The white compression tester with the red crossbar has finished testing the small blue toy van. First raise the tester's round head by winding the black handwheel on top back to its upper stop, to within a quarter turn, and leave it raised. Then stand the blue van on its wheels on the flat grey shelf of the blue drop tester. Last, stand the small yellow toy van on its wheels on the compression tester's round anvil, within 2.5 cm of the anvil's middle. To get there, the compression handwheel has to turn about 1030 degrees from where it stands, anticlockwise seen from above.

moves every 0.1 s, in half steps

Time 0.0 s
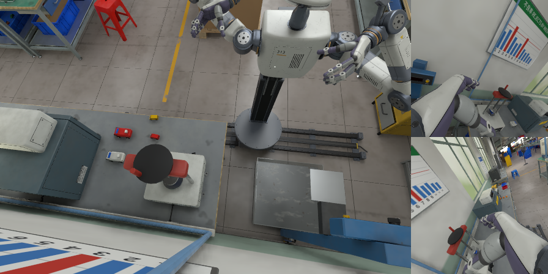C568 R491643419483540410402502519096t515488623i521606624m504606625r487607622l472604602e476661513 L587643373409542501508515598096t515512623i521394624m504394625r487393622l472396602e682685363

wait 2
Ri501500500r500489501l500498501
Ri502500500m501500500r500458494l502476507
Rm502500500r502436467l506446496
Rm502500500r503447447l507438468
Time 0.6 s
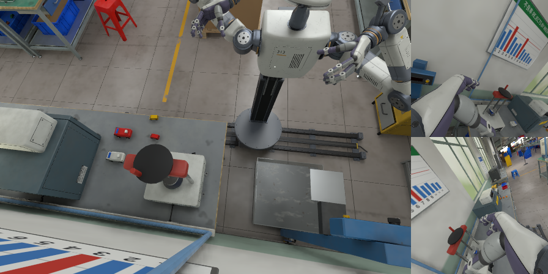C568 R491643419483540410402502519096t515488623i523605624m505606625r488565615l474579609e476661513 L587642373409542501508515598096t515512623i521394624m504394625r487393622l472396602e682685363

Ri501500500r502475452l504460454
Rl502487464
hold
Rr500500498
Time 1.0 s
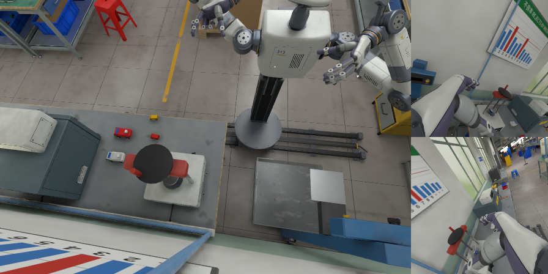C568 R491643419483540410402502519096t515488623i524605624m506606625r490540567l478539563e476661513 L587642373409542501508515598096t515512623i521394624m504394625r487393622l472396602e682685363

R500498500l501500498
R495492498497498499500
R489482497495494498500l500500498
R480470492493492495500l500500498
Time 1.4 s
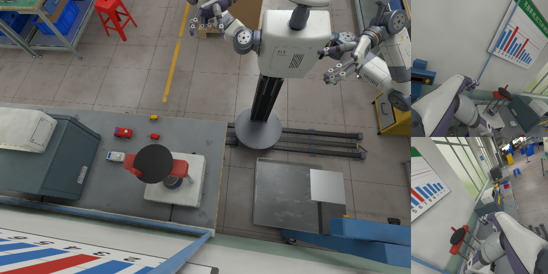C568 R489640418486537408401503516096t515488623i524605624m506606625r490540567l479539562e474662512 L587642373409542501508515598096t515512623i521394624m504394625r487393622l472396602e682685363

R468460490489490492500
R456452490486488491500l500500498
R441444486485486492500
R425440483482486492500
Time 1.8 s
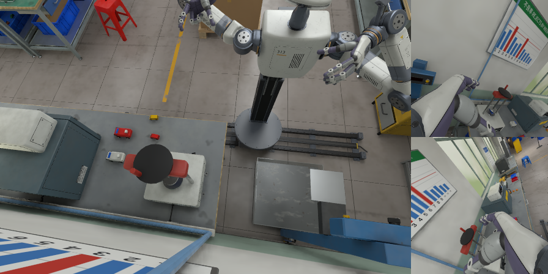C568 R479629415497529404401510506096t515488623i524605624m506606625r490540567l478539560e467668506 L587642373409542501508515598096t515512623i521394624m504394625r487393622l472396602e682685363

R406442478481486490500
R391450470483488489500e443548431
R375462458484490488500e442550417
R361478443487492489500e447550410
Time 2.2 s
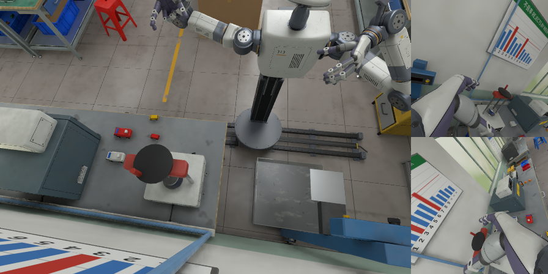C568 R456619408509517402402519495096t515488623i524605624m506606625r490540567l478539559e455678492 L587642373409542501508515598096t515512623i521394624m504394625r487393622l472396602e682685363

R354494426490494490500e453548400
R355514407495496491500e461542394
R361534388503498494500
R375550372510498497500e481532381
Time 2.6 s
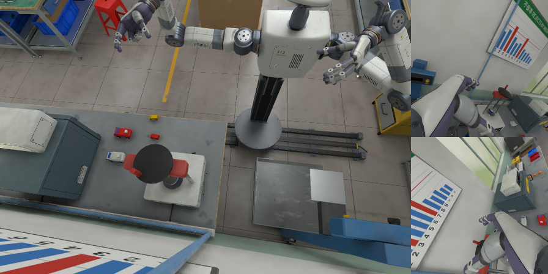C568 R426623388514516402404525490096t515488623i524605624m506606625r490540567l478539559e447687470 L587642373409542501508515598096t515512623i521394624m504394625r487393622l472396602e682685363

R391566356515498499500e489524377 Le504498503
R415574346520498503500e499516380 Le504500503
R437582341524498507500
R461582346529498512500
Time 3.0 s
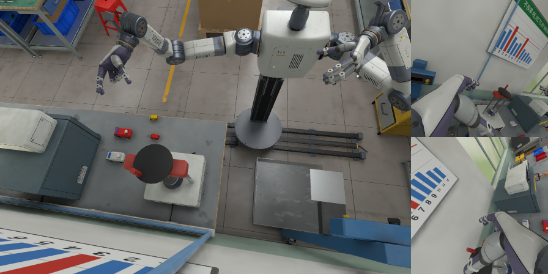C568 R409640356516532407403523491096t515488623i524605624m506606625r490540567l478539559e446691444 L587643373409542501508515598096t515512623i521394624m504394625r487393622l472396602e682685364

R480582352531496515500
R497578363532494517500
R508568380530494518500
R516560394528494519500
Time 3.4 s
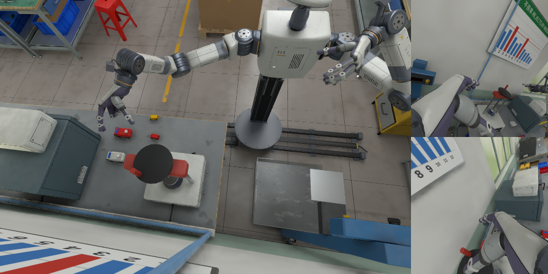C568 R408657328516554417401513490096t515488623i524605624m506606625r490540567l478539559e452690423 L587643373409542501508515598096t515512623i521394624m504394625r487393622l472396602e682685364

R522550409526494520500
R522540427524496519500
R520532444518496517500
R517522459514496513500
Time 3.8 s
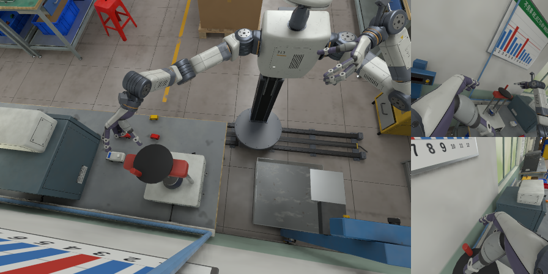C568 R412666314511568428401502487096t515488623i524605624m506606625r490540567l478539559e458687411 L587643373409542501508515598096t515512623i521394624m504394625r487393622l472396602e682685364

R511516474509498509500
R505506488
hold
R500500500500500500500
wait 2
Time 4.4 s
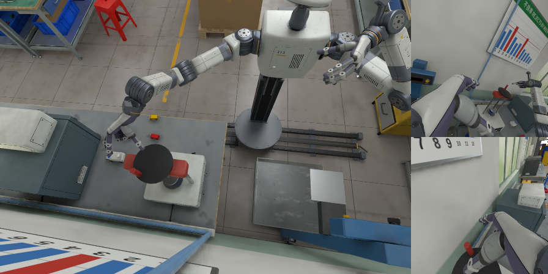C568 R413667311509571430401500487096t515488623i524605624m506606625r490540567l478539559e460686408 L587642373409542501508515598096t515512623i521394624m504394625r487393622l472396602e682685364

R501518488t500509501i500488501m500491500
R500536475t500512501i500485501m500488500
R502550465t500512501i500487500m500488500
R503554460t500512500i500489500m500488500
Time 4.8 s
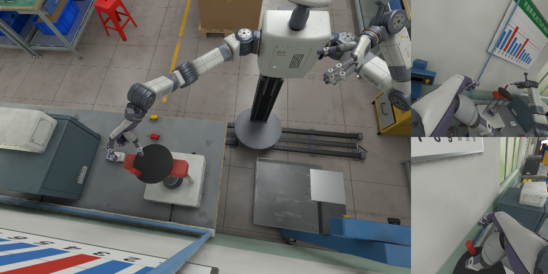C568 R414673307509570430401500487079t515499624i524591625m506595625r490540567l478539559e461689406 L587642373409542501508515598096t515512623i521394624m504394625r487393622l472396602e682685364

R503560460t500513500i500488500m500488500
R503556460t500513500i500487500m500488500
R503550464500500500500t500512500i500488500m500488500
R506540465t500510500i500495500m500489500
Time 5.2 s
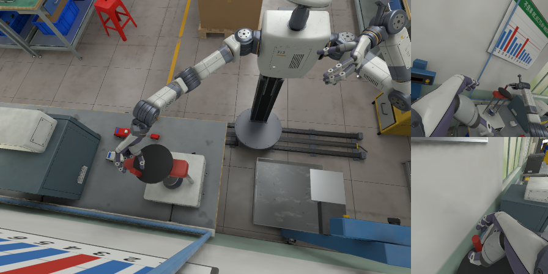C568 R414684299509571430401500487054t515512624i524579625m506583625r490540567l478539559e463693403 L587643373409542501508515598096t515512623i521394624m504394625r487393622l472396602e682685364

R504536466t500503500i500496500m500495500
R504534466t500502500m500496500
R504532469t500499500i500499500m500499500
R505526475t500506499i500497499m500496499r500501499
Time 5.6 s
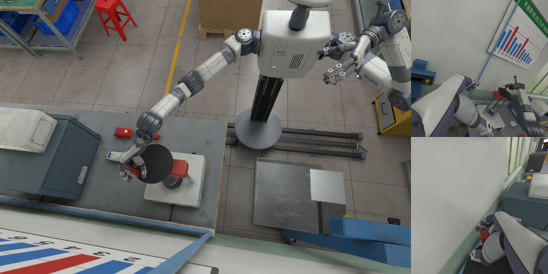C568 R415693292510571430401500486041t515518624i524573625m506574625r490540567l478539559e467694398 L587643373409542501508515598096t515512623i521394624m504394625r487393622l472396602e682685364

R503516485t500503500i501500500m500499500
Rt500506499i500497499m500497499
Rt500499500i500501500m500501500r500500501
hold
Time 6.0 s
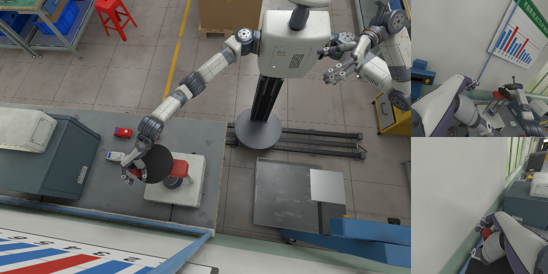C568 R416695290509571430401500487035t515522624i524572625m506572625r490540566l478539559e469694397 L587642373409542501508515598096t515512623i521394624m504394625r487393622l472396602e682685364

Rt500503501i500497501m500496501
R501500497t500503501i500497501m500496501
R503500496t500504500i500496500m500496500
R503500494t500505500i500494500m500494500
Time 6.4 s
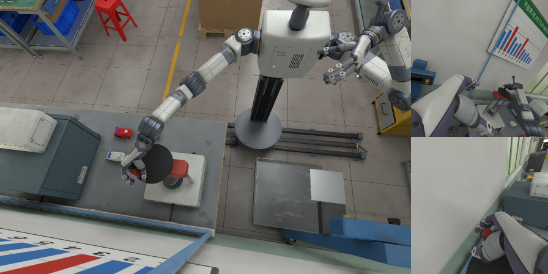C568 R416694290509571430401500487030t515524625i524569626m506569626r490540566l478539559e469694397 L587642373409542501508515598096t515512623i521394624m504394625r487393622l472396602e682685364

R505500493t500505500i500494500
R507500492i500495500m500495500
R510500490t500505500i500494500m500494500
R519500485t500505500i500494500m500495500
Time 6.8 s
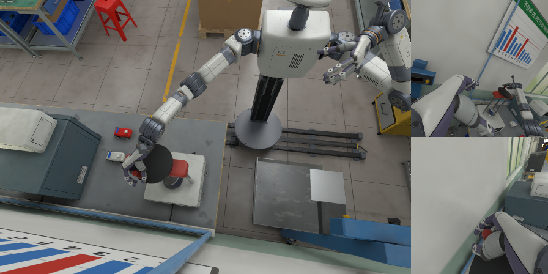C568 R418694288509571430401500487016t515530625i524561626m506561626r490540566l478539559e470693395 L587642373409542501508515598096t515512623i521394624m504394625r487393622l472396602e682685364

R529502482t500505500i500494500m500495500
R545502478t500505500i500494500m500494500
R562502480t500505500i500494500m500495500
R580500493t500505500i500494500m500494500
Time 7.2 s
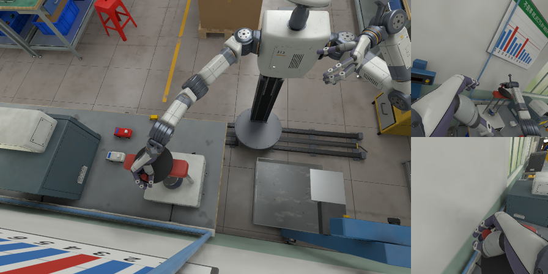C568 R428694284509571430401500487004t516536625i524554626m506555626r490541566l478539559e472695394 L587642373409542501508515598096t515512623i521394624m504394625r487393622l472396602e682685364

R591500513t499505500i500495500m500495500e482538521
R589500539t499506500
R576502561502498499500t500506498i499496498m500497498r500499500
R551502579t502516494i497490496m500493496r500500498l501501498
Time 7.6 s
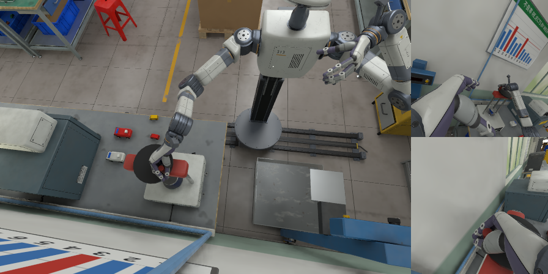C568 R444695294510571430401500486000t515542624i524551626m506551625r490540566l478539559e466704401 L587642373409542501508515598096t515512623i521394624m504394625r487393622l472396602e682685364

R527500592t504526486i495485493m499488492r500500497
R496498598t502519491i497489495m499491495l501501497e449512582
R467498595t501510496i499492497m499495497r500500497
R439498580t501500500i502496499m499500500r500500497l501500498
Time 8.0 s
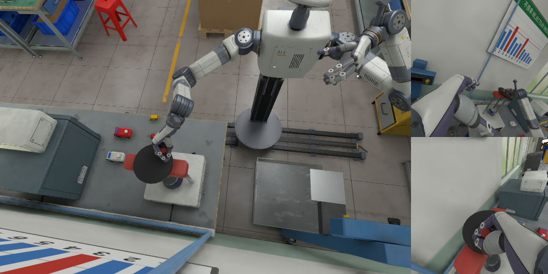C568 R442694313510571430401500486000t515544623i524549625m506549624r490541562l479540556e456708417 L587643373409542501508515598096t515512623i521394624m504394625r487393622l472396602e682685364

R416500559t502513494i498492497m499494497l500500498
R402500529t504526487i495486494m499488493r500500497l500500498
R398502500t505533481i494482491m499484490l500500498
R404502470t505531482m499486491r500501497l500501498
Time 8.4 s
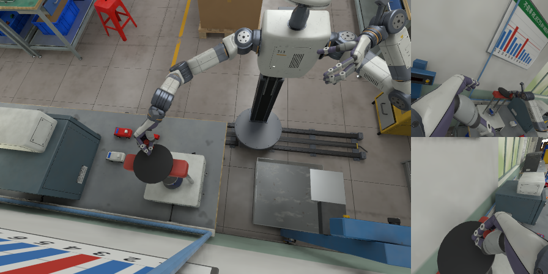C568 R425694319510571430401500486000t515546622i525548625m506548623r490541559l479540554e452706425 L587642373409542501508515598096t515512623i521394624m504394625r487393622l472396602e682685364

R419502446i493484492r500501497l500501498
R442502422t505529483l500501498
R463500406r500501498
R495500398l500501499
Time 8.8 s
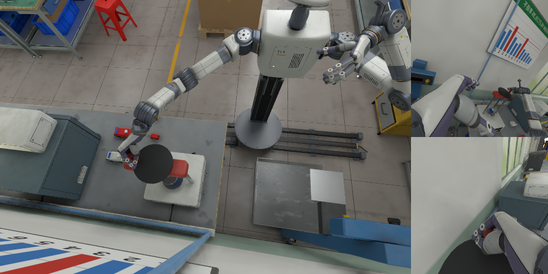C568 R411695302511571430401501485000t516547622i525547625m506548623r490542556l478541551e459701409 L587642373409542501508515598096t515512623i521394624m504394625r487393622l472396602e682685364

R523500399r500501499
R552500411
R576498430
R594498454e519510481
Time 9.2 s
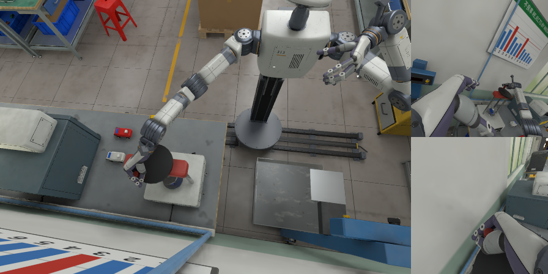C568 R419695287511571431401501485000t516548622i525548625m506548623r490543556l478542551e471693394 L587643373409542501508515598096t515512623i521394624m504394625r487393622l472396602e682685364

R601496480
R598496513t504526486i494485493m498487493
R591498540t502519491i495489495m499491495
R575500564t502517492
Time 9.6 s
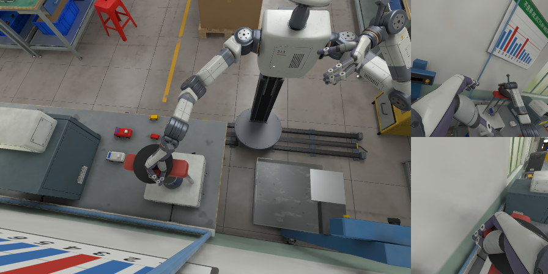C568 R441695289509571430401500486000t515547622i524548625m505547624r490543556l478542551e469702397 L587642373409542501508515598096t515512623i521394624m504394625r487393622l472396602e682685364

R553500578t503520490i496487494
R530500577t504523487i495488494m500490493
R510498565t505525486i493487494m501489493
R501498540t504522488
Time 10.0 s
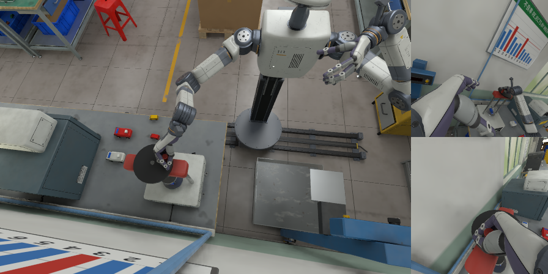C568 R446695304510571430401500486000t516550621i524549625m505546623r490543556l478542551e461708409 L587643373409542501508515598096t515512623i521394624m504394625r487393622l472396602e682685364

Rt503515492i496485493m500492495
Rt503518490i493486493m500491495
Rt503521488i492486493m500491495
R505498504t504523486i492485492m500492495
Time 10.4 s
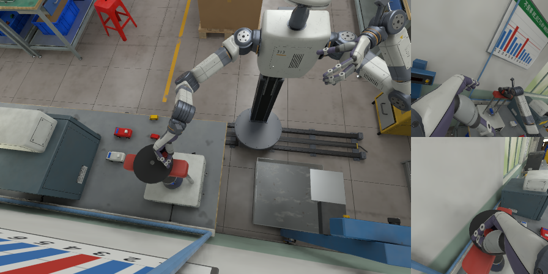C568 R446695305510571431401501486000t516552620i525546624m505540619r490543556l478542551e460708410 L587643373409542501508515598096t515512623i521394624m504394625r487393622l472396602e682685364

R495498525e484498525
R483498548i493484492
R455498565
R432498568t504522487i493483491
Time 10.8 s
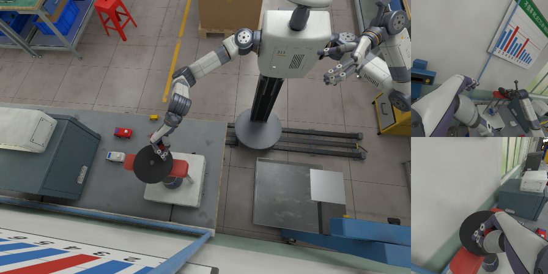C568 R440695314510571431401500485000t515552620i524547625m505539619r490543556l478542551e455708418 L587643373409542501508515598096t515512623i521394624m504394625r487393622l472396602e682685364

R410496548
R396496522
R397498489
R404500456
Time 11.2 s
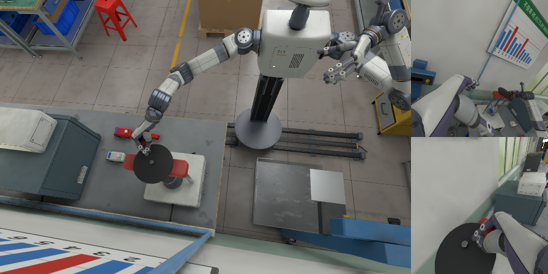C568 R420694317511571431401500485000t515552620i523546624m505539618r490543556l478542551e453707423 L587642373409542501508515598096t515512623i521394624m504394625r487393622l472396602e682685364

R426500429
R449502409
R483502400
R511502397
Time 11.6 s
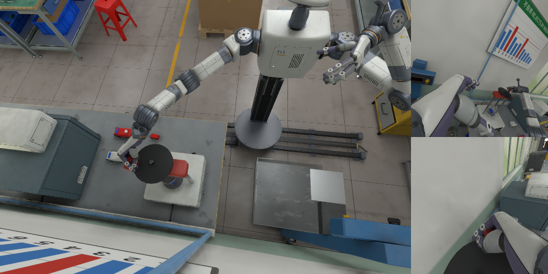C568 R411695299511571431401501485000t515552620i523546624m505539618r490544556l478542551e462699406 L587642373409542501508515598096t515512623i521394624m504394625r487393622l472396602e682685364

R544500404
R570500419
R591500445e525504475
R602498475
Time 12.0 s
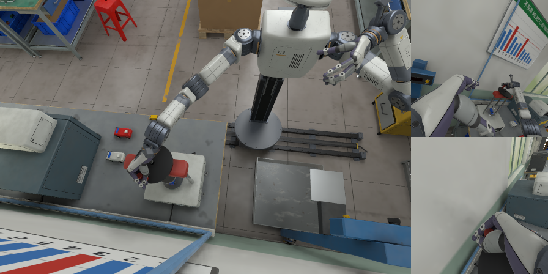C568 R426695284510571431401500486000t515552620i524547624m505539619r490543556l478542551e472694393 L587643372409542501508515598096t515512623i521394624m504394625r487393622l472396602e682685364

R604498508
R594498536t503515492i495486493m500498499
R577498563t503512494i496488494m500499500
R558500583t503515492i495486493m500498499
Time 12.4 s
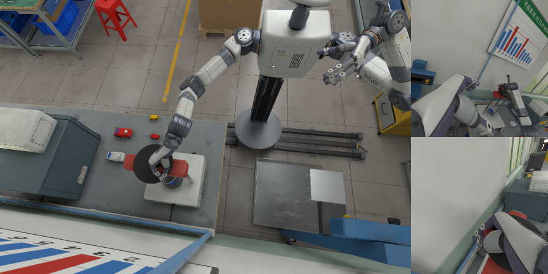C568 R442695291510571430401500486000t514552620i523547625m505539618r490543556l478542551e467704399 L587643373409542501508515598096t515512623i521394624m504394625r487393622l472396602e682685364

R530500598t504514493m500498500
R500498602t505516492i497484493e447518583
R470498596t505519490i495484492m500496498
R444498582t505522488i494482491m499495497
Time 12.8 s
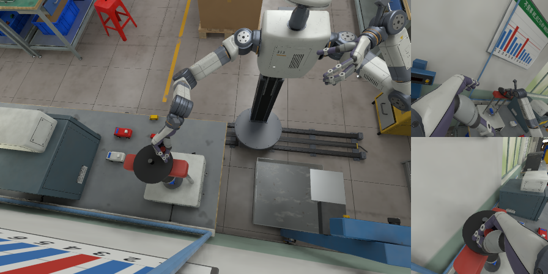C568 R442695312510571431401500486000t514552620i523547624m505539619r490544556l478542551e457709416 L587643373409542501508515598096t515512623i521394624m504394625r487393622l472396602e682685364

R422498562t505522487
R404496538i494483491
R399496506t505523487
R399498477
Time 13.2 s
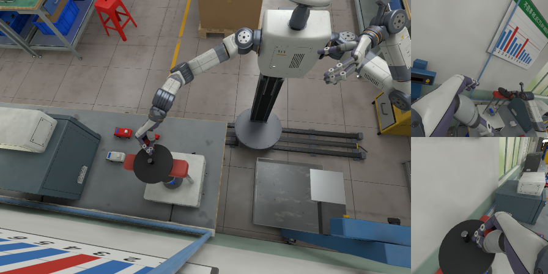C568 R423695318510571431401500485000t515552620i523546624m505538619r490544556l478542551e453708424 L587642373409542501508515598096t515512623i521394624m504394625r487393622l472396602e682685364

R418498457
R444500451
R467500456
R483500468
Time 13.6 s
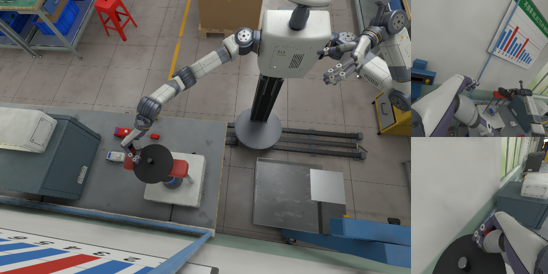C568 R413694309510571431401500486000t515552620i523546624m505538619r490544556l478542551e457704414 L587643373409542501508515598096t515512623i521394624m504394625r487393622l472396602e682685364

R492500481
hold
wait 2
Rt503517491i496488494m500496498
R502494499t501506497i499496498m500499499r500499500
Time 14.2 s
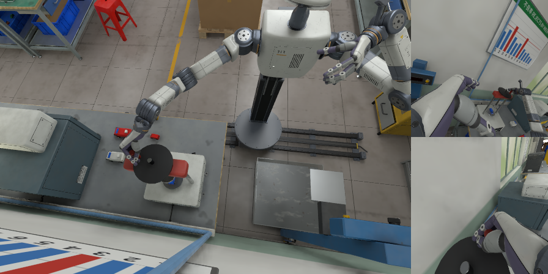C568 R412694308510571430401500486000t515552620i523546624m505538619r490544556l478542551e458703412 L587642373409542501508515598096t515512623i521394624m504394625r487393622l472396602e682685364

R502474499t500499500i500501500m500501500r500500501
R501448502t500496500i500503500m500504500r500500501
R503420510t500494501i501506501m500505501r500501500e503454489
R505414527497502499500t500475504i501517501m501523505r500497503l501498502
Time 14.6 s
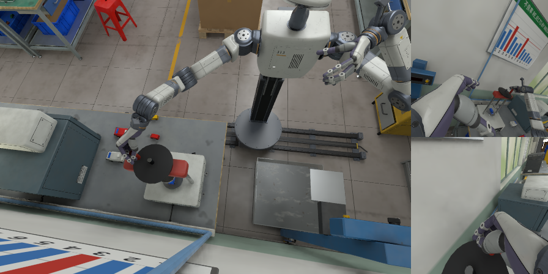C568 R412685308510571430401500486000t514552619i523548624m505540618r490544557l478542551e458698410 L587643372409542501508515598096t515512623i521394624m504394625r487393622l472396602e682685364

R512444561492502498500t500461505i501528502m501542506r500499504l500499503
R517482591486500499500t500459506i502532503m501543508r500497506l501498506
R518508606483500498500t498468503i500522501m500527505r500500504l500499504
R520516610482500496500i499513499m500511501r500500503
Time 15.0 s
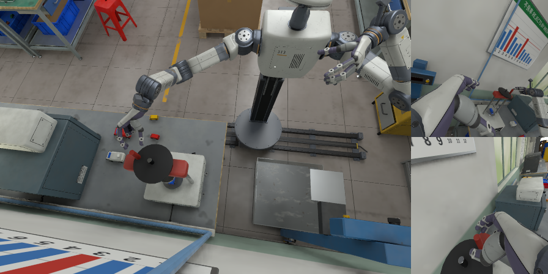C568 R416678324510564424401500487051t515514625i525579627m506581625r490541562l478540556e451702426 L587643373409542501508515598096t515512623i521394624m504394625r487393622l472396602e682685364

R524530600483500498500t500494500r500500502l500500502e460492667
R530544586486500499500i499503499r500500502e472442690
R534568563495502498500e489414658
R533586541505506497500r500499501l501500502e504420596
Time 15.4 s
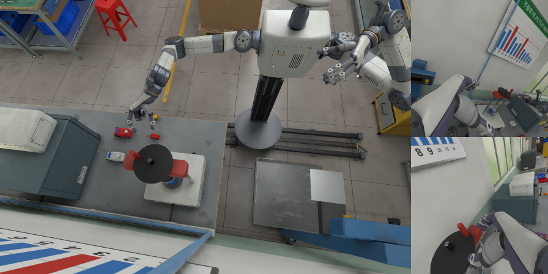C568 R420684340509556417401499489062t514508624i524585625m506585625r490541564l478539558e445694460 L587642373409542501508515598096t515512623i521394624m504394625r487393622l472396602e682685364

R528604519510510497500r500499501e505452547
R522608502511510499500e504482516
R519610497511510499500
R518608500511510499500r500500501
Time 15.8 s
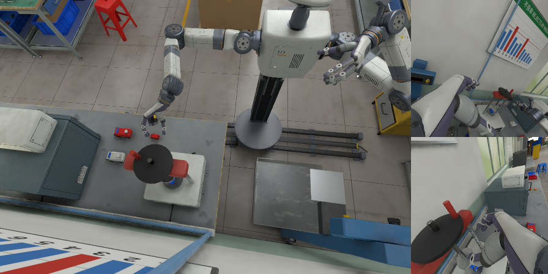C568 R426709344503561421400501497062t515508624i524585625m506585625r490541565l479539560e446688466 L587643373409542501508515598096t515512623i521394624m504394625r487393622l472396602e682685364

R520604503509510500500
R522606502509510500500
R521606498509510500500
R518606495509512500500
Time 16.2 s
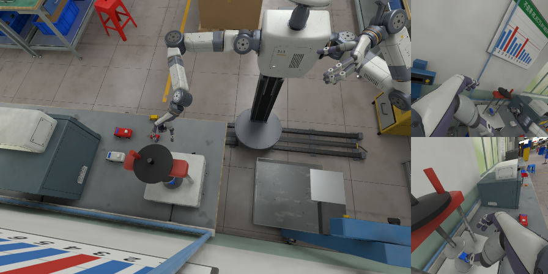C568 R430731345498566425400501504062t515508624i524585625m506585625r490541566l479539560e446696461 L587642373409542501508515598096t515512623i521394624m504394625r487393622l472396602e682685364

R514606488509512500500
R512606480511512499500
R508596468509510500500
R506590460509510500500
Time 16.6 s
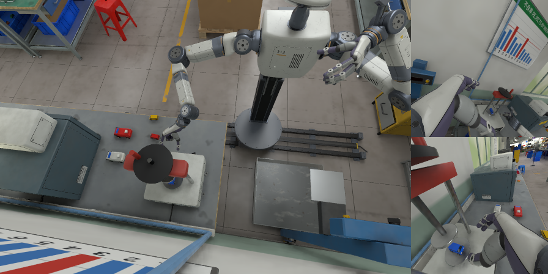C568 R432753341492571430401501512062t515508624i524585625m506585625r490541566l479539560e448713452 L587642373409542501508515598096t515512623i521394624m504394625r487393622l472396602e682685364

R501582452509510500500e529576435
R499574446507510501500e533566430
R497558452505508502500
R496544463504506500500
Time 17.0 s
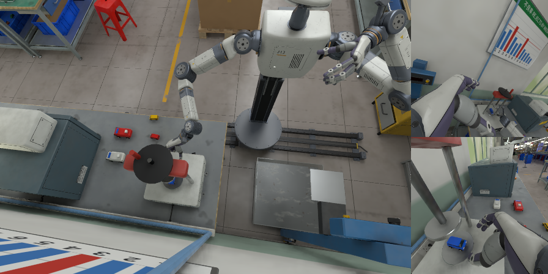C568 R432769330488575435402500519062t515508624i524585625m506585625r490541566l479539560e454727439 L587643373409542501508515598096t515512623i521394624m504394625r487393622l472396602e682685364

R496522480
R499506494
hold
hold
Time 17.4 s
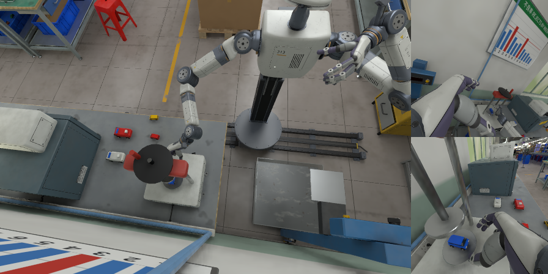C568 R432772328487575436402500520062t515508624i524585625m506585625r490541566l479539560e456730436 L587642373409542501508515598096t515512623i521394624m504394625r487393622l472396602e682685364

R494514485t500503500i500497500m500497500
R489530467t501504500i500498500m500498500r500500499
R487538455t501514499i499493500m500493499r500500498l500500498
R486540453501498502500t500504500i500497500m500498500r500500499l500499500
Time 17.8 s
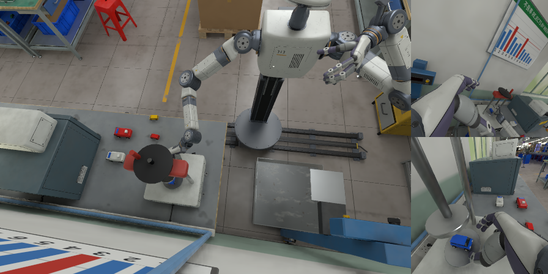C568 R430777322487576436402500520054t515513624i524582625m506582625r490541565l479539559e460733430 L587642373409542501508515598096t515512623i521394624m504394625r487393622l472396602e682685364

R490540456t500499500i500499500m501500500r500500501
R493536461l500500501
R494530467t500496500i500502500r500500501
R495526473
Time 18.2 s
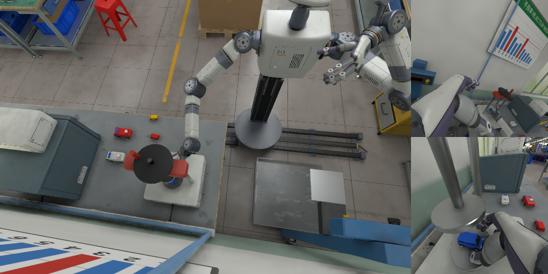C568 R428784314487576436402500519054t515513624i524581625m507582625r490540566l479539560e466737421 L587643373409542501508515598096t515512623i521394624m504394625r487393622l472396602e682685364

R498516483
hold
R498498501
hold
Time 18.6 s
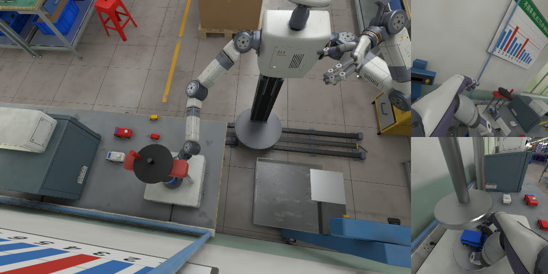C568 R427787311487576436402499519055t515512624i524582625m507582625r490540566l479539560e468737419 L587643373409542501508515598096t515512623i521394624m504394625r487393622l472396602e682685364

hold
hold
Rt500512500i500488500m500488500
hold
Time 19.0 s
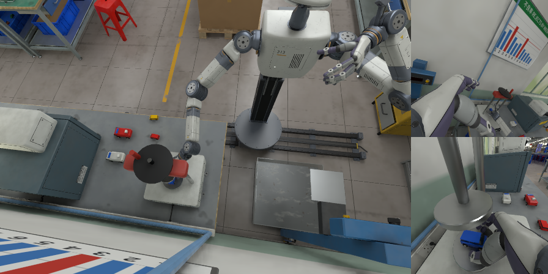C568 R427787311487576436402499519045t515517625i524576626m507576625r490540566l479539560e468737419 L587643373409542501508515598096t515512623i521394624m504394625r487393622l472396602e682685364

Rt500512500i500488500m500488500
Rt500509500
Rt500503500i500495500m500495500
Rt500505499i500497499m499497499r500500499
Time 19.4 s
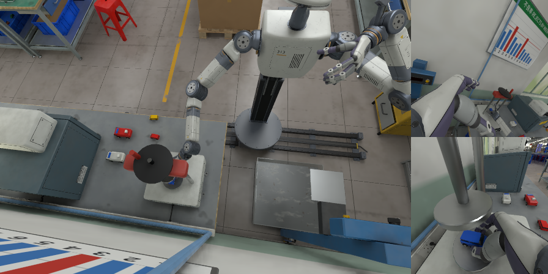C568 R427786312487576436402499519030t515524625i524568626m507569626r490540566l479539560e468737419 L587642373409542501508515598096t515512623i521394624m504394625r487393622l472396602e682685364

Rt502519494i499490497m499490496r500500497l500500498
Rt503531488i498486495m499485493l501500497
R501494506t503528490i498488496m499487495r500500497
R503482514t502528490i498486496m499485495r500500497l501501497e483488518
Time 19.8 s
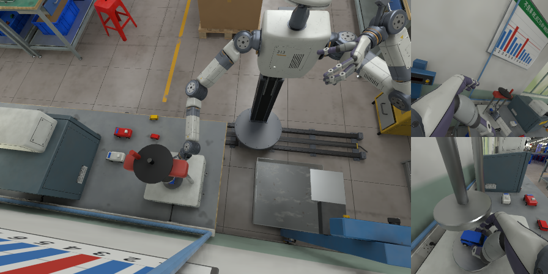C568 R427786312487576436402499519027t516526624i523567625m506568625r490540563l479539557e467737419 L587643373409542501508515598096t515512623i521394624m504394625r487393622l472396602e682685364

R505470531r500500497
R509466552t502526491r500500497l500500498
R513464570t501525492i499487496m500486495r500500497l500500498
R516460576t501523493i499488497m500487495l500500498
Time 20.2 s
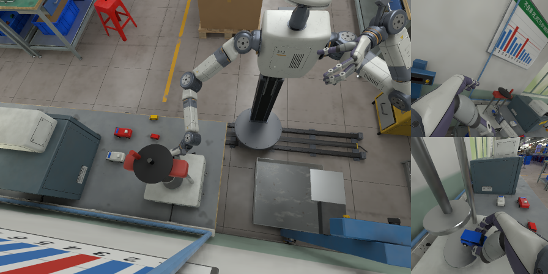C568 R430778324487576436402499520027t515526624i523567625m506568625r490540559l479540554e460734430 L587643373409542501508515598096t515512623i521394624m504394625r487393622l472396602e682685364

R524460578t501521494i499489497m500488496r500501497l500501498
R532464576t500520494i499490497m500489496l500501498e463456567
R546468573t500519495i499491498m500490497
R560472570t500518495r499501499l500501499
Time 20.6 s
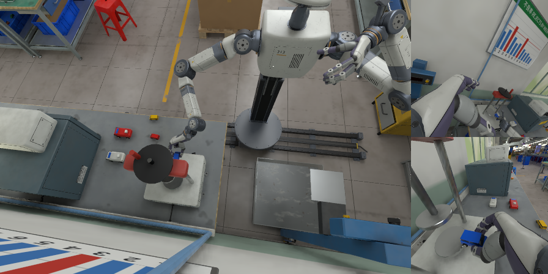C568 R437771340487575436402499519027t515525624i523567625m506568625r490541557l478541552e453725445 L587642373409542501508515598096t515512623i521394624m504394625r487393622l472396602e682685364

R569478565l500501499
R569482561i499492498r499501499
R559486548t501517496r500501499
R546490535
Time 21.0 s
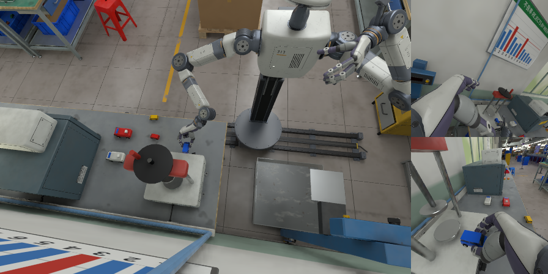C568 R451767352487575436402499519027t514525624i523566625m506568626r490542556l478542551e450720452 L587642373409542501508515598096t515512623i521394624m504394625r487393622l472396602e682685364

R527494522
R512498510
hold
hold
Rt501516496i500493498m500491497r500501500
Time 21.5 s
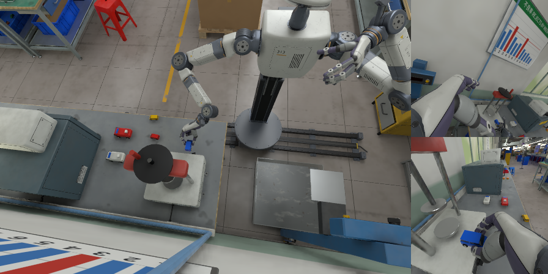C568 R453767354487576436402499519027t514525624i523566625m506568626r490543556l478542551e450720453 L587643373409542501508515598096t515512623i521394624m504394625r487393622l472396602e682685364

B500502504
B500509515
R502498499 B500518530
R508496498500500500500 B500527546
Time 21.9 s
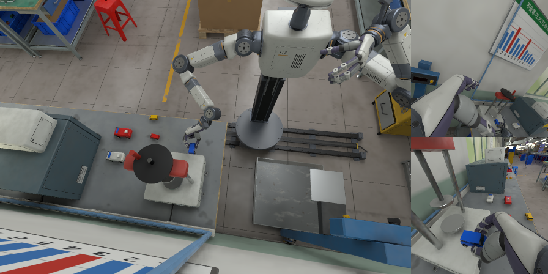C568 R461767347490576435401500515027t514524624i524566625m507568626r490543556l478542551e454720446 L593642373409542497504515599096t515512623i521394624m504394625r487393622l472396602e691685368

B501535557
B504540565
B506541568
B507541569
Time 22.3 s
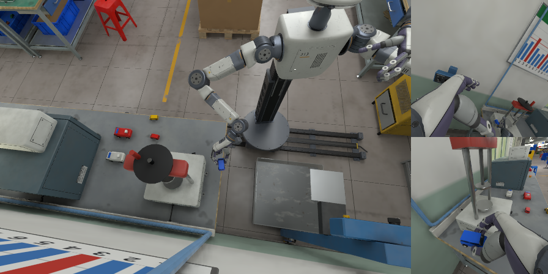C568 R503766322502576435400500496027t514524624i524566625m507568626r490543556l478542551e476720418 L629643372411541480485515598096t515512623i521394624m504394625r487393622l472396602e723685385

B508537565
B509531555
B508524543
B506515528
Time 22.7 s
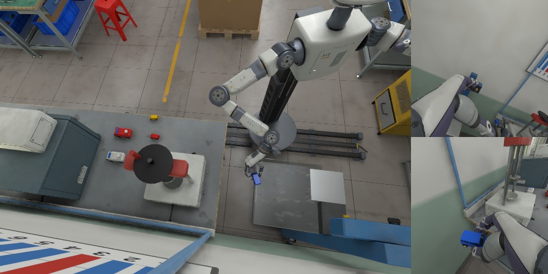C568 R544766304513576436402499479027t514524624i524566625m507568626r490543556l478542551e500720394 L659643375416541465469515594096t515512623i521394624m504394625r487393622l472396602e749685404

B503506512
hold
R490502501t502516496
hold
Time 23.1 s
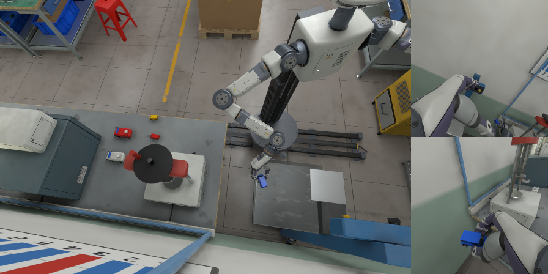C568 R547767302515576436403500477027t514524624i524566625m507568625r490543556l478542551e503720391 L661642375417542463467515593096t515512623i521394624m504394625r487393622l472396602e752685406

hold
hold
hold
hold
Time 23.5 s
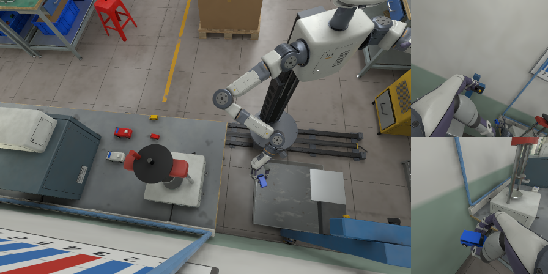C568 R548766302515576436403500477027t515524624i524566625m507568625r490543556l478542551e503720391 L662643375417542463467515593096t515512623i521394624m504394625r487393622l472396602e752685406

hold
hold
hold
R526504500500496500500
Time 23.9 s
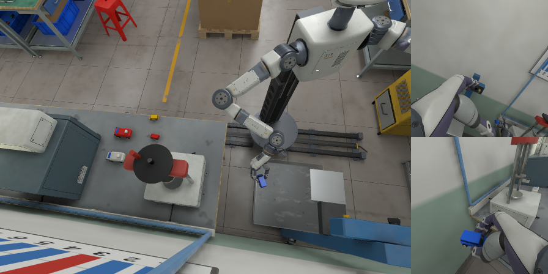C568 R547767302515576436403500477027t515524624i524566625m507568625r490543556l478542551e503720391 L661642375417542463467515593096t515512623i521394624m504394625r487393622l472396602e752685406

R550512503500490500500
R576518505500484500500
R592522504500482500500
R605524505500480500500e546556473
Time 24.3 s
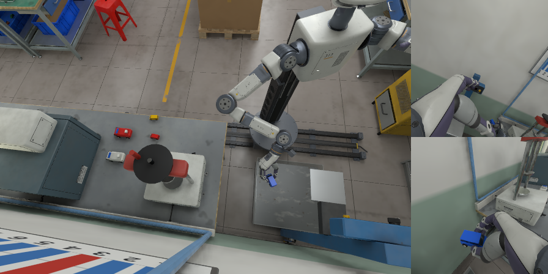C568 R562770303521576438406500467028t515524624i524566625m507568625r490543556l478542551e509729388 L661642375417542463467515593096t515512623i521394624m504394625r487393622l472396602e752685406

R607526505500478500500e548552473
R606524503498478500500e552550475
R607524505498478498500e557550478
R607524505500478498500e557544478
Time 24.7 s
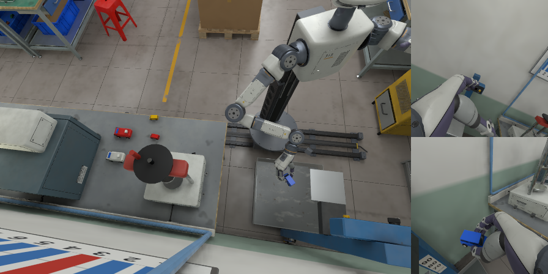C568 R583775304529576441411499454028t515524624i524566625m507568625r490543556l478542551e520740383 L661642375417542463467515593096t515512623i521394624m504394625r487393622l472396602e752685406

R607526505500478500500e561540476
R607526505500478500500e563538478
R607526507500478500500e563534480
R605524505500478500500e565530480
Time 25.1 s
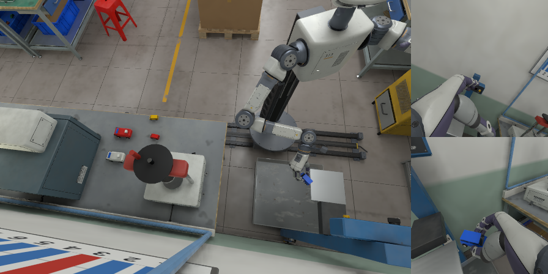C568 R609781306540576448421500439028t515524624i524566625m507568625r490543556l478542551e534748378 L661642375417542463467515593096t515512623i521394624m504394625r487393622l472396602e752685406

R605522505500478500500e565526480
R603524506500480500500e565524482
R596522504500482498500e561520486
R574518503500484498500e547512489
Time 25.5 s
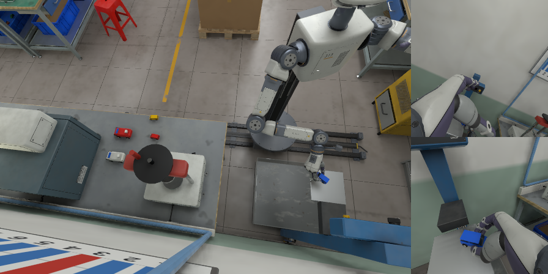C568 R628785307546576454429500429028t515524624i524566625m507568625r490543556l478542551e548753374 L661643375417542463467515593096t515512623i521394624m504394625r487393622l472396602e752685406

R552512503500488500500
R526506502
hold
hold
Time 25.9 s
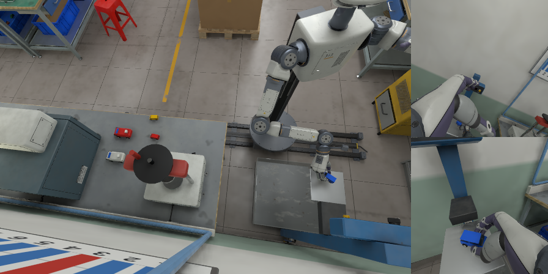C568 R638788307549576457434500425028t515524624i524566625m507568625r490543556l478542551e552754373 L661643375417542463467515593096t515512623i521394624m504394625r487393622l472396602e752685406

hold
R500500500t502517495i498493498m500491496
R506508496
R511522489
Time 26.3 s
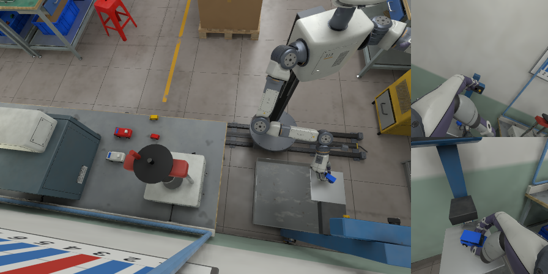C568 R638788307549576457434500425027t515524624i524566625m507568625r490543556l478542551e553754373 L661642375417542463467515593096t515512623i521394624m504394625r487393622l472396602e752685406

R517534483t502519495i499492498m499490496
R521544481t502522494i499490498m499489496
R519542483t502524493i499490497m499488495
R513534487
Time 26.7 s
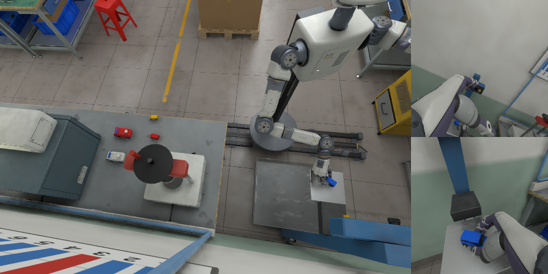C568 R642796303549576457434500425027t516525624i523566625m507567625r490543556l478542551e558757373 L661643375417542463467515593096t515512623i521394624m504394625r487393622l472396602e752685406

R508526494t502522493e510500497
R502522498t501522494m499489496
R500514498
R500508500
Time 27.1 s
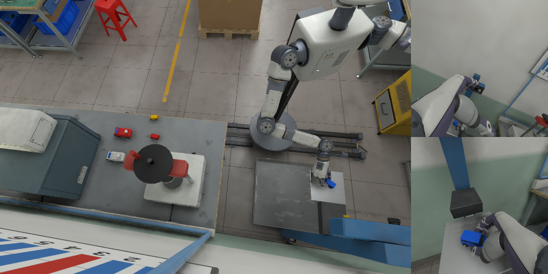C568 R643801302549576457434500425027t516525624i523566625m506567625r490543556l478542551e560757373 L661642375417542463467515593096t515512623i521394624m504394625r487393622l472396602e752685406

hold
hold
Rt501511497i499496499m500494498
R498500502t500499500i500499500m500499500
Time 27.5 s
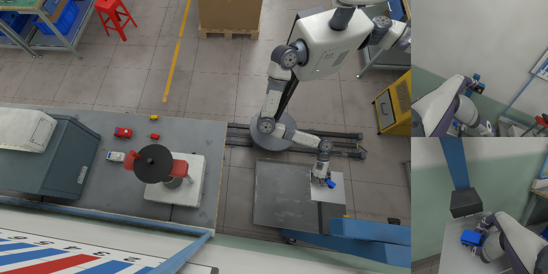C568 R643801302549575457434500425028t516524624i523566625m506567625r490543556l478542551e560757373 L661642375417542463467515593096t515512623i521394624m504394625r487393622l472396602e752685406

Rt500498500i500502500m500502500
R496496502t500496500i500504500m500504500
R492476506t500491500i500512500m500511500r500499502l500499501
R489454511t500484500i500519500m500518500r500500504l500500503
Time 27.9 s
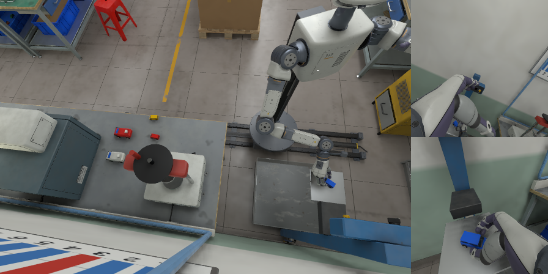C568 R642798303549576457434500425042t515517624i523574625m506575625r490543557l478541551e559757374 L661643375417542463467515593096t515512623i521394624m504394625r487393622l472396602e752685406

R487436513t500487500i500515500m500514500r500499504l500499504
R489428517r500497504l501497504e475484490
R494426530t500498500r500497504l501498505e481484489
R501434540i501501500r500499504e490490493
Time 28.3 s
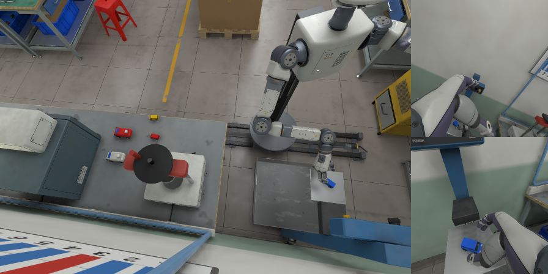C568 R640785307549576457434500425064t515507624i523586625m506586625r490540562l479539556e554754372 L661642375417542463467515593096t515512623i521394624m504394625r487393622l472396602e752685406

R509448542r500500504
R510464535r500500502l500500502
R507482522r500500502
R502494506
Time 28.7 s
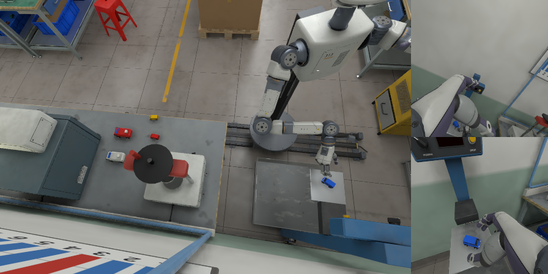C568 R642777315549576457434500425064t515507625i524586625m506586625r490540566l478539559e555754372 L661642375417542463467515593096t515512623i521394624m504394625r487393622l472396602e752685406

hold
hold
B500499499
B497493491
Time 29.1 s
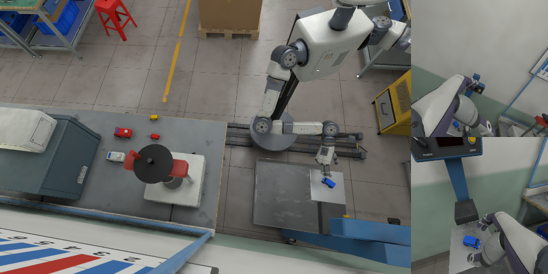C568 R641777314549576457434500425064t515507625i524586625m506586625r490540566l478539560e554754372 L661643375417542464467515593096t515512623i521394624m504394625r487393622l472396602e752685406

B492483477
B487470462
B483459448
B481450437
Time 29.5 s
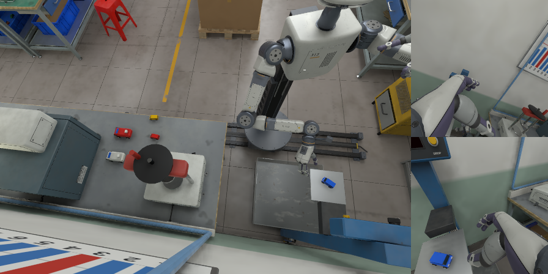C568 R608777316543576451425500434064t515507625i524586625m506586625r490540566l478539560e533754382 L636643373413541475479515597096t515512623i521394624m504394625r487393622l472396602e733685395

B482445433
B484443432
B488445434
B493453443
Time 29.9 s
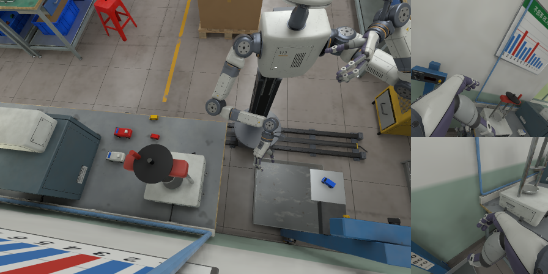C568 R552777323533575443413500450064t515507625i524586625m506586625r490540566l478539560e494754403 L591642374409542493499515599096t515512623i521394624m504394625r487393622l472396602e692685376

B496462454
B498475469
B499488484
hold
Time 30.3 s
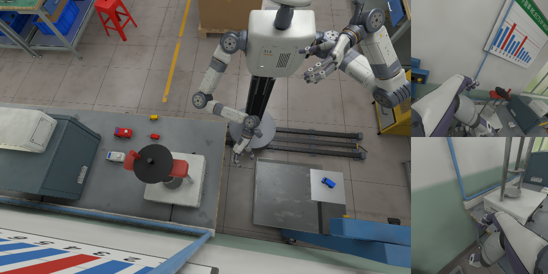C568 R531777328528575441410500457064t515507625i524586625m506586625r490540566l478539560e475754415 L573642375409542500507515599096t515512623i521394624m504394625r487393622l472396602e670685367

hold
hold
hold
R493502499499500498500
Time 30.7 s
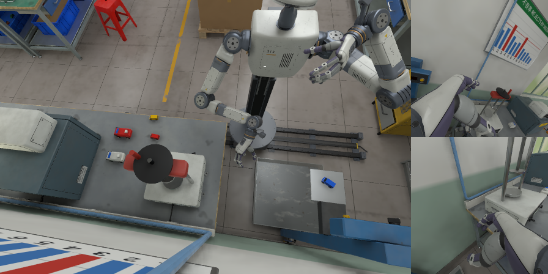C568 R534777327528576441410500457064t515507625i524586625m506586625r490540566l478539560e476754415 L577643375409541500507515599096t515512623i521394624m504394625r487393622l472396602e671685367

hold
hold
hold
hold
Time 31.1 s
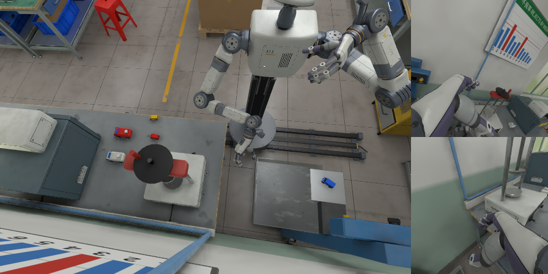C568 R533777327528575440410500457064t515507625i524586625m506586625r490540566l478539560e476754415 L576643375409542500507515599096t515512623i521394624m504394625r487393622l472396602e671685367

hold
R479506515500508500500t500501500i500499500m500499500
R460510532500518500500t500506500i499497500m500497500r500500499l501500499
R440516549500526500500t500502500i500498500m500499500r499500500l501500500
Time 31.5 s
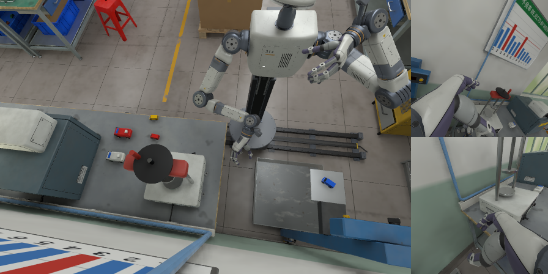C568 R527778331523575438406500465060t515510625i524585625m506584625r490540566l479539559e475755418 L575643375409542500507515599096t515512623i521394624m504394625r487393622l472396602e671685367

R427520558500532500500i499500500r499500500e470506547
R420522564500536500500t500498500i500501500m500501500r500500501e469504550
R419522565500538500500e473504552
R417524565500538500500e476506558
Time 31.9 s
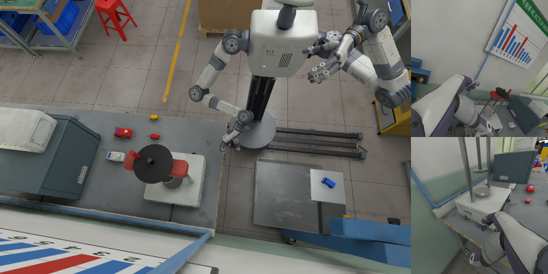C568 R509783345507575434400500491061t515509625i523585625m506585625r490540566l479539560e469756428 L575642375409542500507515599096t515512623i521394624m504394625r487393622l472396602e671685367

R416524564500536500500e488518569
R418524563500536500500e507530584
R417522566501538502500e520536591
R417522566501538502500e529532591
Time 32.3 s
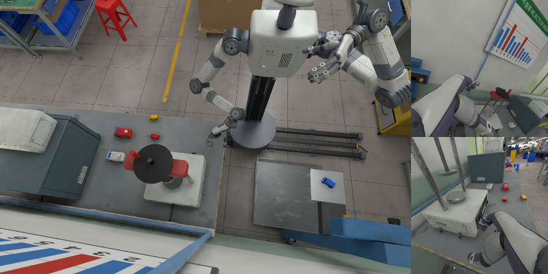C568 R491787359489575435401500517061t515509625i523585625m506585625r490540566l479539560e469761445 L575643375409542500507515599096t515512623i521394624m504394625r487393622l472396602e671685367

R419524565500538500500e536530587
R416524564500538500500e543528584
R416524564500538500500e554528578
R416522564501538502500e563526569
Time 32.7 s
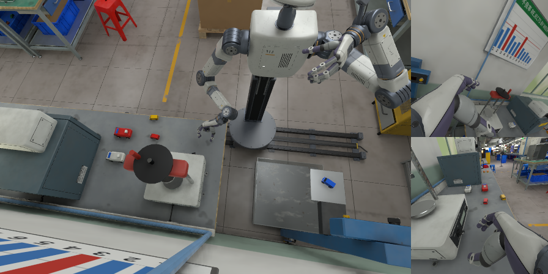C568 R472792372472575440410501543061t515509625i523585625m506585625r490540566l479539560e477767464 L575643375409542500507515599096t515512623i521394624m504394625r487393622l472396602e671685367

R418522563501538502500e569522559
R417524561500538500500e576522546
R417524561500538500500e576520533
R417524561500538500500e549512520
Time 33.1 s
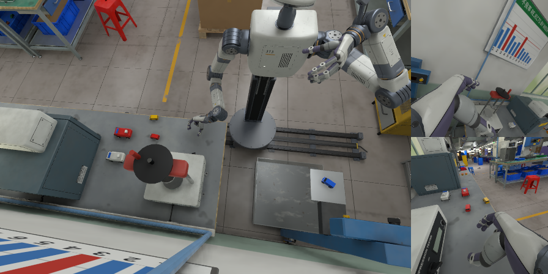C568 R454797387457576451425501566061t515509625i523585625m506585625r490540566l479539560e492772474 L575642375409542500507515599096t515512623i521394624m504394625r487393622l472396602e671685367

R419522560500538500500e516504510
R414524560500538500500e506502503
R416522559501536502500e521508493
R416522559501536502500
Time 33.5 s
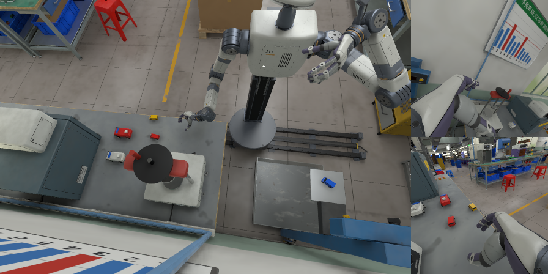C568 R435802400445576464445500584061t515509625i523585625m506585625r490540566l479539560e496772476 L575643375409542500507515599096t515512623i521394624m504394625r487393622l472396602e671685367

R417522561500538500500
R416522559500538500500
R414522560500538500500
R414522560500538500500e469496475
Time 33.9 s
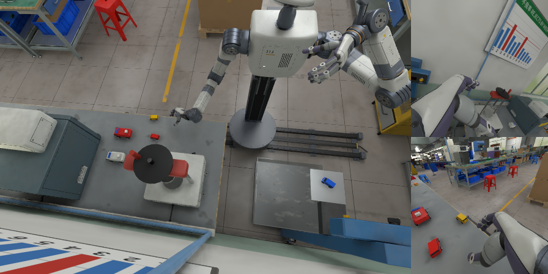C568 R417807414438576480471500596061t515509625i523585625m506585625r490540566l479539560e495773471 L575642375409542500507515599096t515512623i521394624m504394625r487393622l472396602e671685367

R414522560500538500500e463492472
R418520558500536500500e462492470
R425518555500532500500e463490467
R439514543502526499500e467490472
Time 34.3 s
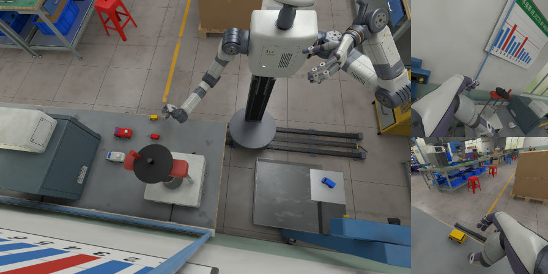C568 R400811427435576497495500600061t515509625i523585625m506585625r490540566l479539560e487771465 L575642375409542500507515599096t515512623i521394624m504394625r487393622l472396602e671685367

R457510531502518499500
R479506515500510500500
R496502505
R500498500
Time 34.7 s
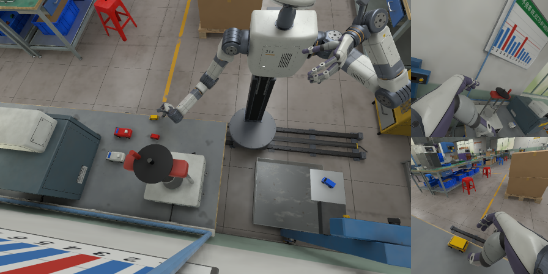C568 R396812430435576501502500600061t515509625i523585625m506585625r490540566l479539560e483770462 L575643375409542500507515599096t515512623i521394624m504394625r487393622l472396602e671685367

hold
R497502499t500505500i500495500m500496500
R481514498501500502500t500509500r500500499l500500499
R465526498t500504500m500496500l499500500
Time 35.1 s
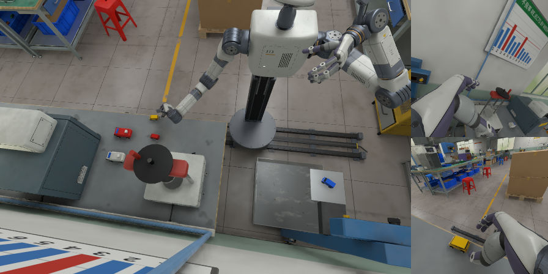C568 R393814430434575501502500600052t515514625i523581625m506582625r490540566l479539559e482770461 L575642375409542500507515599096t515512623i521394624m504394625r487393622l472396602e671685367

R456534498t500510499i500495500m500495500l500500499
R453538497500502500500t500498500i500499500m500499500l500500501
R456536498i500501500r500500501l501500500
R462534500i500502500
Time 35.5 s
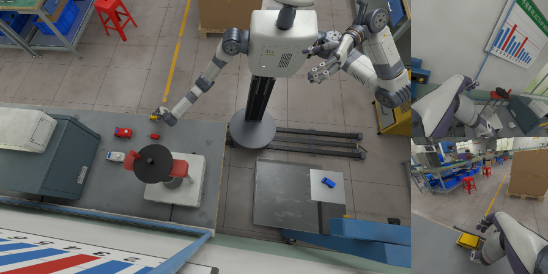C568 R383822429434575502503500600050t515514625i523580625m506580625r490540566l479539560e476767454 L575643375409542500507515599096t515512623i521394624m504394625r487393622l472396602e671685367

R465530502
R471526501
R484514499
R496506500
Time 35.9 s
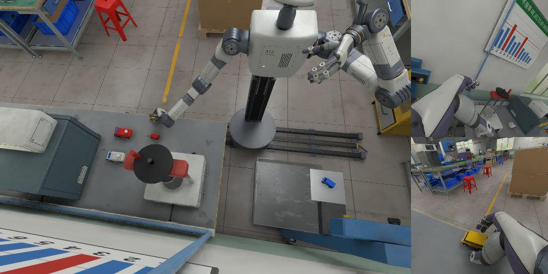C568 R379826429434575502503500600052t515513625i523580625m506580625r490540566l479539559e472764448 L575642375409542500507515599096t515512623i521394624m504394625r487393622l472396602e671685367

hold
hold
Rt500507500i500494500m500494500
Rt500513500i500488500m500488500
Ri500488500m500488500
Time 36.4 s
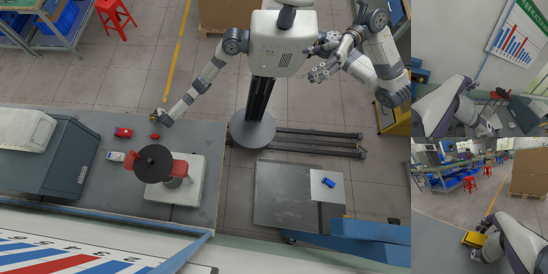C568 R379826430434575502503500600036t515521625i524572625m506572625r490540566l479539559e472764448 L575642375409542500507515599096t515512623i521394624m504394625r487393622l472396602e671685367

Rt500501500i500499500m500499500
Rt501510498i500496499m500496499r500500498l500500499
Rt502524493i499490497m500490496r500500497l500500498
Rt504537485i498481494m499482493l500500497
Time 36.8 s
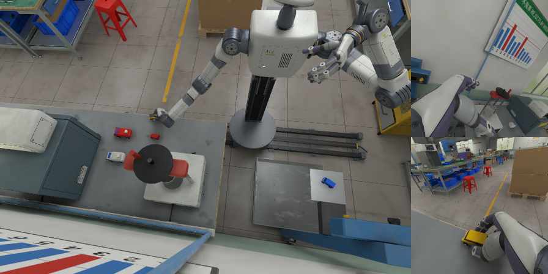C568 R379826430434575502503500600028t516527624i524569625m506570625r490540564l479539558e472764449 L575642375409542500507515599096t515512623i521394624m504394625r487393622l472396602e671685367

Ri498482495m499482493r500500497
R500496500t503533486i498481495m499481493r500500497l501501497
R500478500500496500500t503532487i498482495r500500497
R500454500500492500500t502530488m500482494r500500497l501501498
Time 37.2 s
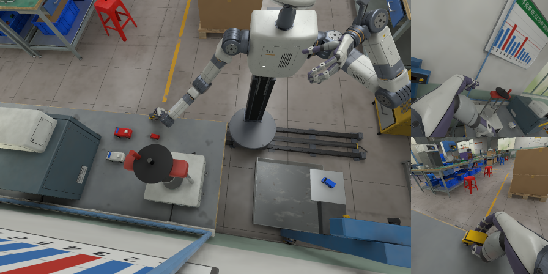C568 R379823429434575501501500600026t516527624i524568625m505569625r490540561l479540555e472764450 L575643375409542500507515599096t515512623i521394624m504394625r487393622l472396602e671685367

R501426502500482500500t502527490i498485496m500485495r500500497l500500498e508506563
R501404502500474500500t501523492i498488496m500488495l500500498e506502582
R501392502500468500500t501520494i499489497m500489496r500501497l500500498
R501392497501466502500t500517495i499490498m500490497l500501498
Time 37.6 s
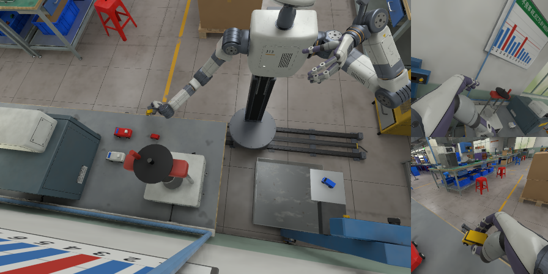C568 R379803429436576488482500598027t516526624i524568625m506569625r490540558l479540552e474765465 L575642375409542500507515599096t515512623i521394624m504394625r487393622l472396602e671685367

R508396480501464502500t500516495i499492498m500491497
R518406461500462500500r499501499e493484548
R526428446500462500500l500501499e491486534
R530448433500462500500t502520494i499490497m500489496r499502499e492490520
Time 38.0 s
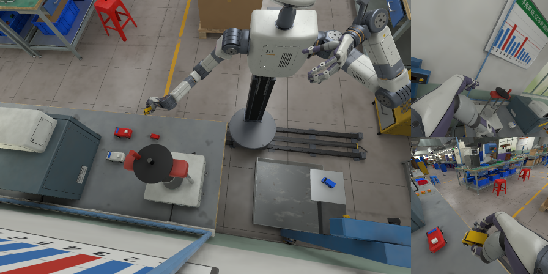C568 R384785420441575471455500589027t515526624i523568625m506569625r490541556l478541551e473762476 L575643375409542500507515599096t515512623i521394624m504394625r487393622l472396602e671685367

R536468421500464500500t502524493i499489497m500488496e493496504
R540478412500464500500t502525492i499488497m500487495e493496495
R544488403500464500500t502526492i499487497m499486495e493500486
R545492400498464501500e492500480
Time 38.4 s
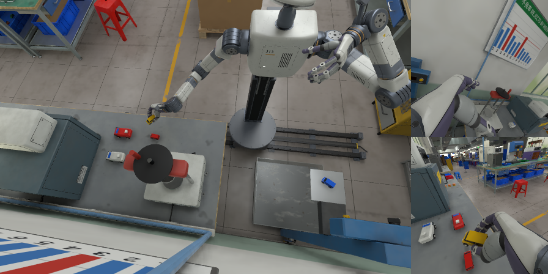C568 R393781400451576457434499575027t515526624i524567625m506569625r490543556l478542551e471762475 L575643375409542500507515599096t515512623i521394624m504394625r487393622l472396602e671685367

R545496400500466500500t503525492e491500473
R545494400500466500500t502524492i498489496m500487495e491498469
R546494402500466500500t502522494i498490497m500488496e489498465
R545496400499466498500t502521494m500489496e488498463
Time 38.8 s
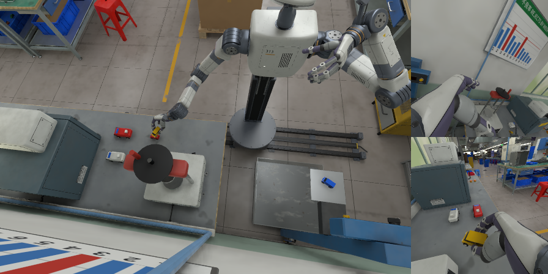C568 R403780378463576446417499556027t515526624i523567625m507569625r490543556l478542551e469761468 L575643375409542500507515599096t515512623i521394624m504394625r487393622l472396602e671685367

R543496401499466498500t502520494e488498459
R543494401500466500500i499491497e489496456
R545494400500466500500e490496454
R545494400498466501500e490494451
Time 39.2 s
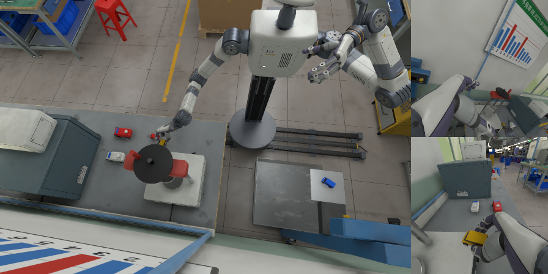C568 R413779357477576439406499534027t515526624i523568625m507569625r490543556l478542551e467761458 L575643375409542500507515599096t515512623i521394624m504394625r487393622l472396602e671685367

R545494400498468501500t502522494i499490498e493494447
R544494403500468500500t502523493i499489498m499488496e494492445
R544494403499466498500t502524492i499489497m499487495e496490444
R541496409499468498500t502523493e497488445
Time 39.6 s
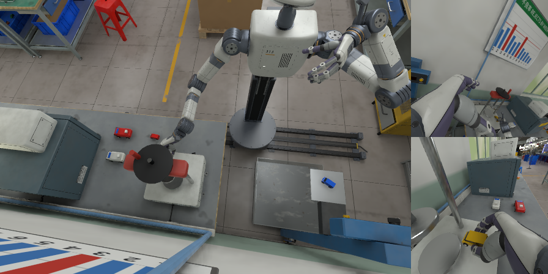C568 R423778336492576435401499511027t515526624i524567625m506569625r490543556l478542551e465759446 L575642375409542500507515599096t515512623i521394624m504394625r487393622l472396602e671685367

R532496427500476500500t502522494m500488496
R523496450500484500500
R512498476
R505500493499496498500t502521494i499491498m499489496
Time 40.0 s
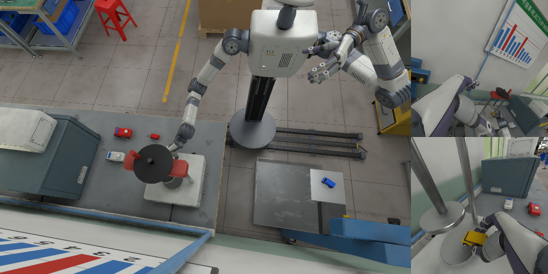C568 R427777326499576435400499501027t515526624i524567625m507568625r490543556l478542551e466758439 L575643375409542500507515599096t515512623i521394624m504394625r487393622l472396602e671685367

Rt502520494m499490496
Ri499492498
R498500501t502519495
hold
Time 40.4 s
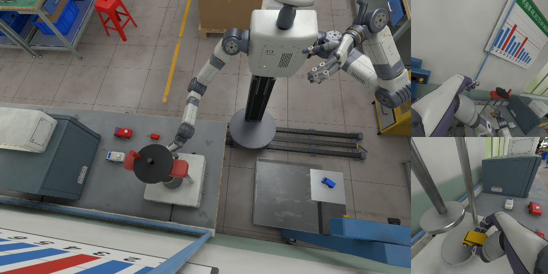C568 R427778327500576435400500500027t516526624i524567625m506568625r490543556l478542551e466758439 L575642375409542500507515599096t515512623i521394624m504394625r487393622l472396602e671685367

R499504489
R500510473
R499520458
R499524446
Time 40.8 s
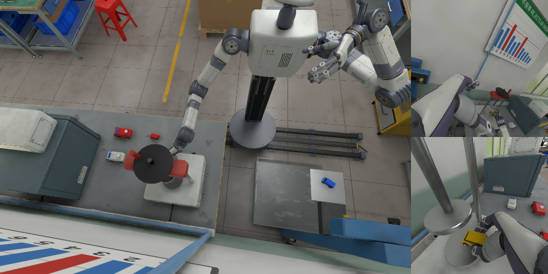C568 R427780322500576435400500500027t516526625i524567625m506568625r490543556l478542551e467757434 L575642375409542500507515599096t515512623i521394624m504394625r487393622l472396602e671685367

R500526448
R500522457
R500520469
R500516478
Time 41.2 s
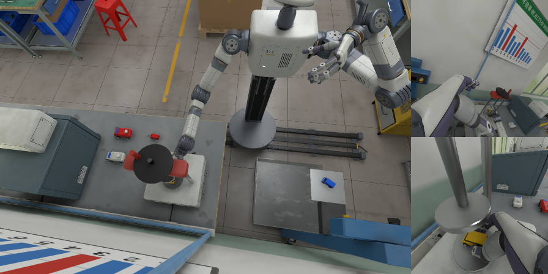C568 R427785312500576435400500500027t516526625i524567625m506568625r490543556l478542551e471756425 L575643375409542500507515599096t515512623i521394624m504394625r487393622l472396602e671685367

R501512488
R500506496
hold
hold
hold
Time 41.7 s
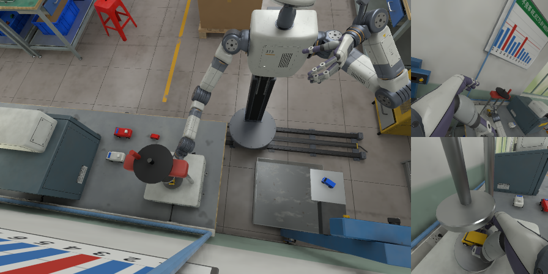C568 R427786311500576435400500500027t516526625i524567625m506568625r490543556l478542551e472756423 L575642375409542500507515599096t515512623i521394624m504394625r487393622l472396602e671685367

R501500502t501510498i499496499m500495499
R499500503t500499500i500499500m500499500
R500500504t500498500i500502500m500502500
R499496507t500496500i500504500m500504500
R499482516t500490500i500511500m500511500r500499502l500499501e485500519
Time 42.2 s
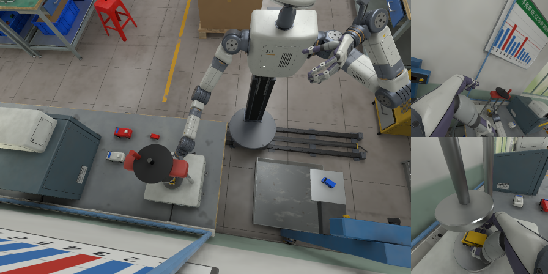C568 R427786311500576435400500500032t516523625i524569625m506570625r490543556l478542551e472756424 L575643375409542500507515599096t515512623i521394624m504394625r487393622l472396602e671685367

R499468528t500483499i500517500m500517500r501497503l501497503e480500531
R501456540t499486500m500513500r500498506l501498505e478500541
R501452549t499492500r500499504e477502548
R499454564r500500503l500500502e475502560
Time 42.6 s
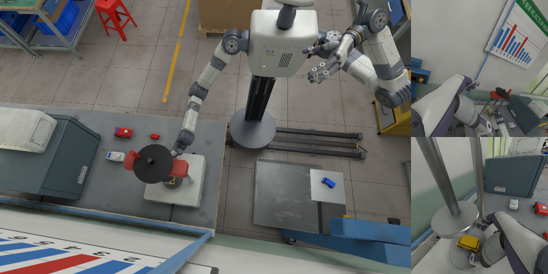C568 R427778319500576434400500500063t515507625i524585625m506586625r490540561l479539555e467756432 L575643375409542500507515599096t515512623i521394624m504394625r487393622l472396602e671685367

R499460577r500500502l500500503e472502573
R500464588r500500502e473498584
R501470594500500500500r500500502l500500503e477496591
R500472592r500500502e482492591
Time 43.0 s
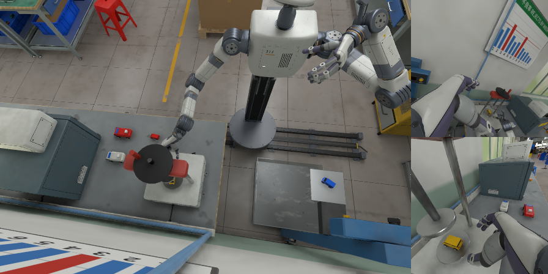C568 R427771335499576435400500500064t515507625i524586625m506586625r490540563l478539558e462756449 L575642375409542500507515599096t515512623i521394624m504394625r487393622l472396602e671685367

R500474588r500500502e485490584
R499480568r500500502l501500501e489490566
R499488546
R499492523
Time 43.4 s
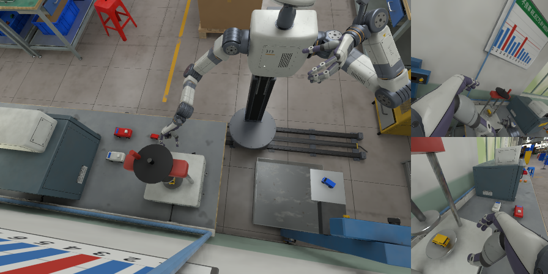C568 R427766351499575434400500500064t515507625i524586625m506586625r490540566l479539559e459754463 L575642375409542500507515599096t515512623i521394624m504394625r487393622l472396602e671685367

hold
hold
hold
hold
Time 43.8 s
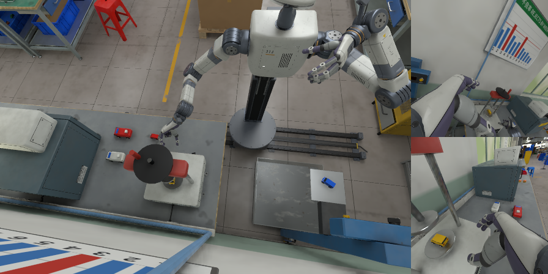C568 R427765353499576435400500500064t515507625i524586625m506586625r490540566l479539560e459754464 L575643375409542500507515599096t515512623i521394624m504394625r487393622l472396602e671685367

hold
hold
hold
hold
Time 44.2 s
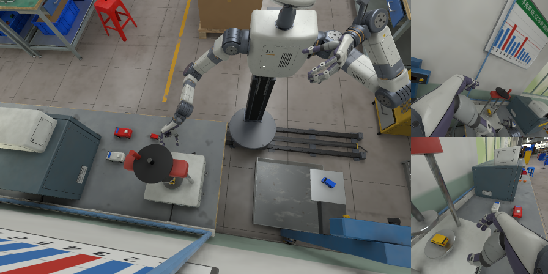C568 R427765353499576435400500500064t515507625i524586625m506586625r490540566l479539560e459754464 L575642375409542500507515599096t515512623i521394624m504394625r487393622l472396602e671685367

hold
hold
hold
hold
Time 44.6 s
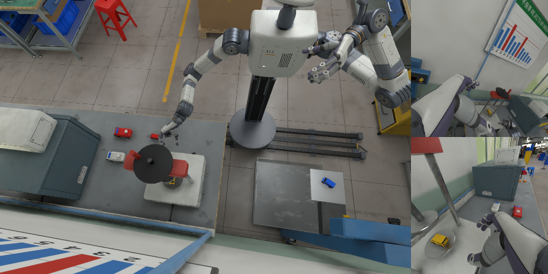C568 R427765353499576435400500500064t515507625i524586625m506586625r490540566l479539560e459754464 L575642375409542500507515599096t515512623i521394624m504394625r487393622l472396602e671685367

done
